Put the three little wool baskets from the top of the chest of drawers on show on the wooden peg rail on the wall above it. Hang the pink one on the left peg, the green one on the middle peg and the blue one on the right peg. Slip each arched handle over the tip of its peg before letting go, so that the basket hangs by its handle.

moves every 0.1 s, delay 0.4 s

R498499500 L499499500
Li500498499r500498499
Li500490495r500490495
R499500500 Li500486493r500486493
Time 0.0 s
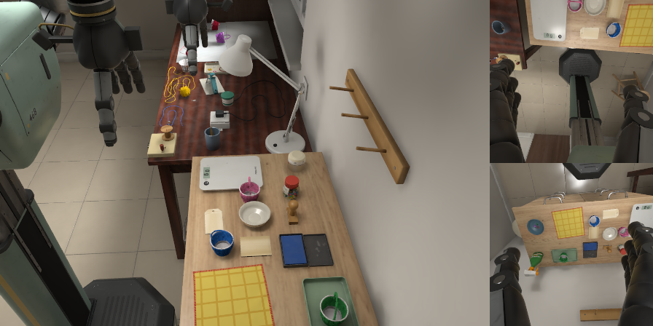C541 R449584382500600500494500600126t500425645i523574647m500574647r477574647e395515326 L469602469500600500505500400126t500576645i523426647m500426647r477426647e413521519

Li500480489r500480489
Li500485491r500485491
Li500487491r500487491
Li500491492r500491492
hold
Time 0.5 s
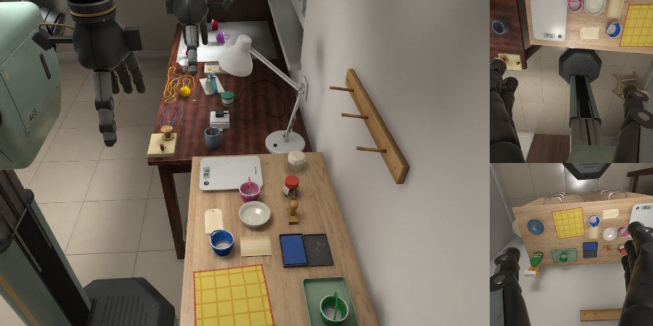C541 R449584382500600500494500600126t500425645i523574647m500574647r477574647e395515326 L469602469499600500505501400126t500576645i523413640m500426647r477413640e413521519

Li500496497r500496497
L500507500500500498500t500496500m500504500
L503518500500500495500t500493500m500507500
L507532500500500492500t500490500m500510500
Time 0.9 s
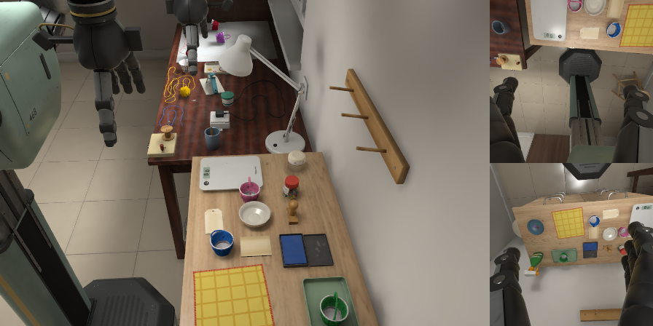C541 R449584382500600500494500600126t500425645i523574647m500574647r477574647e395515326 L469602469499600500505501400126t500576645i523400631m500426647r477400631e413521519

L511543500500500489500t500489500m500510500
R499499501 L512549500500500487500t500491500m500511500
L513551500500500487500t500492500m500511500e518518505
L513552499501500486500t500494500m500504500
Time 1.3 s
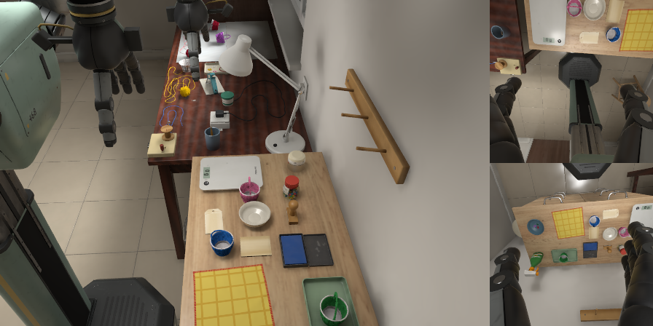C541 R449584382500600500494500600126t500425645i523574647m500574647r477574647e395515326 L472610468506600501505501400118t500569645i523397629m500433647r477397629e415524522

L513553499501500486500t500494500m500504500
L513554499500500486500t500498500m500501500e530532500
L513554500500500486500t500495501i500502501m500518500r500501501e534547505
L513554500501500486500t500503499i500500499m500501500r500500499e534552503
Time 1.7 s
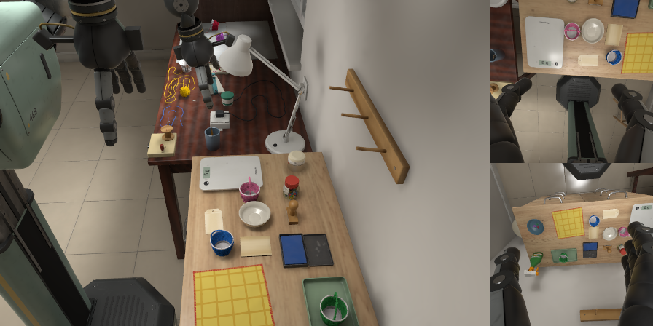C541 R449584382500600500494500600126t500425645i523574647m500574647r477574647e395515326 L479635468528596502504501400096t500559646i523397629m500445647r477397629e424533525

L514553501501500485500t500499499i500499499m500499500e531555501
L513553501501500485500t500499499i500497497m500498500r500499499e526557502
L513554500500500486500t500497499i500497498m500497499r500496496e521563502
L512553500501500486500i500496496r500496496e515561501
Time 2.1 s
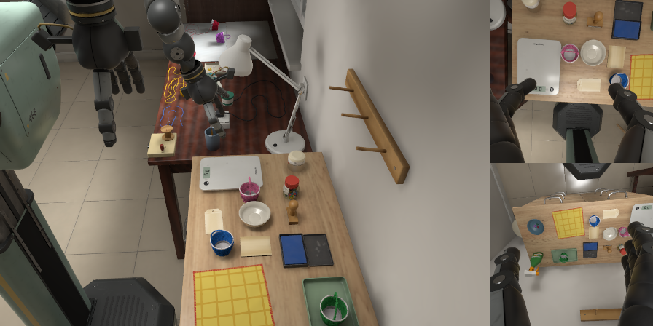C541 R449584382500600500494500600126t500425645i523574647m500574647r477574647e395515326 L485656468544590502504500400084t500556646i523401632m500454647r477398630e438550525

L512549500501500486500t500498500i500496497e509562504
L510541500501500489500i500498498m500499500r500496497e501553506
L507530502500500492500e496538509
L503518501500500494500r500497497e497523507
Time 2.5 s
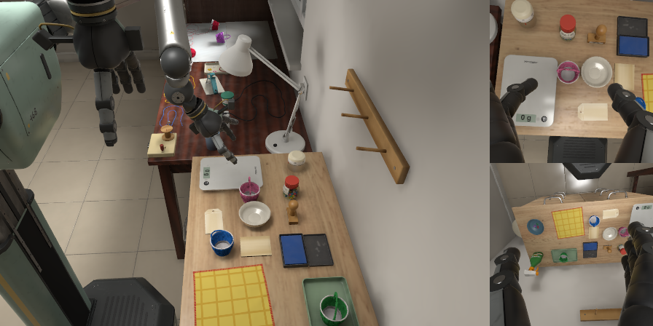C541 R449584382500600500494500600126t500425645i523574647m500574647r477574647e395515326 L492679467561579502504500400088t500555645i523399631m500449647r477400631e447576525

L500506501i500498498r500499499e499509502
Le501500500
hold
L500499500
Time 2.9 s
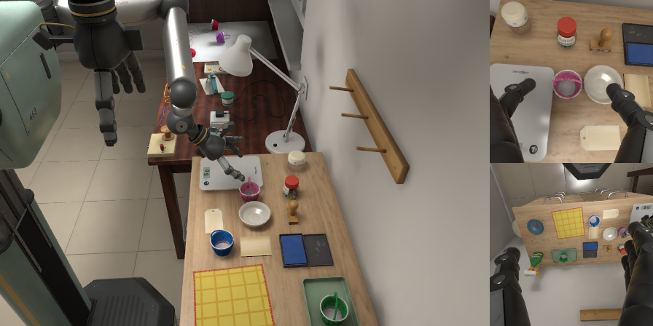C541 R449584382500600500494500600126t500425645i523574647m500574647r477574647e395515326 L496693467571571503504500400088t500554645i523400631m500448647r477397629e447593528

hold
L499502500
L501511501e497512503
L503522502e496519502
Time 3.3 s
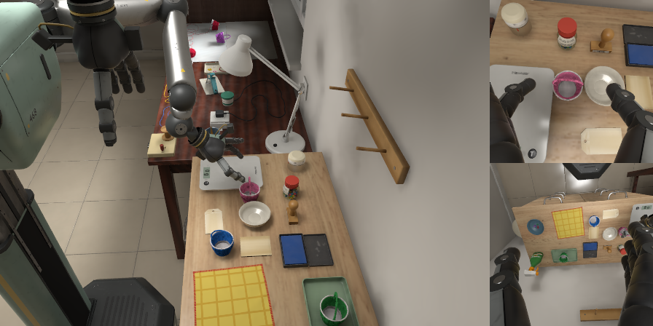C541 R449584382500600500494500600126t500425645i523574647m500574647r477574647e395515326 L496693467571570503504500400088t500554645i523399631m500448647r477397629e447593528

L504527502e499518498
L505528501500500500500e499520496
L505525501e498519497
L504519501e499513498
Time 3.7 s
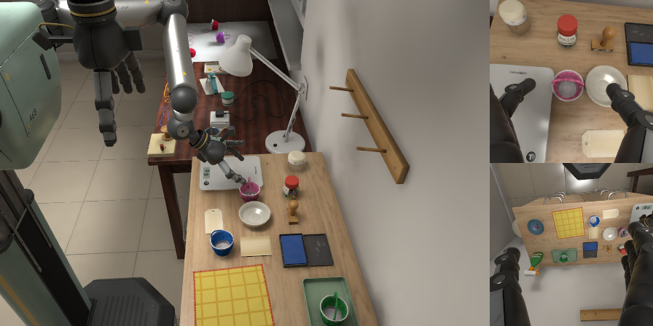C541 R449584382500600500494500600126t500425645i523574647m500574647r477574647e395515326 L497698468571571503505500400088t500554645i523399631m500448647r477397629e446598529

L503518501500500500500e499514496
L504517501t500498500i500498498m500502500e497516499
L504516501t500495500m500506500
L504514501t500491500m500509500
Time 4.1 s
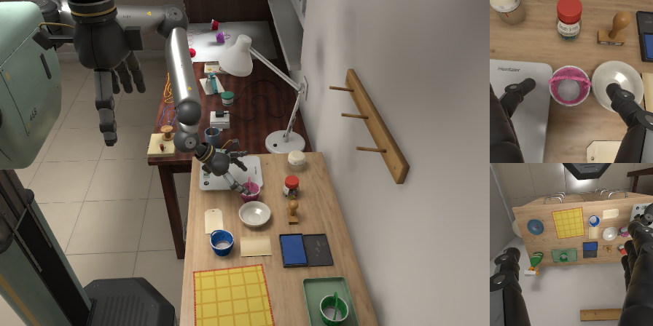C541 R449584382500600500494500600126t500425645i523574647m500574647r477574647e395515326 L500710468571571504505500400088t500554645i523399631m500448647r477397629e446606527

L502507499t500489500i500498498m500511500
Lm500512500
Lt500494500m500511500
L499499501t500495500m500505500
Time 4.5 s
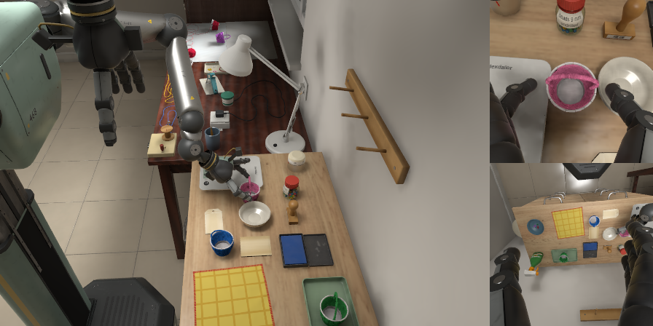C541 R449584382500600500494500600126t500425645i523574647m500574647r477574647e395515326 L502717468570571504505500400080t500550645i523400631m500453647r477397629e445611526

Lt500504500m500502500r500501501
Lt500501500i500499499m500507499r500504503
Lt500497500i500503502m500512498r500506505
Lt500494499i500506505r500506505
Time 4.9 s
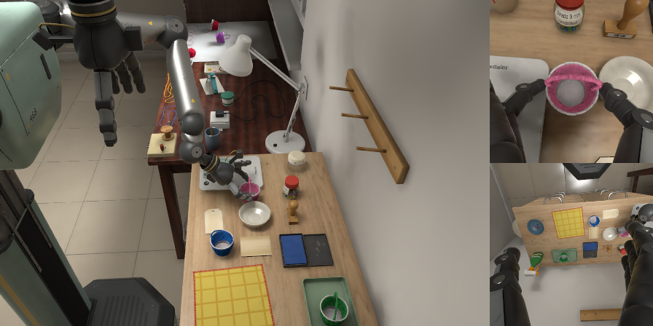C541 R449584382500600500494500600126t500425645i523574647m500574647r477574647e395515326 L502717468570571504505500400064t500543645i523400632m500462647r477397629e445611525

Lt500489499i500506505m500512498r500506505
Li500505503r500506505
Lt500489499i500504503m500513498r500507505
Li500503502r500507504
Lt500490499i500505503r500507504
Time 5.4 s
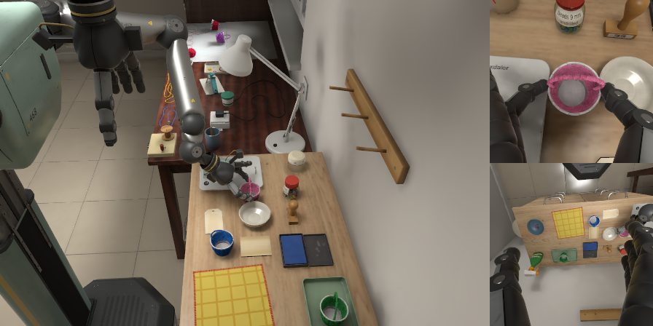C541 R449584382500600500494500600126t500425645i523574647m500574647r477574647e395515326 L502717468570571504505500400062t500545645i523406636m500465646r477403633e445611525

Li500502501r500507504
Li500502501r500507504
Li500503501r500507504
L498499500
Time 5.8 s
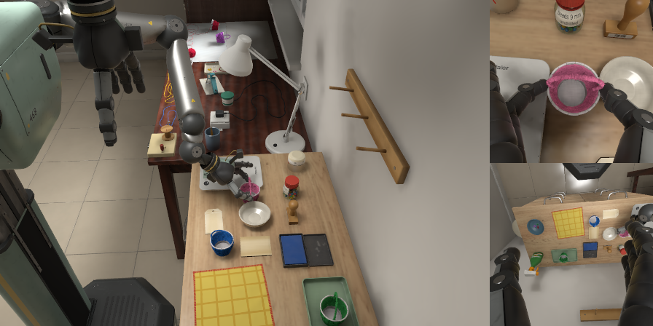C541 R449584382500600500494500600126t500425645i523574647m500574647r477574647e395515326 L502717468570571504505500400062t500544645i523410639m500465646r477411639e445611525

Li500504502r500504502
Li500505502
hold
Li500505502
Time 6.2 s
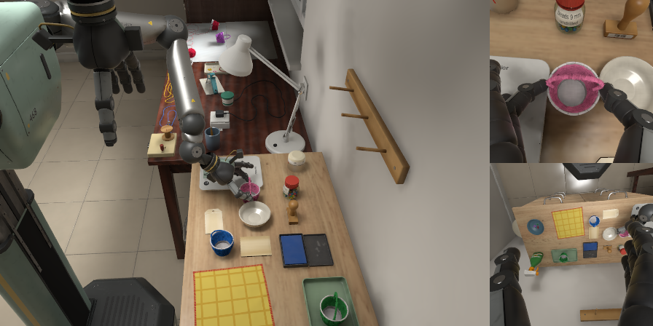C541 R449584382500600500494500600126t500425645i523574647m500574647r477574647e395515326 L502717468570571504505500400062t500544645i523416642m500465646r477419644e445611525

hold
L499492500
L499480500
L500468500
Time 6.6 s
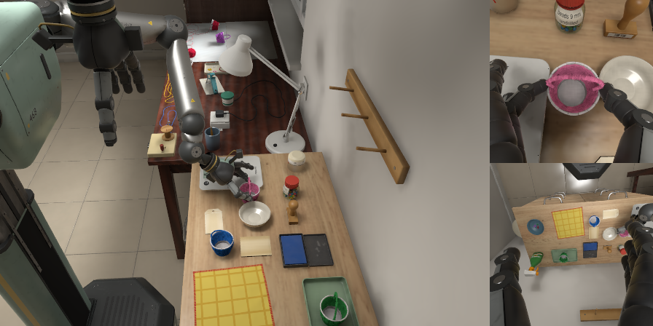C541 R449584382500600500494500600126t500425645i523574647m500574647r477574647e395515326 L502717468570571504505500400062t500544645i523421644m500465646r477421645e445611525

L501459500
L503455501
L507454501
L513454501
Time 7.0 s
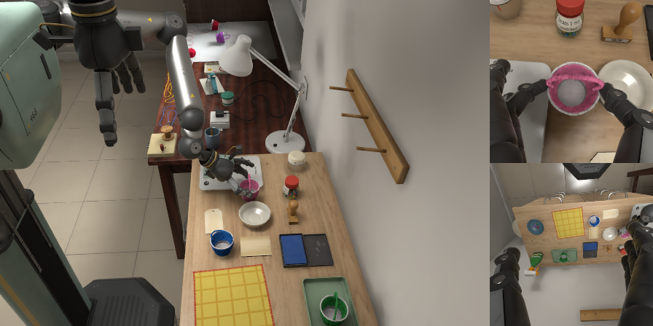C541 R449584382500600500494500600126t500425645i523574647m500574647r477574647e395515326 L502710468571571503505500400062t500544645i523422645m500465646r477421645e444608529

L518453502
L522452503500499500500
L525453503
L527454503
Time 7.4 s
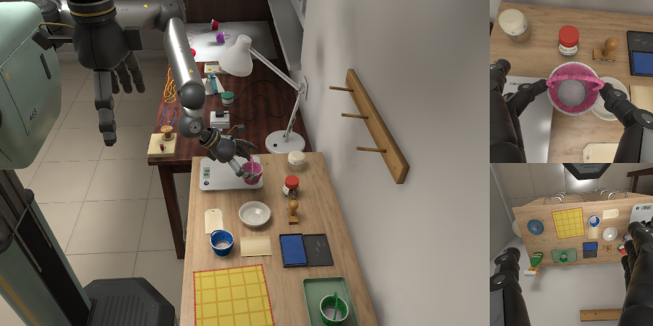C541 R449584382500600500494500600126t500425645i523574647m500574647r477574647e395515326 L506690469571571503504500400062t500544645i523422645m500465646r477421645e442600534

L528455504
L528454504
L527454504
L527456503
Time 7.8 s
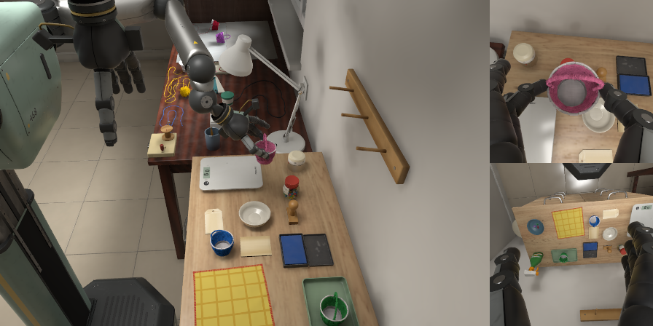C541 R449584382500600500494500600126t500425645i523574647m500574647r477574647e395515326 L517669470571570504505500400062t500544645i523422645m500465646r477421645e443590535

L525460503e503479491
L522465503
L520468502
L517474501
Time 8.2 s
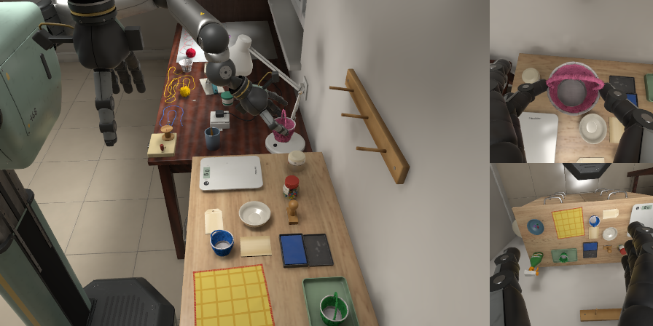C541 R449584382500600500494500600126t500425645i523574647m500574647r477574647e395515326 L531648472571571504505500400062t500544645i523422645m500465646r477421645e444581533

L514480501
L508487501
L502494501
L499498500
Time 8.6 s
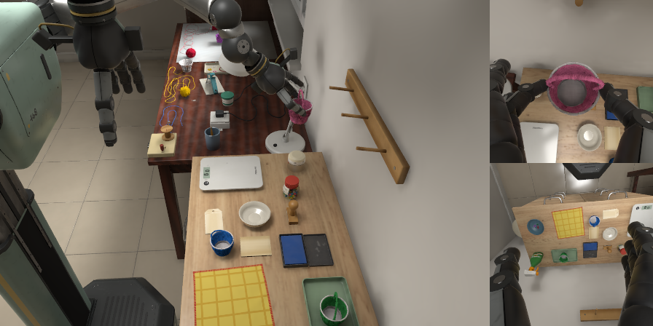C541 R449584382500600500494500600126t500425645i523574647m500574647r477574647e395515326 L540635473571571504505500400062t500544645i523422645m500465646r477421645e445574529

hold
hold
L505499501
L514498502
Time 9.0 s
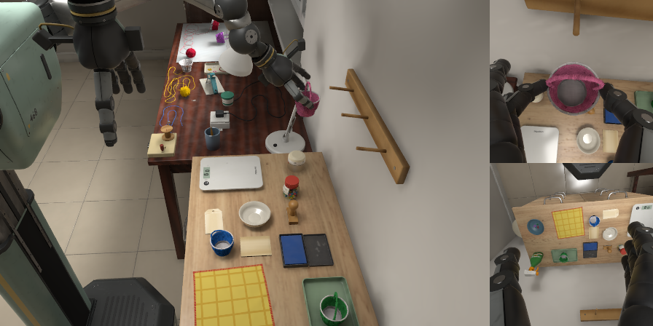C541 R449584382500600500494500600126t500425645i523574647m500574647r477574647e395515326 L541633473571571504505500400062t500544645i523422645m500465646r477421645e445573528

L520497503
L522497503
L522498502
L519500502
L517500502
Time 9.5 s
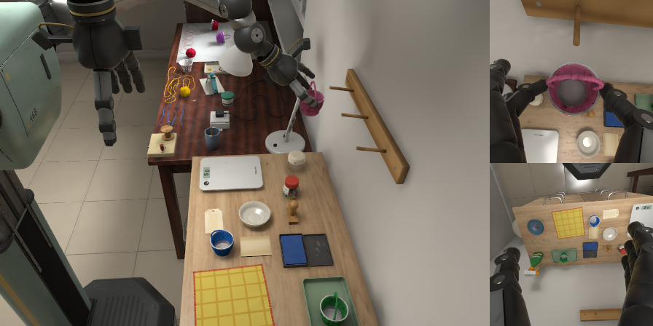C541 R449584382500600500494500600126t500425645i523574647m500574647r477574647e395515326 L547633474571571504505500400062t500544645i523422645m500465646r477421645e447573525

L517500502
L514502501
L509504501
L505506500
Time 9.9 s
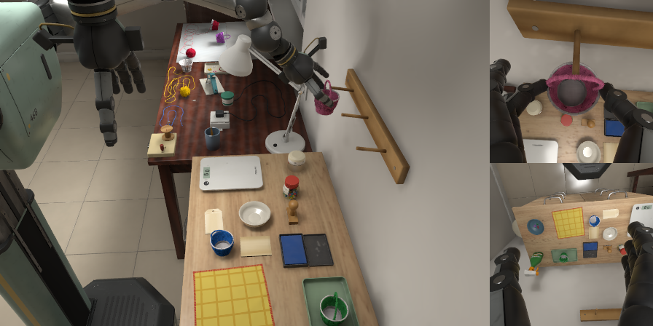C541 R449584382500600500494500600126t500425645i523574647m500574647r477574647e395515326 L558633475570571504505500400062t500544645i523422645m500465646r477421645e449574520

L501507501
L499505501
hold
hold
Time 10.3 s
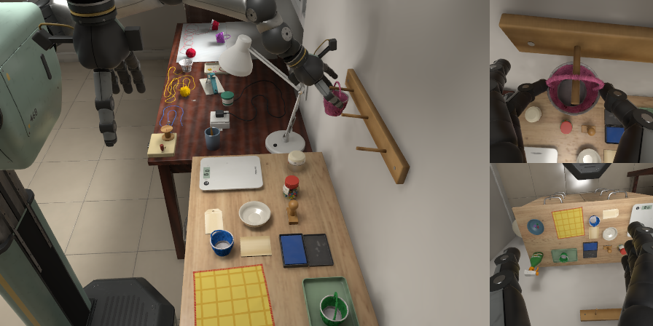C541 R449584382500600500494500600126t500425645i523574647m500574647r477574647e395515326 L562635475570571504505500400062t500544645i523422645m500465646r477421645e451576516

Lt500492500m500513498r500501500
Lt500496500m500506499
Lt500501500m500501500r500499500
Lm500499500r500499500
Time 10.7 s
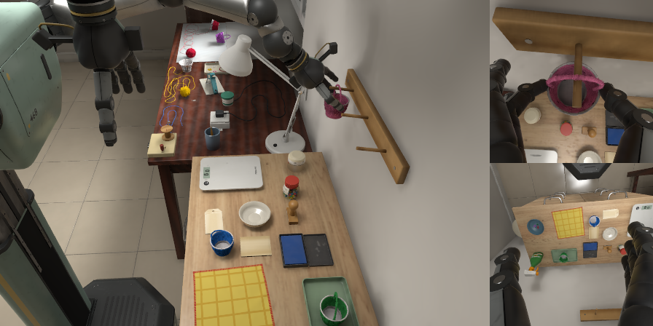C541 R449584382500600500494500600126t500425645i523574647m500574647r477574647e395515326 L562637475571571504505500400062t500544645i523422645m500465646r477421645e451577516

hold
L498499500t500501500m500499500
Lt500504500i500498499m500494500r500499499
L492499499t500512500i500488494m500485500r500488493
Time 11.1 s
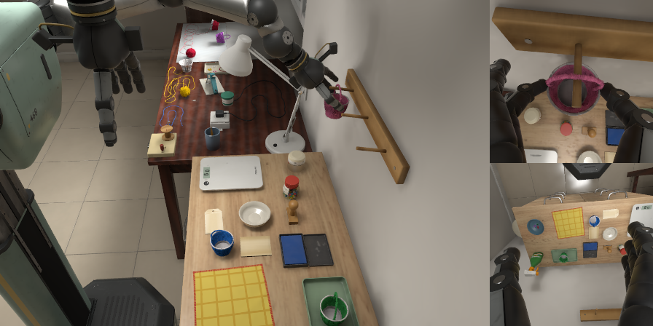C541 R449584382500600500494500600126t500425645i523574647m500574647r477574647e395515326 L562637475571571504505500400065t500545645i523422645m500463646r477421645e451577516

L481499499t500512500i500483491m500485500r500486492
L470498499t500508500i500484490m500490500r500486492
L462499498t500502500i500488491r500487491
L456500498t500499500i500492493r500490492
L453500498t500497500i500493494r500494495
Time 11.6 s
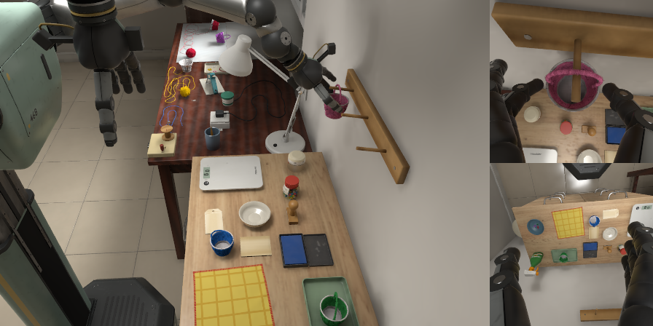C541 R449584382500600500494500600126t500425645i523574647m500574647r477574647e395515326 L557637474571571504505500400087t500555645i523409638m500450647r477410639e450576519

L453499506r500496496
L457499520
L462500531499500501500t500499500r500497497
L464500538r500497498
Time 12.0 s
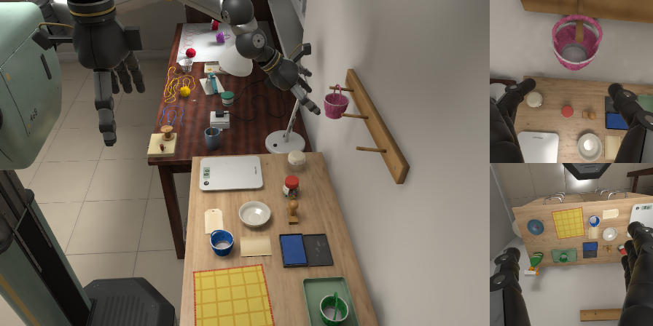C541 R449584382500600500494500600126t500425645i523574647m500574647r477574647e395515326 L540637474571570504505500400090t500555645i523400631m500448647r477401632e445575529

L467500540
L470500538r500497497e466501531
L475499530e471501524
L482498520
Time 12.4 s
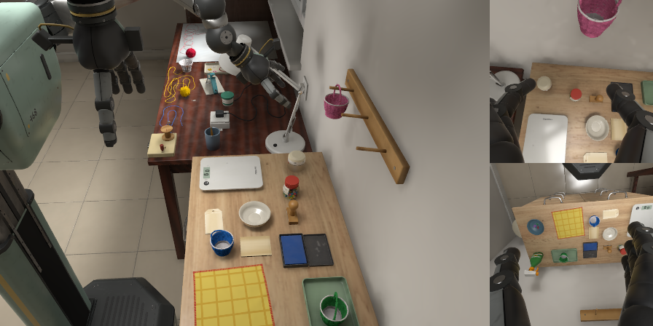C541 R449584382500600500494500600126t500425645i523574647m500574647r477574647e395515326 L523636486571570503505500400088t500554645i523398629m500448647r477400632e433576545

L490500511
hold
hold
L499499499
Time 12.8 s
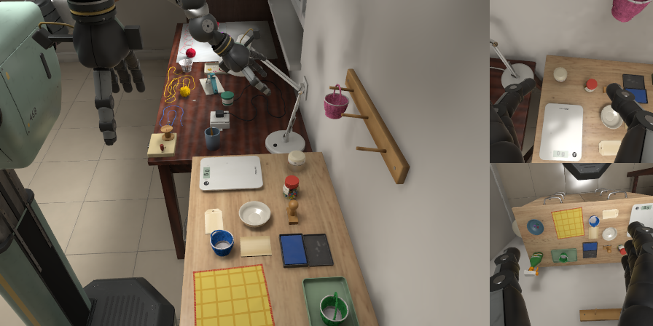C541 R449584383500600500494500600126t500425645i523574647m500574647r477574647e395515326 L513636500571570503505500400088t500554645i523398629m500448647r477398629e419577557

hold
hold
hold
L498498499
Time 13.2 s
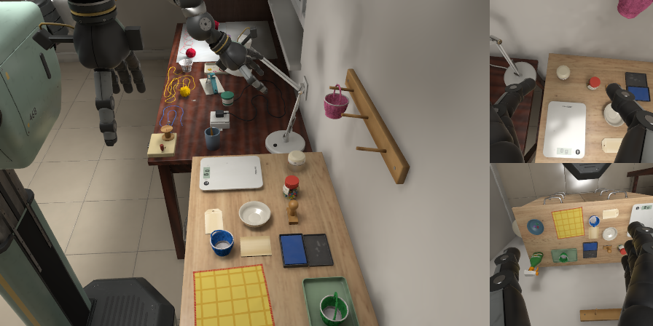C541 R449584382500600500494500600126t500425645i523574647m500574647r477574647e395515326 L512637501571571503505500400088t500554645i523398629m500448647r477397629e418577558

hold
hold
hold
hold
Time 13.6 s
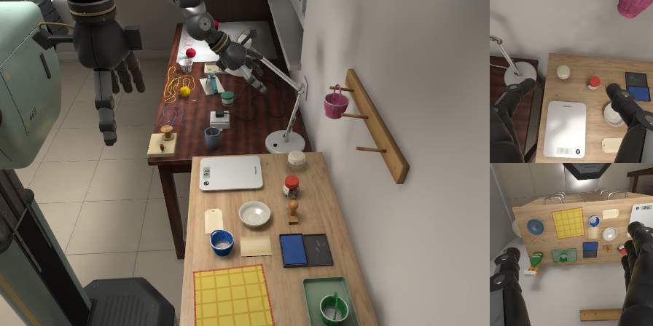C541 R449584382500600500494500600126t500425645i523574647m500574647r477574647e395515326 L512636501571571503505500400088t500554645i523398629m500448647r477397629e418577558

R500500498501501499500
R503500497
R506499495502502498500
R508499493504504497500
R510500491505505496500
R513500488506505495500e497509485 L499499499
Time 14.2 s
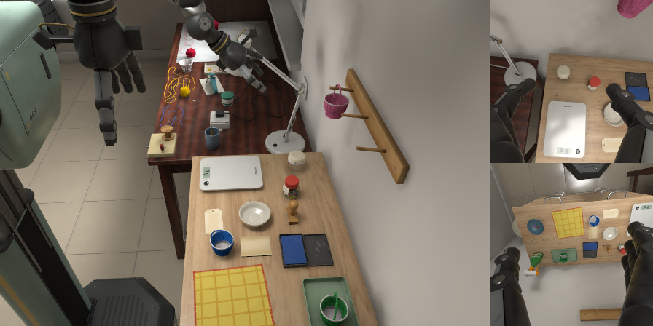C541 R450584382501600501495499600126t500425645i523574647m500574647r477574647e395516325 L512636501571571503505500400088t500554645i523398629m500448647r477397629e418577558

R516500487507506495500e496511484
R518500486508508494500e497514481
R521501484509509493500e497517478
R523502482510510493500e497520476
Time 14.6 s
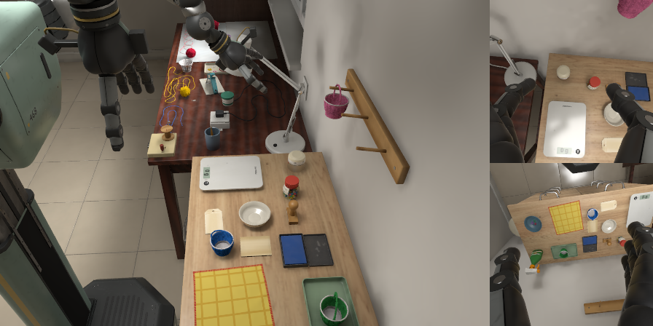C541 R454584379506600507501493600126t500425645i523574647m500574647r477574647e394519320 L512636501571571503505500400088t500554645i523398629m500448647r477397629e418577558

R524504480511511493500e497523475
R526505479512512493500e497526473
R526506478513513492500e497529473
R527508477514514492500e496532473
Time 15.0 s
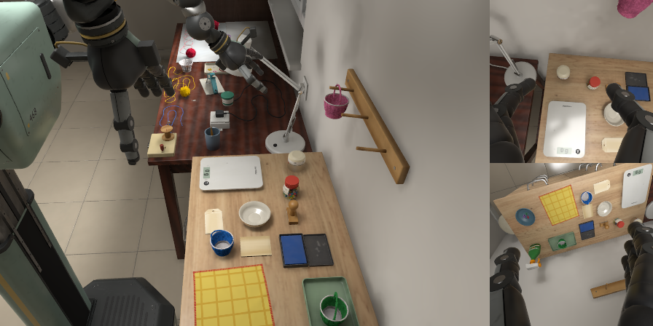C541 R465585372518596520513478597126t500425645i523574647m500574647r477574647e393527310 L512636501571571503505500400088t500554645i523398629m500448647r477397629e418577558

R529511476515515493500e496536474
R529513475516516494500e497538476
R530516475518518494500e497543476
R529519477518518494500e498546478
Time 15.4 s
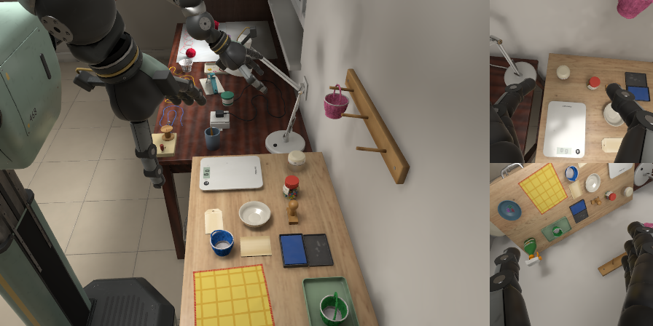C541 R476587364531590532526460588126t500425645i523574647m500574647r477574647e391539298 L512636500571571503505500400088t500554645i523398629m500448647r477397629e418577558

R528523478518518495500e499549481
R529526479520520496500e499553484
R528529481521520497500e500552489
R526533484521520499500
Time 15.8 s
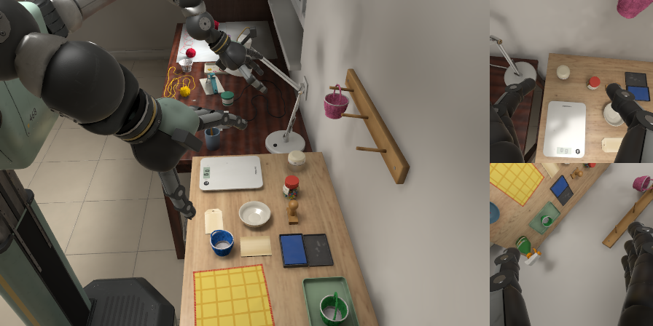C541 R490594353548576544541437565126t500425645i523574647m500574647r477574647e389558288 L512636500571571503505500400088t500554645i523398629m500448647r477397629e418577558

R525536489521520500500
R523540493522520501500e503557500
R521542498522520502500e503557504
R520545504522520503500e506559509
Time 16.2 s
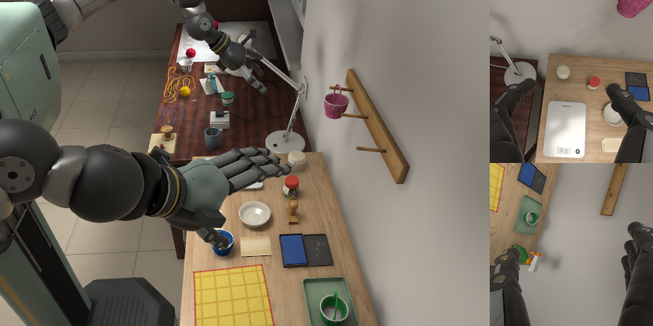C541 R506607344566557548553419524126t500425645i523574647m500574647r477574647e389582282 L512636500571571503505500400088t500554645i523398629m500448647r477397629e418577558

R517546510522519504500
R515547517522519506500
R513546523522518507500
R511543530522517507500e510552527
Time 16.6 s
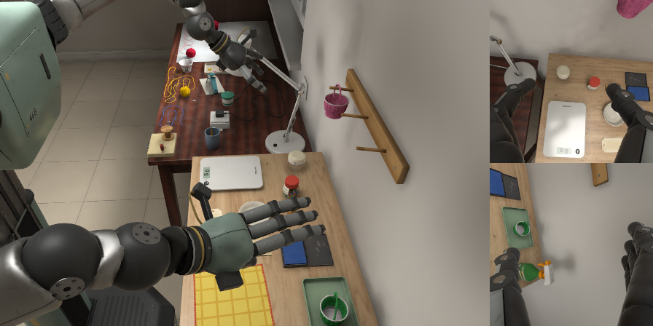C541 R517626342578544544557421479126t500425645i523574647m500574647r477574647e391607284 L512636500571571504505500400088t500554645i523398629m500448647r477397629e418577558

R510535534521516506500e510547529
R510522536521515504500e511544532
R511509537522515503500e513541535
R511498535521516502500e515536537
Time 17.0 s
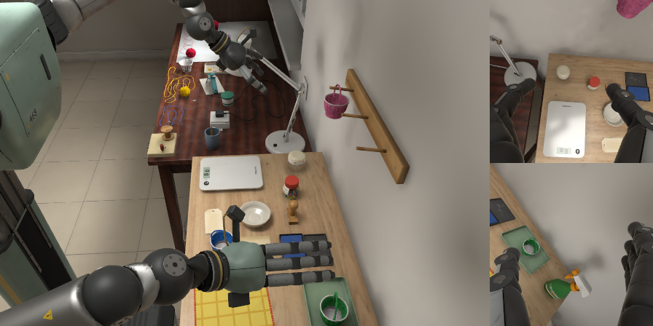C541 R523644349584539537554438444126t500425645i523574647m500574647r477574647e394631293 L512636500571571504505500400088t500554645i523398629m500448647r477397629e418577558

R510493531520516502500
R508493522517517504500
R504498511513518506500
R499504501508518508500e509519531
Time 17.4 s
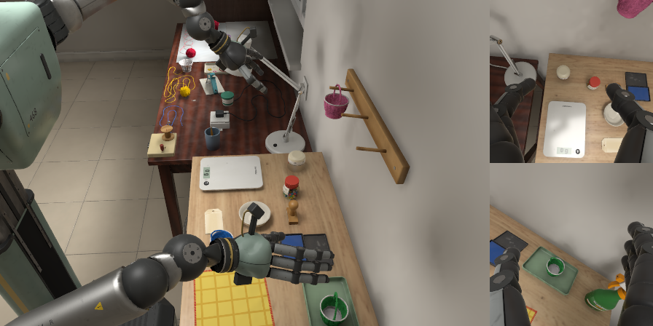C541 R529652367590533528538468413126t500425645i523574647m500574647r477574647e399648308 L512636500571571504505500400088t500554645i523398629m500448647r477397629e418577558

R495509495505517510500e506517529
R492511492503515510500e505513524
R489512492503514511500e505510521
R487512494503512511500e505508519
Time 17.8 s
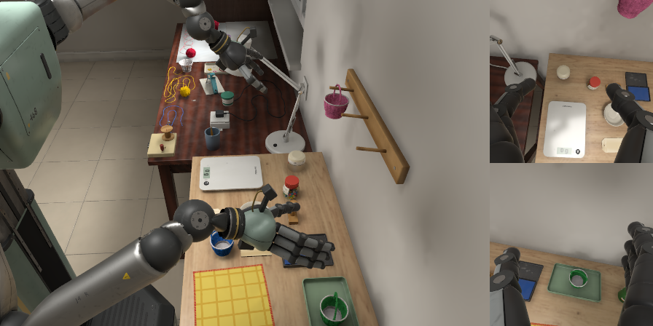C541 R532651373592536513519489402126t500425645i523574647m500574647r477574647e404659322 L512636501571571504505500400088t500554645i523398629m500448647r477397629e418577558

R487511496502510511500e505506517
R486511498502509510500e505505515
R486510500502508510500e504504513
R487509501503506509500e504503512
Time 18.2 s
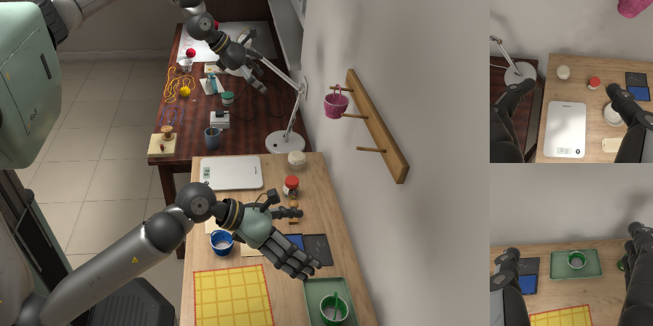C541 R528657369585552495496496400126t500425645i523574647m500574647r477574647e405664332 L512636501571571503505500400088t500554645i523398629m500448647r477397629e418577558

R489507501502505507500e503502510
R490506500502504506500e503503509
R490505501501503505500e503502507
R493503500501502504500e503501504
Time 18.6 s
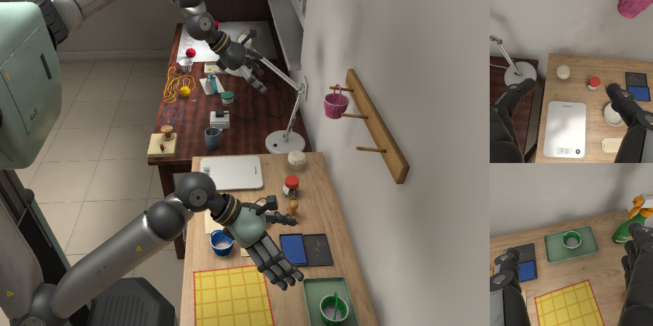C541 R523662369577563488486499401126t500425645i523574647m500574647r477574647e406666338 L512636501571571503505500400088t500554645i523398629m500448647r477397629e418577558

R496502499e502500504
Re501500503
hold
R499499499500501500500
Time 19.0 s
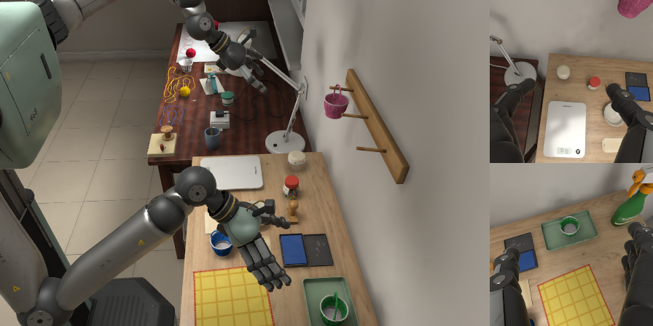C541 R519664369571569486480500402126t500425645i523574647m500574647r477574647e407667340 L512636501571571503505500400088t500554645i523398629m500448647r477397629e418577558

hold
Rt500501500i500499500m500499500r500499500
R506506499t500504500i500496500m500496500r500496500
R516514499t500508500i500492500m500492500r500492500
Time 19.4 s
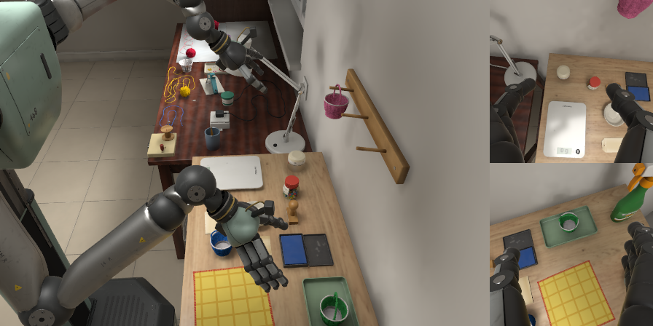C541 R518665369569571486480500402126t500425645i523574647m500574647r477574647e407667340 L512636501571571503505500400088t500554645i523398629m500448647r477397629e418577558

R526523498t500510500i500490500m500490500r500490500
R534530496t500510500i500490500m500490500r500490500
R537535496t500508500i500490500m500490500r500490500
R536536497t500507500i500489500m500489500r500489500
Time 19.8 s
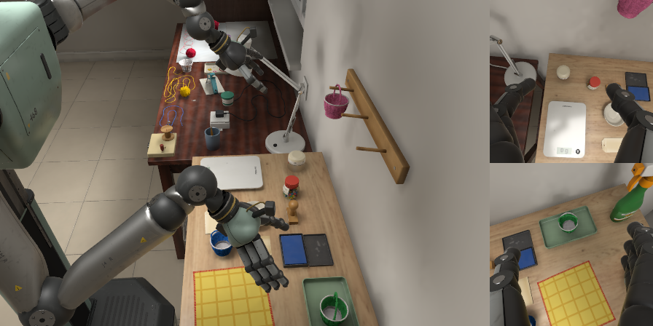C541 R521667369569571486480500402126t500427645i523571647m500571647r477571647e408667342 L512636501571571503505500400088t500554645i523398629m500448647r477397629e418577558

R529538497t500506500i500496500m500496500r500496500e516495509
R520537498t500506499i500496499m500496499r500496499
R512531498t500500499i500499500m500499500r500499500
R506524500t500509501i500492500m500492500r500492500
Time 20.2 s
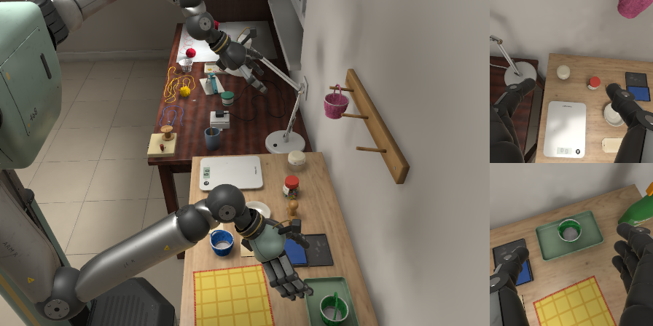C541 R536681368569571486479500402103t500438646i523558647m500558647r477558647e414666348 L512636501571571504505500400088t500554645i523398629m500448647r477397629e418577558

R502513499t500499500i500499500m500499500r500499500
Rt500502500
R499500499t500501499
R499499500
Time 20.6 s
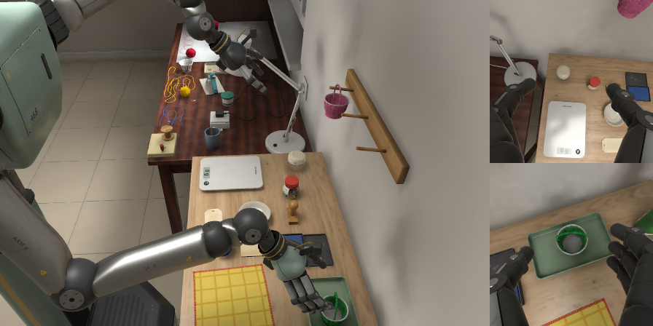C541 R545698367569571486480500402092t500443645i523552647m500552647r477552647e417665351 L512636501571571503505500400088t500554645i523398629m500448647r477397629e418577558

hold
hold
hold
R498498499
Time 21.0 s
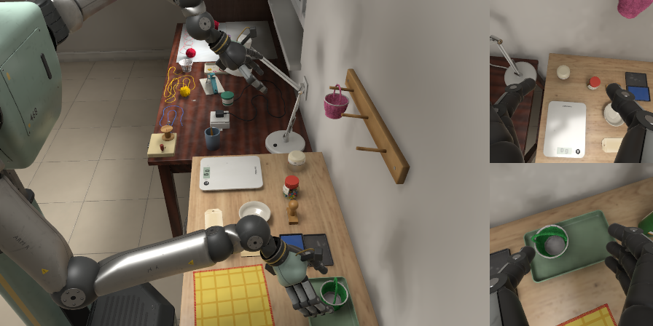C541 R545699367569571486480500402089t500445645i523552647m500552647r477552647e417665351 L512636501571571503505500400088t500554645i523398629m500448647r477397629e418577558

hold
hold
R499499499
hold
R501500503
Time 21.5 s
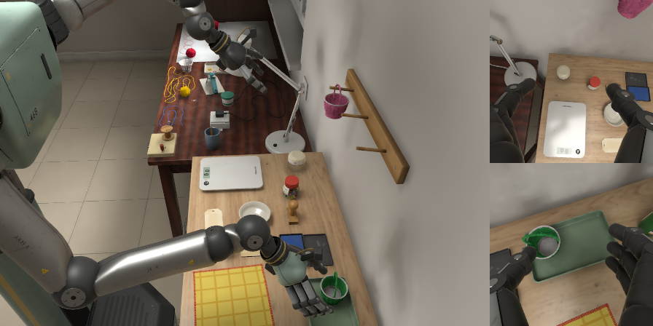C541 R545699367569571486480500402088t500447645i523552647m500552647r477552647e417665351 L512636501571571503505500400088t500554645i523398629m500448647r477397629e418577558

R505501512499498500500
R509503521499496500500
R511505527500496500500
R512509525500496500500
R511517516
R508523506e512493509
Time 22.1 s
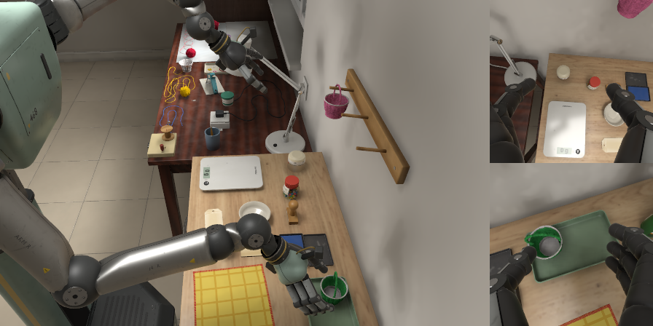C541 R547699371570571487482499402088t500447645i523552647m500552647r477552647e420664353 L512636501571571504505500400088t500554645i523398629m500448647r477397629e418577558

R506522501
R505518498
R504518498
R504516498t500504500i500497500m500497500r500497500
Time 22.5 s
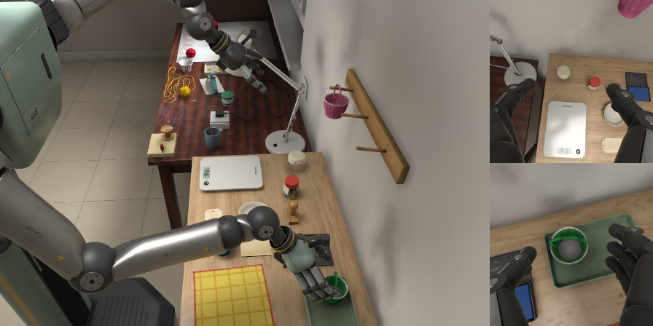C541 R552705380570571489486499401088t500447645i523552647m500552647r477552647e425662359 L512636501571571503505500400088t500554645i523398629m500448647r477397629e418577558

R504515499t500507500i500494500m500494500r500494500
R502512499t500510500i500490500m500491500r500491500
R500506499t500510500i500489500m500489500r500489500
Ri500488500m500488500r500488500
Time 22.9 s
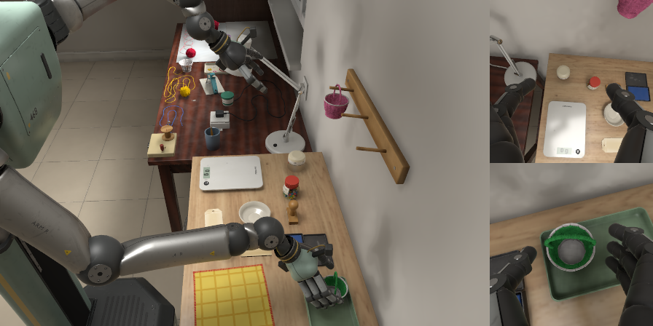C541 R555714380570571490486499401088t500447645i523552647m500552647r477552647e428660362 L512636501571571503505500400088t500554645i523398629m500448647r477397629e418577558

Rt500506500i500490500m500489500r500489500
Rt500505500i500495500m500495500r500495500
Rt500499500i500499500m500499500r500499500
Rt500503500m500499500
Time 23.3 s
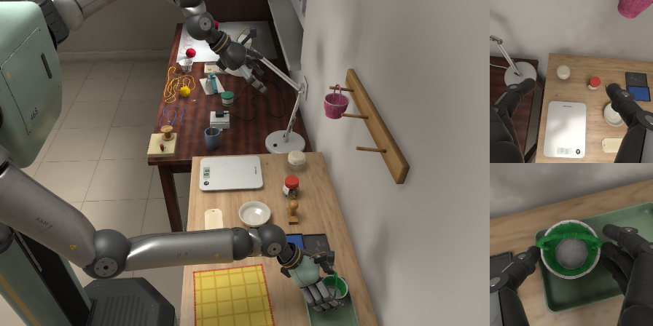C541 R556719380570571490486499401069t500456645i523542647m500542647r477542647e429659363 L512636501571571503505500400088t500554645i523398629m500448647r477397629e418577558

Rt500506499i500498499m500497499r500498499
Rt500509499i500496500m500496500r500497500
hold
Rt500509499i500494500m500493500r500496500
Ri500493499m500492499
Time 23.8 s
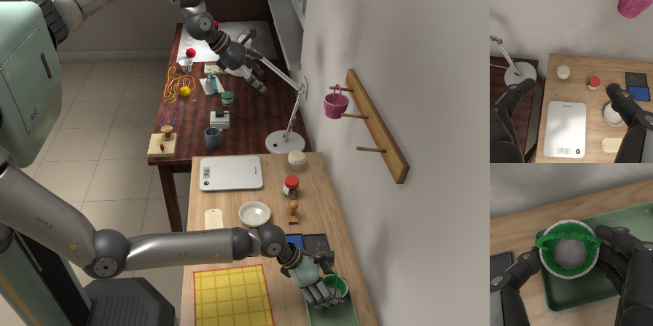C541 R556719380570571490486499401061t500458645i523536647m500537647r477535646e429659363 L512636501571571503505500400088t500554645i523398629m500448647r477397629e418577558

Rm500491499
Rt500509499i500493499r500498500
hold
R498494499
R495483499
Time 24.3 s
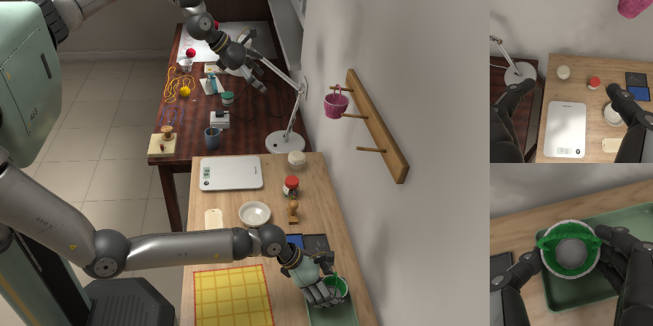C541 R556719380570571490486499401059t500460645i523535647m500536647r477531646e429659363 L512636501571571503505500400088t500554645i523398629m500448647r477397629e418577558

R491472499
R487462498e491505486
R485455500e492504485
R483453506500499500500e493503490
R482455514500498500500e496502496
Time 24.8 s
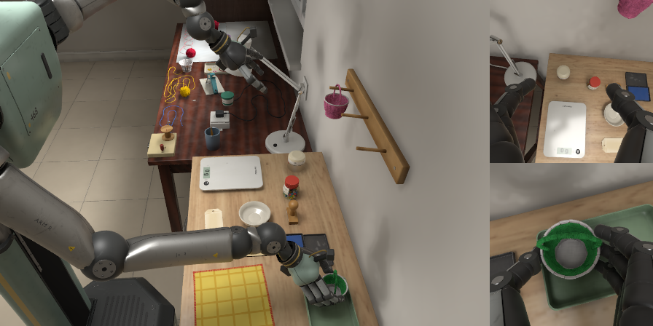C541 R555714380570571490486499401059t500460645i523535647m500536647r477530646e427661361 L512636501571571503505500400088t500554645i523398629m500448647r477397629e418577558

R481458523500497500500e499501499
R481460531500497500500
R483460537500497500500
R488462540500496501500
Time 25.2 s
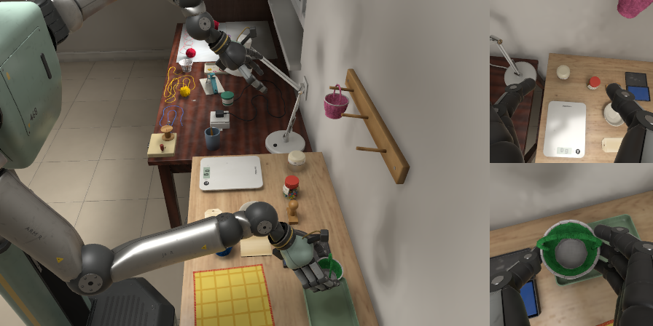C541 R549695382570571490487499401059t500460645i523535647m500536647r477530646e422663355 L512636501571571503505500400088t500554645i523398629m500448647r477397629e418577558

R493464542500496501500
R496464543500496500500
R498464543501496500500
R498464543501496500500
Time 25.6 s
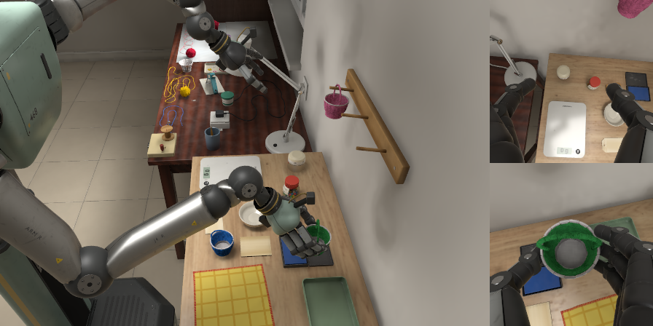C541 R541677396571570494492499400059t500460645i523535647m500536647r477530646e425662357 L512636501571571503505500400088t500554645i523398629m500448647r477397629e418577558

R497465543500496500500
R498465541500496500500
R499466539501496500500
R501467535501497500500
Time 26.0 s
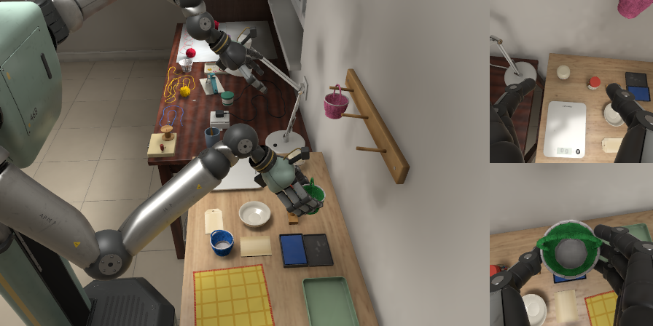C541 R540662416571571499498500400059t500460645i523535647m500536647r477530646e434655366 L512636501571571503505500400088t500554645i523398629m500448647r477397629e418577558

R506469525500498500500
R510471515
R512477507
R510483502
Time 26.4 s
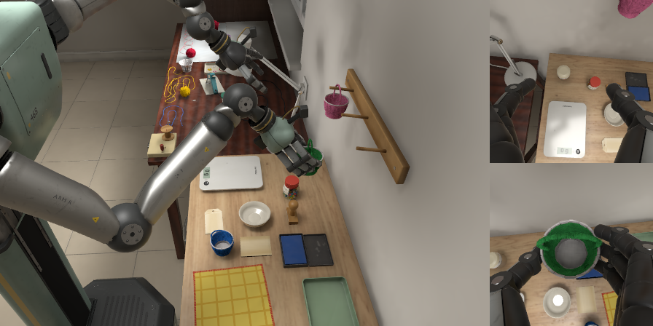C541 R539647434571571503504500400059t500460645i523535647m500536647r477530646e442647377 L512636501571571503505500400088t500554645i523398629m500448647r477397629e418577558

R504491499
hold
hold
R499499499
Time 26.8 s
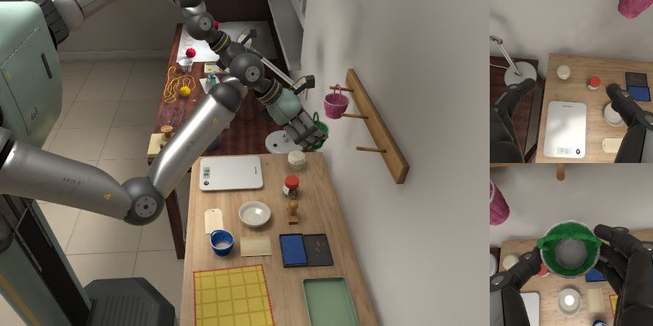C541 R544636441570571503505500400059t500460645i523535647m500536647r477530646e447639384 L512636501571571503505500400088t500554645i523398629m500448647r477397629e418577558

R500499499
R506499500
R515498500
R520497501
R521498501
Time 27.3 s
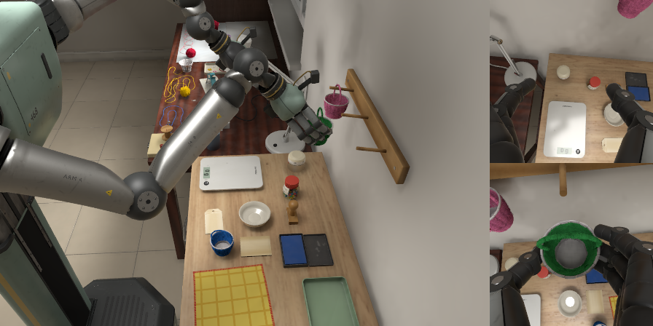C541 R545635441570571503505500400059t500460645i523535647m500536647r477530646e447639384 L512636501571571503505500400088t500554645i523398629m500448647r477397629e418577558

R520499501
R517500500e506486506
R516500499
R516501498
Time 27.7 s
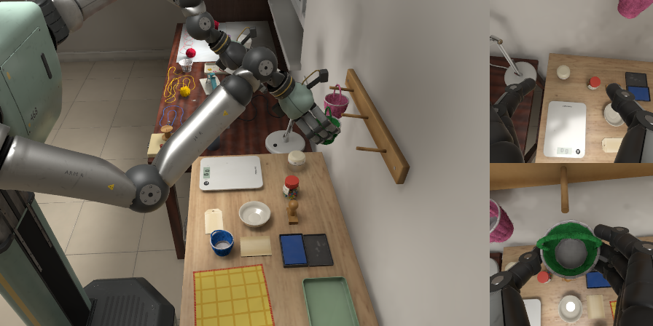C541 R552635441570571503505500400059t500460645i523535647m500536647r477530646e449634389 L512636501571571503505500400088t500554645i523398629m500448647r477397629e418577558

R512502499
R507504499
R503505499
R500506499
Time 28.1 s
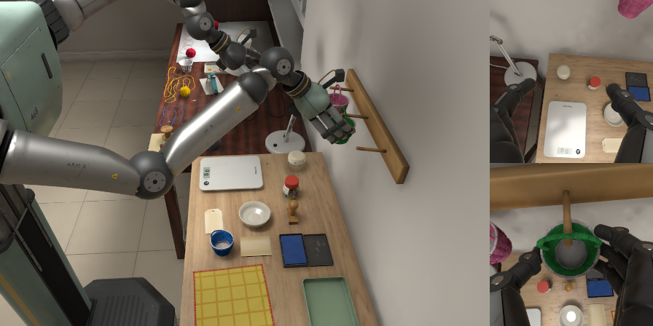C541 R562635442570571503505500400059t500460645i523535647m500536647r477530646e452628391 L512636501571571503505500400088t500554645i523398629m500448647r477397629e418577558

R499505499
hold
hold
hold
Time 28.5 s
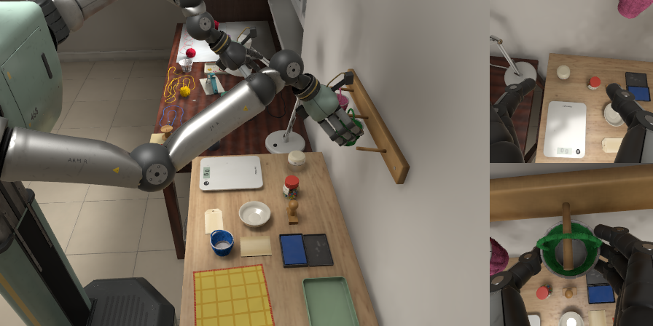C541 R565638442570571503505500400059t500460645i523535647m500536647r477530646e452627392 L512636501571571503505500400088t500554645i523398629m500448647r477397629e418577558

hold
R498499498
R498499497
hold
hold
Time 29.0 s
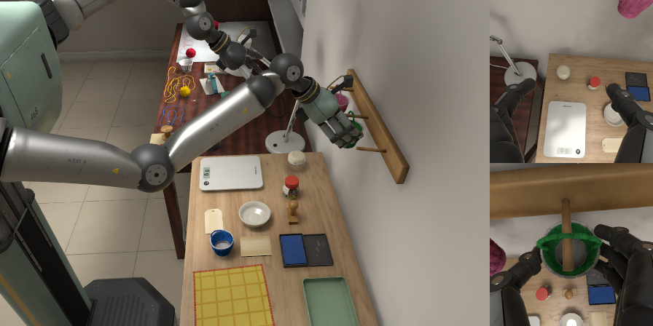C541 R565639442570571504505500400059t500460645i523535647m500536647r477530646e452627392 L512636501571571503505500400088t500554645i523398629m500448647r477397629e418577558

Rt500508499i500494499m500493498
Rt500503500i500498500m500497500r500499500
Rt500499500i500501500m500501500r500501500
hold
Ri500501500m500501500r500502500
Rt500499500i500501500m500501500r500502500
Rt500498500i500503500m500503500r500503500
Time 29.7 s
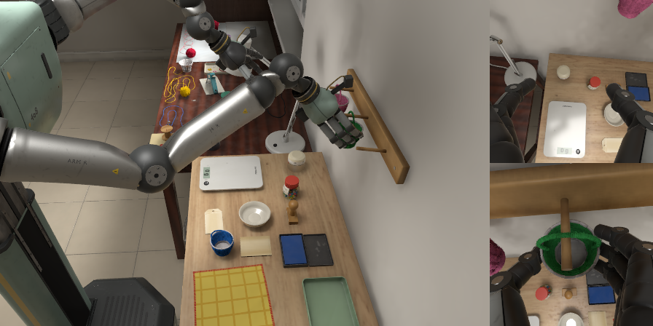C541 R564639442570571503505500400061t500459645i523536647m500537647r477531646e452628392 L512636501571571503505500400088t500554645i523398629m500448647r477397629e418577558

Rt500494500i500508500m500506500r500507500
Rt500491500i500510500m500509500r500514500
Ri500509500m500508500r500514500
Rt500495500
Rt500499500
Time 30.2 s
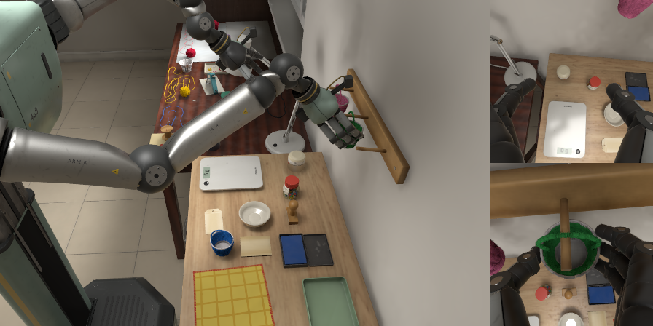C541 R564639442570571503505500400066t500457645i523539647m500540647r477534646e452628392 L512636501571571503505500400088t500554645i523398629m500448647r477397629e418577558

hold
hold
hold
Re503496495
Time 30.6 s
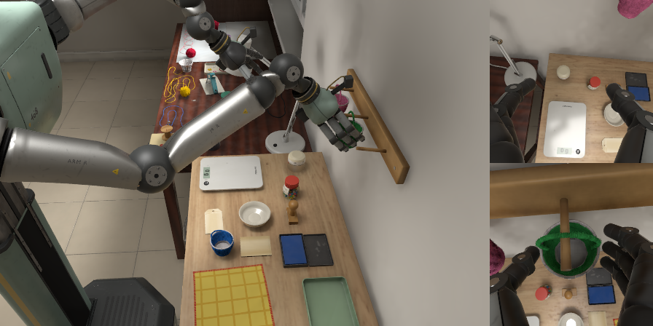C541 R564639442570571503505500400080t500450645i523548647m500547647r477547646e452628392 L512636501571571503505500400088t500554645i523398629m500448647r477397629e418577558

Re506494491
Re506492491
Re506491493
Re507489493
R498499499m500501500r500501500e506489493
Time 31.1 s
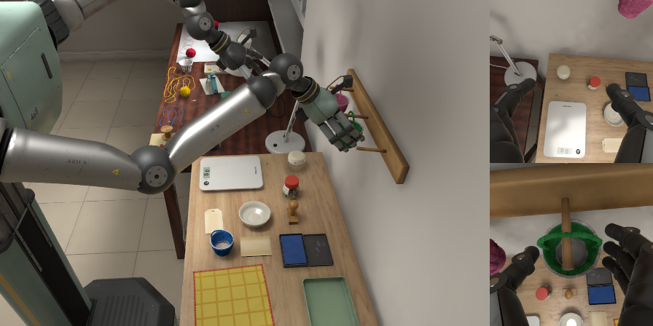C541 R564639442571571503505500400080t500450645i523548647m500548647r477548646e453627389 L512636501571571503505500400088t500554645i523398629m500448647r477397629e418577558

R489499498t500496500i500504500m500504500r500504500e501500493
R477499497e495514492
R466499497
R458499496r500502500
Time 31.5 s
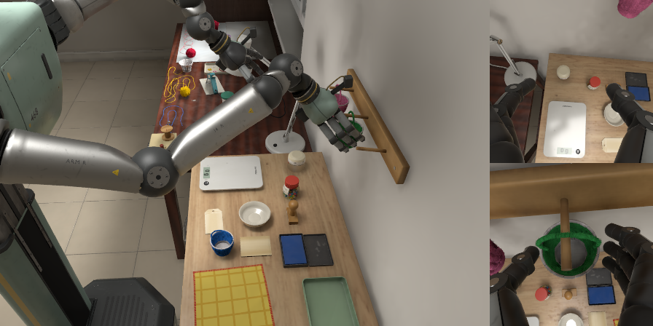C541 R564639442571571503505500400080t500450645i523548647m500548647r477548646e455624386 L512636501571571503505500400088t500554645i523398629m500448647r477397629e418577558

R452501496
R448503496
R452512491500496500500
R458523486500491500500
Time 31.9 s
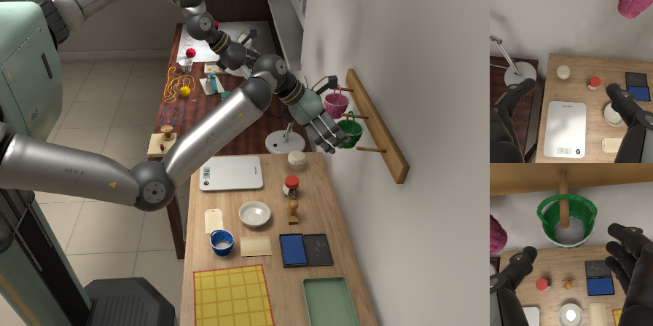C541 R551639441571571504505500400087t500447645i523551647m500551647r477551646e451634381 L512636501571571503505500400088t500554645i523398629m500448647r477397629e418577558

R462531481500489501500
R463535480500488501500
R463537480500487501500
R463537480500487500500
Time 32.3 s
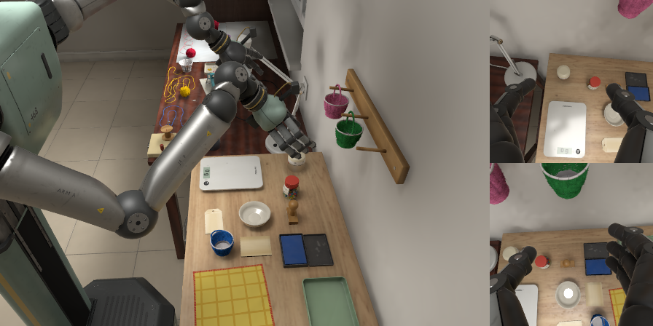C541 R529646437571570510514500401087t500446645i523551647m500551647r477552647e439651376 L512636501571571503505500400088t500554645i523398629m500448647r477397629e418577558

R463536480500488500500e449526494
R463537480500488500500e448521499
R464537480501487500500e447517504
R464538480500487500500
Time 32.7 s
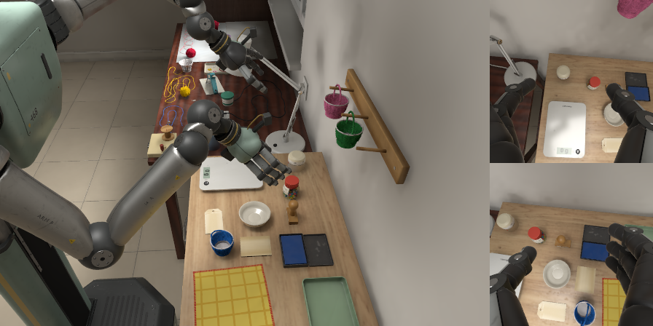C541 R513663429567570523533500406087t500446645i523552647m500551647r477552647e417667371 L512636501571571503505500400088t500554645i523398629m500448647r477397629e418577558

R464536480500488500500e456508501
R464537479500488501500e462505492
R465535481500488501500e468502482
R467534481500488501500
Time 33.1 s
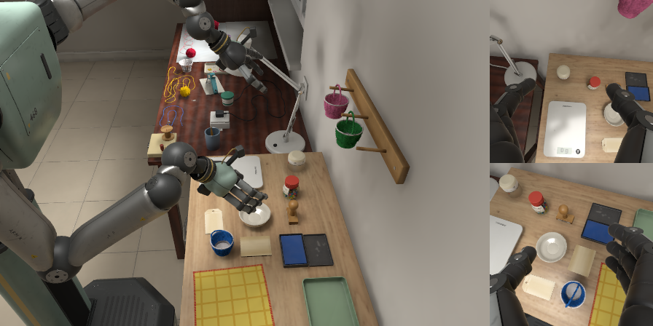C541 R497679421562570536550500414087t500446645i523552647m500551647r477552647e393675370 L512636501571571503505500400088t500554645i523398629m500448647r477397629e418577558

R474527485501491500500
R482519489501494500500
R489510494500496500500
R496503498
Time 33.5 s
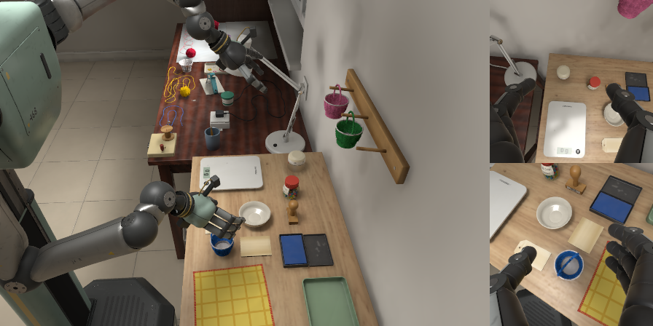C541 R482694413554571546565500424087t500446645i523552647m500551647r477552647e377677363 L512636501571571503505500400088t500554645i523398629m500448647r477397629e418577558

hold
hold
hold
hold
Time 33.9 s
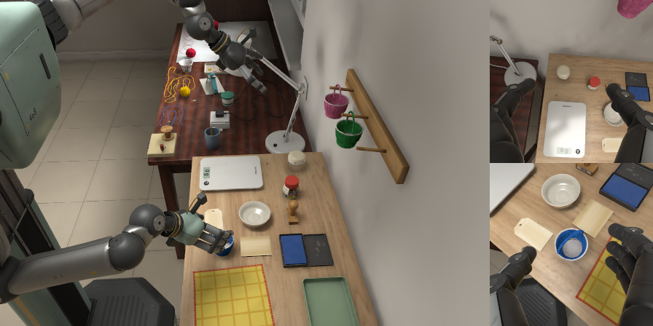C541 R479698411552570548568500427087t500446645i523552647m500551647r477552647e371676359 L512636501571571503505500400088t500554645i523398629m500448647r477397629e418577558

R500509502
R502519505500501501500
R503524506
R504525506
R503523504
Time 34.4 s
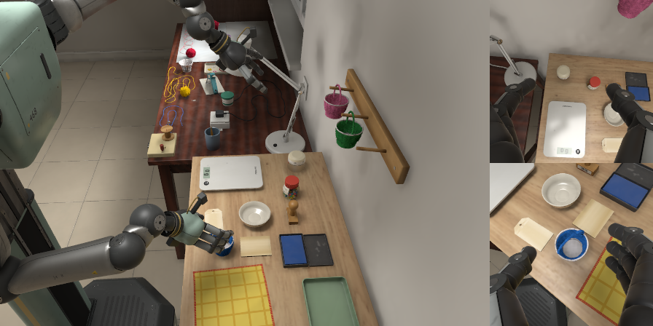C541 R479700412552570548568500427087t500446645i523552647m500551647r477552647e371676360 L512636501571571503505500400088t500554645i523398629m500448647r477397629e418577558

R502519504500501499500
R502517503
R502516503t500503500i500499500m500499500r500498500
R503515502t500507500i500496500m500496500r500495500
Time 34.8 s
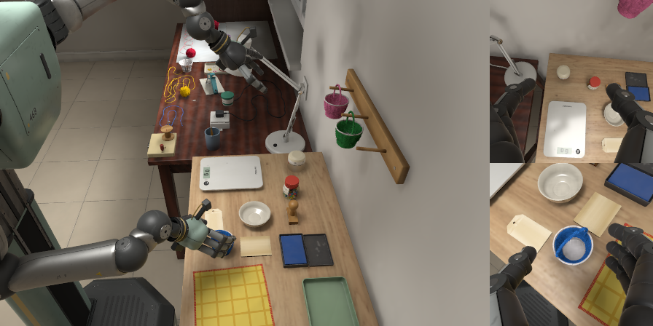C541 R481711415551571548568501426087t500446645i523552647m500551647r477552647e369676362 L512636501571571503505500400088t500554645i523398629m500448647r477397629e418577558

R503513502500500500500t500510500i500492500m500492500r500491500
R501507501t500511500i500489500m500490500r500489500
Ri500489500m500489500r500488500
Rt500506500i500489500m500488500r500489500
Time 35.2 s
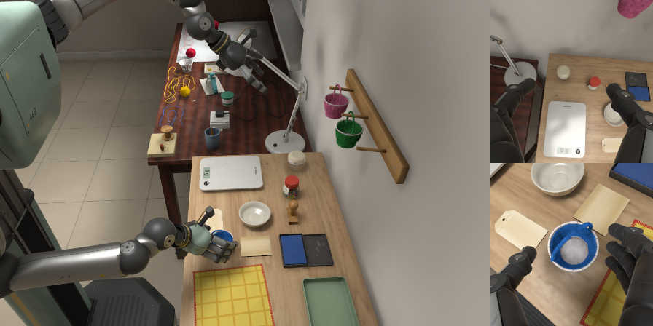C541 R483718416552571548567500426084t500448645i523551647m500550647r477550646e368676362 L512636501571571503505500400088t500554645i523398629m500448647r477397629e418577558

Rt500504500i500495500m500495500r500495500
R499500499t500504500i500495500m500495500r500495500
Rt500502500i500500499m500499500r500499500
Rt500505499i500498499m500497499r500498499
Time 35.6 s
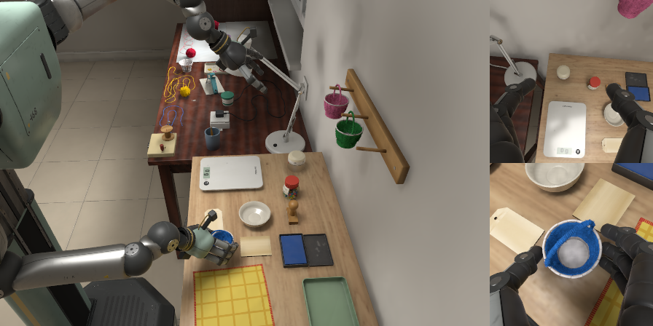C541 R483720417552571548567500426065t500458645i523540647m500540647r477539647e369676362 L512636501571571503505500400088t500554645i523398629m500448647r477397629e418577558

Rt500509499i500497499m500496499r500498499
Rt500508499i500496500
Rt500509499i500494500m500493499r500497500
Rr500497500
Rm500492499
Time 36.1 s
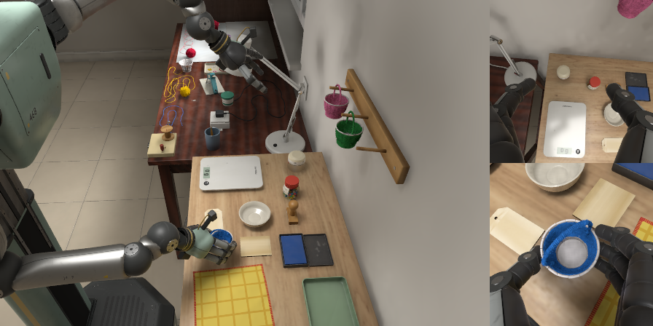C541 R483720417552571548567501426059t500460645i523536646m500537647r477533646e369676362 L512636501571571503505500400088t500554645i523398629m500448647r477397629e418577558

Rt500509499
hold
hold
hold
R499499500
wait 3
R500487499
R500473499
R502462499
R505456499
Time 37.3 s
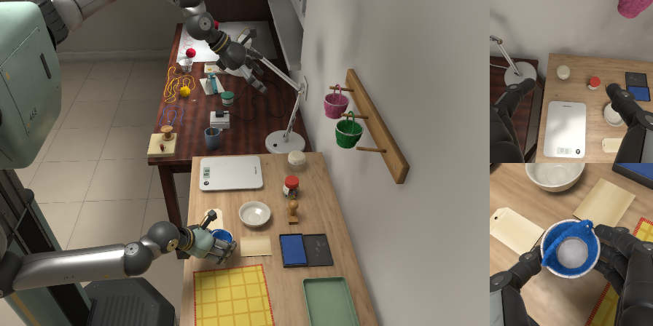C541 R483720417552571548567500426059t500460645i523536647m500537647r477531646e369676362 L512636501571571503505500400088t500554645i523398629m500448647r477397629e418577558

R510453498
R515456497500501500500
R517464498500507500500
R518471498500514500500
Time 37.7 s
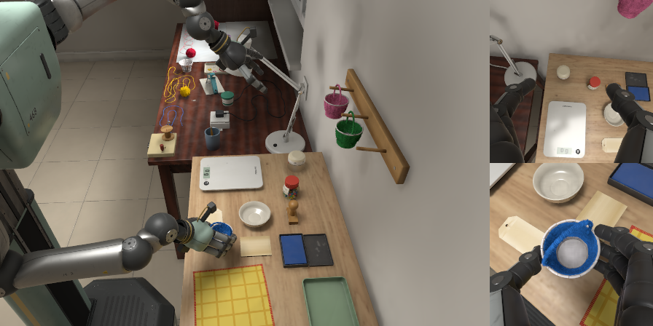C541 R484707417552571548567500426059t500460645i523536647m500537647r477531646e373677365 L512636501571571503505500400088t500554645i523398629m500448647r477397629e418577558

R520473498500518500500e512499500
R524471497500519500500e521498485
R529470496500519500500
R533469495500519500500
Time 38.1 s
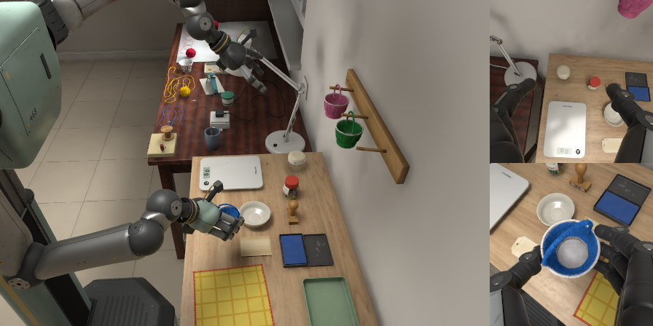C541 R491690416556571543561500421059t500460645i523536647m500537647r477531646e383677370 L512637501571571503505500400088t500554645i523398629m500448647r477397629e418577558

R534469495499519500500
R534468495499519499500
R533468495500519499500
R533468495500519499500
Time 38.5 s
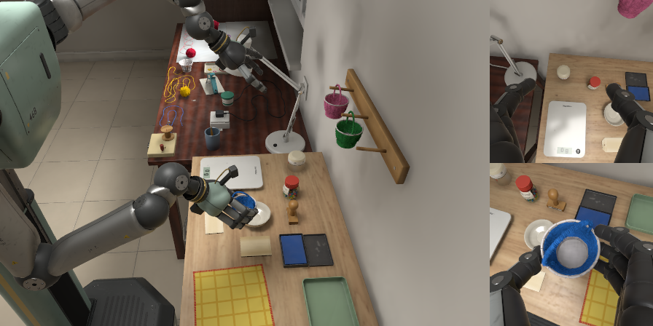C541 R502678415565571526537501407059t500460645i523536647m500537647r477531646e396675363 L512636501571571503505500400088t500554645i523398629m500448647r477397629e418577558

R533468496500519499500
R533468496500519499500
R533468496500519500500
R531470496499518500500
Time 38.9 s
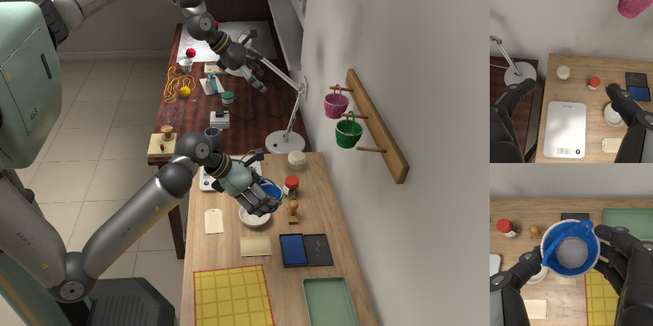C541 R520663412570571503505500400059t500460645i523536647m500537647r477531646e421664355 L512636501571571503505500400088t500554645i523398629m500448647r477397629e418577558

R525474498500516500500
R519480498500513500500
R518479498500508500500
R520475497
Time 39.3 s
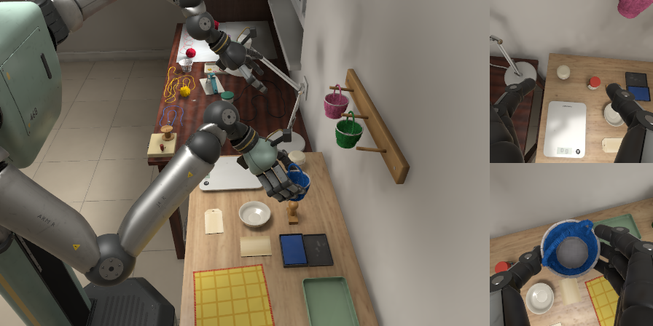C541 R533651410569571485479500402059t500460645i523536647m500537647r477531646e441648359 L512636501571571504505500400088t500554645i523398629m500448647r477397629e418577558

R518478499
R514482499
R507489499
hold
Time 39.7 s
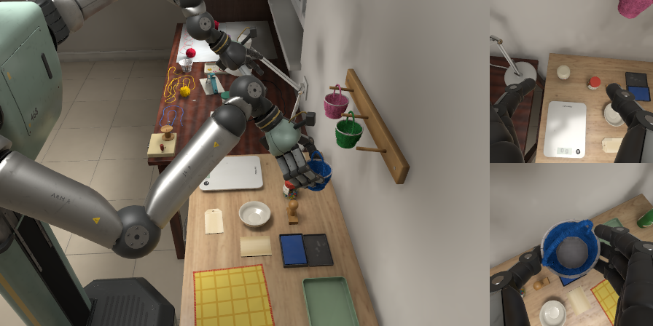C541 R544640410565571474463500407059t500460645i523536647m500537647r477531646e449638365 L512636501571571503505500400088t500554645i523398629m500448647r477397629e418577558

R499499499500500499500
hold
hold
hold
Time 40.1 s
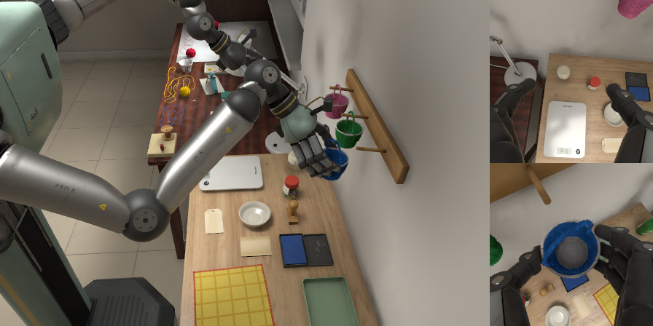C541 R548635410565571474464500407059t500460645i523536647m500537647r477531646e452635367 L512636501571571503505500400088t500554645i523398629m500448647r477397629e418577558

hold
R507499498
R516498498
R520498499
R519500500
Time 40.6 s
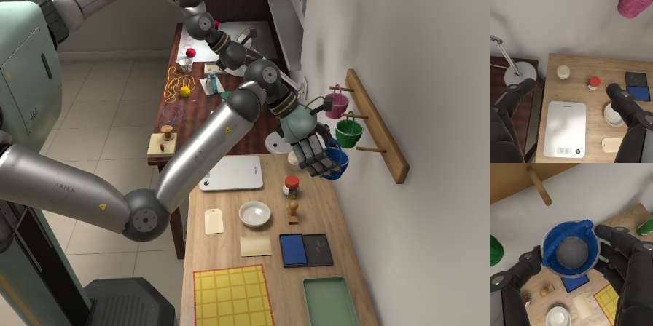C541 R548635410566571474464500407059t500460645i523536647m500537647r477531646e452634367 L512636501571571503505500400088t500554645i523398629m500448647r477397629e418577558

R517500500
R516500499
R516501499
R514502500
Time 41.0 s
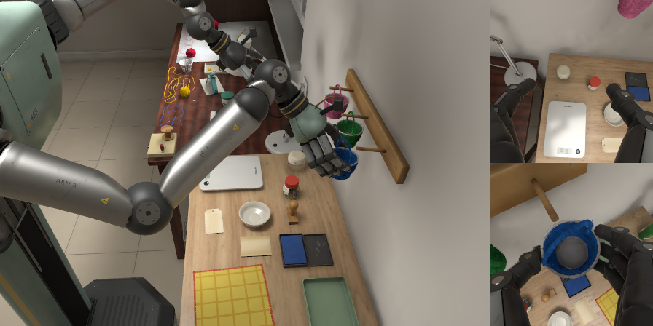C541 R556635410566571474464500407059t500460645i523536647m500537647r477531646e455630370 L512636501571571503505500400088t500554645i523398629m500448647r477397629e418577558

R510503499
R505504499
R502505499
R500506499
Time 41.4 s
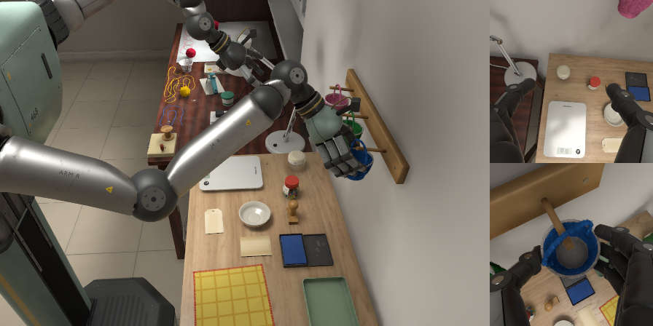C541 R563636410566571474464500407059t500460645i523536647m500537647r477531646e457625374 L512636501571571503505500400088t500554645i523398629m500448647r477397629e418577558

hold
hold
hold
hold
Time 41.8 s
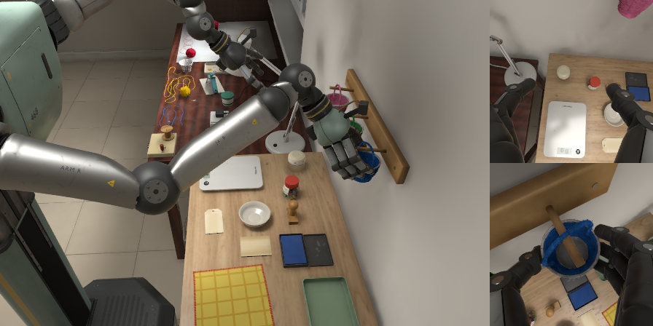C541 R566638411566571474464500407059t500460645i523536647m500537647r477531646e457624375 L512636501571571503505500400088t500554645i523398629m500448647r477397629e418577558

hold
R498499498
hold
R498499498
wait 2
Rt500507500i500496500m500495500
Rt500502500i500499500m500498500r500499500
Rt500499500i500501500m500501500r500501500
hold
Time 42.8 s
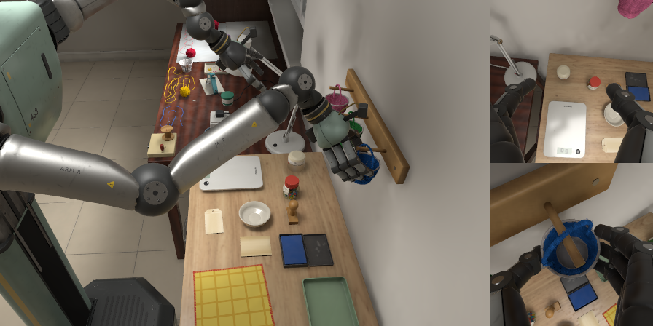C541 R566639410566571474464500407062t500459645i523537647m500538647r477532646e457625374 L512636501571571503505500400088t500554645i523398629m500448647r477397629e418577558

Rt500499500i500501500m500501500r500502500
Rt500499500i500501500m500501500r500502500
Rt500497500i500503500m500503500r500504500
Rt500493500i500507500m500507500r500509501
Rt500491500i500510500m500509500r500514501
Rt500493500
Rt500497500
hold
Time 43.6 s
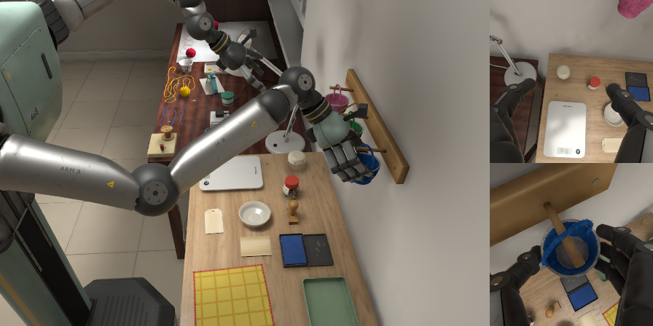C541 R566639410566571474464500407067t500456645i523539647m500541647r477536646e457625374 L512636501571571503505500400088t500554645i523398629m500448647r477397629e418577558

R497499499t500499500i500502500m500502500r500502500
R488499503t500496500i500505500m500505500r500505500
R478499507
R468499510
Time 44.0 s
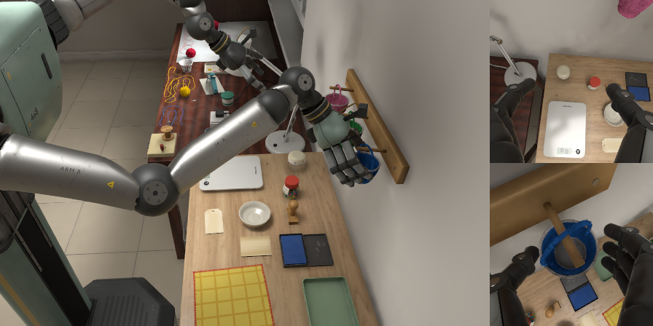C541 R566639410566571474464500407079t500450645i523547647m500547647r477547647e457625374 L512636501571571503505500400088t500554645i523398629m500448647r477397629e418577558

R462499511
R458499509
R456499506
R455500503
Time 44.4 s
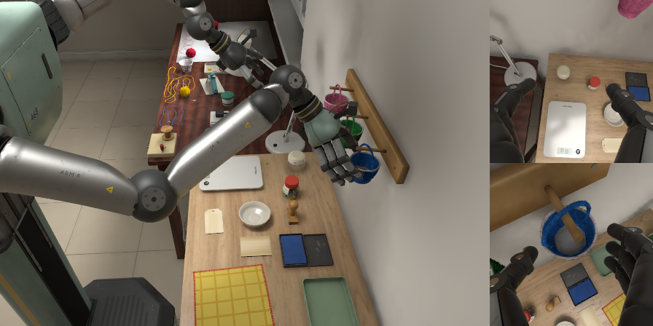C541 R558639414566570474464500407086t500447645i523551647m500551647r477551647e454630372 L512636501571571503505500400088t500554645i523398629m500448647r477397629e418577558

R458500502
R467499501e492511496
R477499500
R488499499
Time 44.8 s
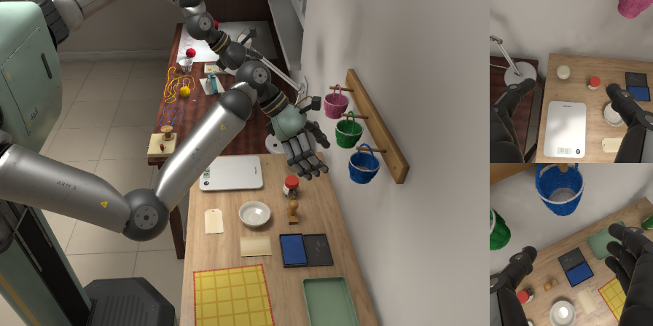C541 R539639417566570475464500407087t500447645i523552647m500552647r477552647e450637367 L512636501571571503505500400088t500554645i523398629m500448647r477397629e418577558

hold
R499499499
R499499499
hold
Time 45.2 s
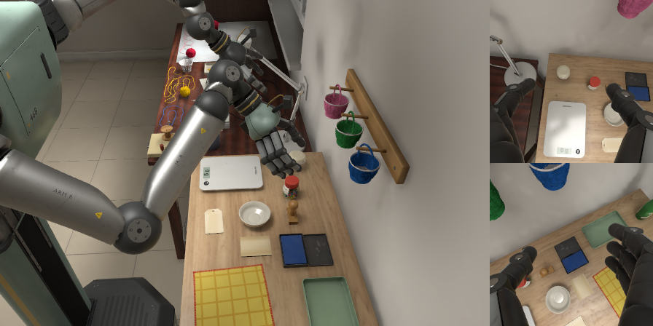C541 R529639418566570474464500407087t500447645i523552647m500552647r477552647e447641365 L512636501571571503505500400088t500554645i523398629m500448647r477397629e418577558

hold
hold
hold
hold
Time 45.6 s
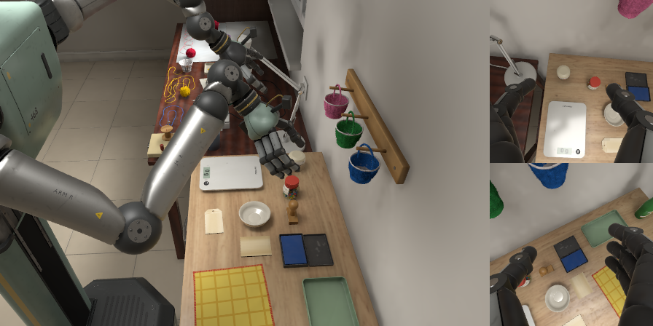C541 R529639418566571474464500407087t500447645i523552647m500552647r477552647e447641365 L512636501571571503505500400088t500554645i523398629m500448647r477397629e418577558

hold
hold
hold
hold
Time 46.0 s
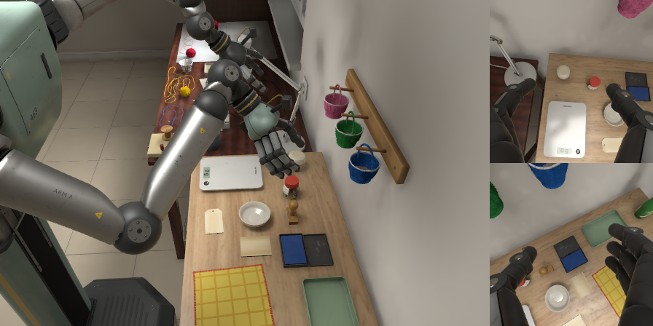C541 R529639418566571474464500407087t500447645i523552647m500552647r477552647e447641365 L512636501571571503505500400088t500554645i523398629m500448647r477397629e418577558

hold
hold
hold
hold
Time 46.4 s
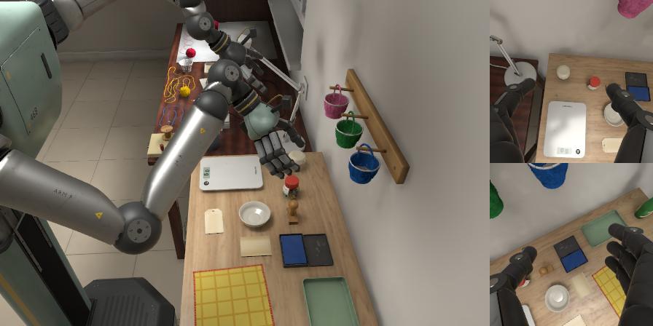C541 R529639418566571474464500407087t500447645i523552647m500552647r477552647e447641365 L512636501571571503505500400088t500554645i523398629m500448647r477397629e418577558

done
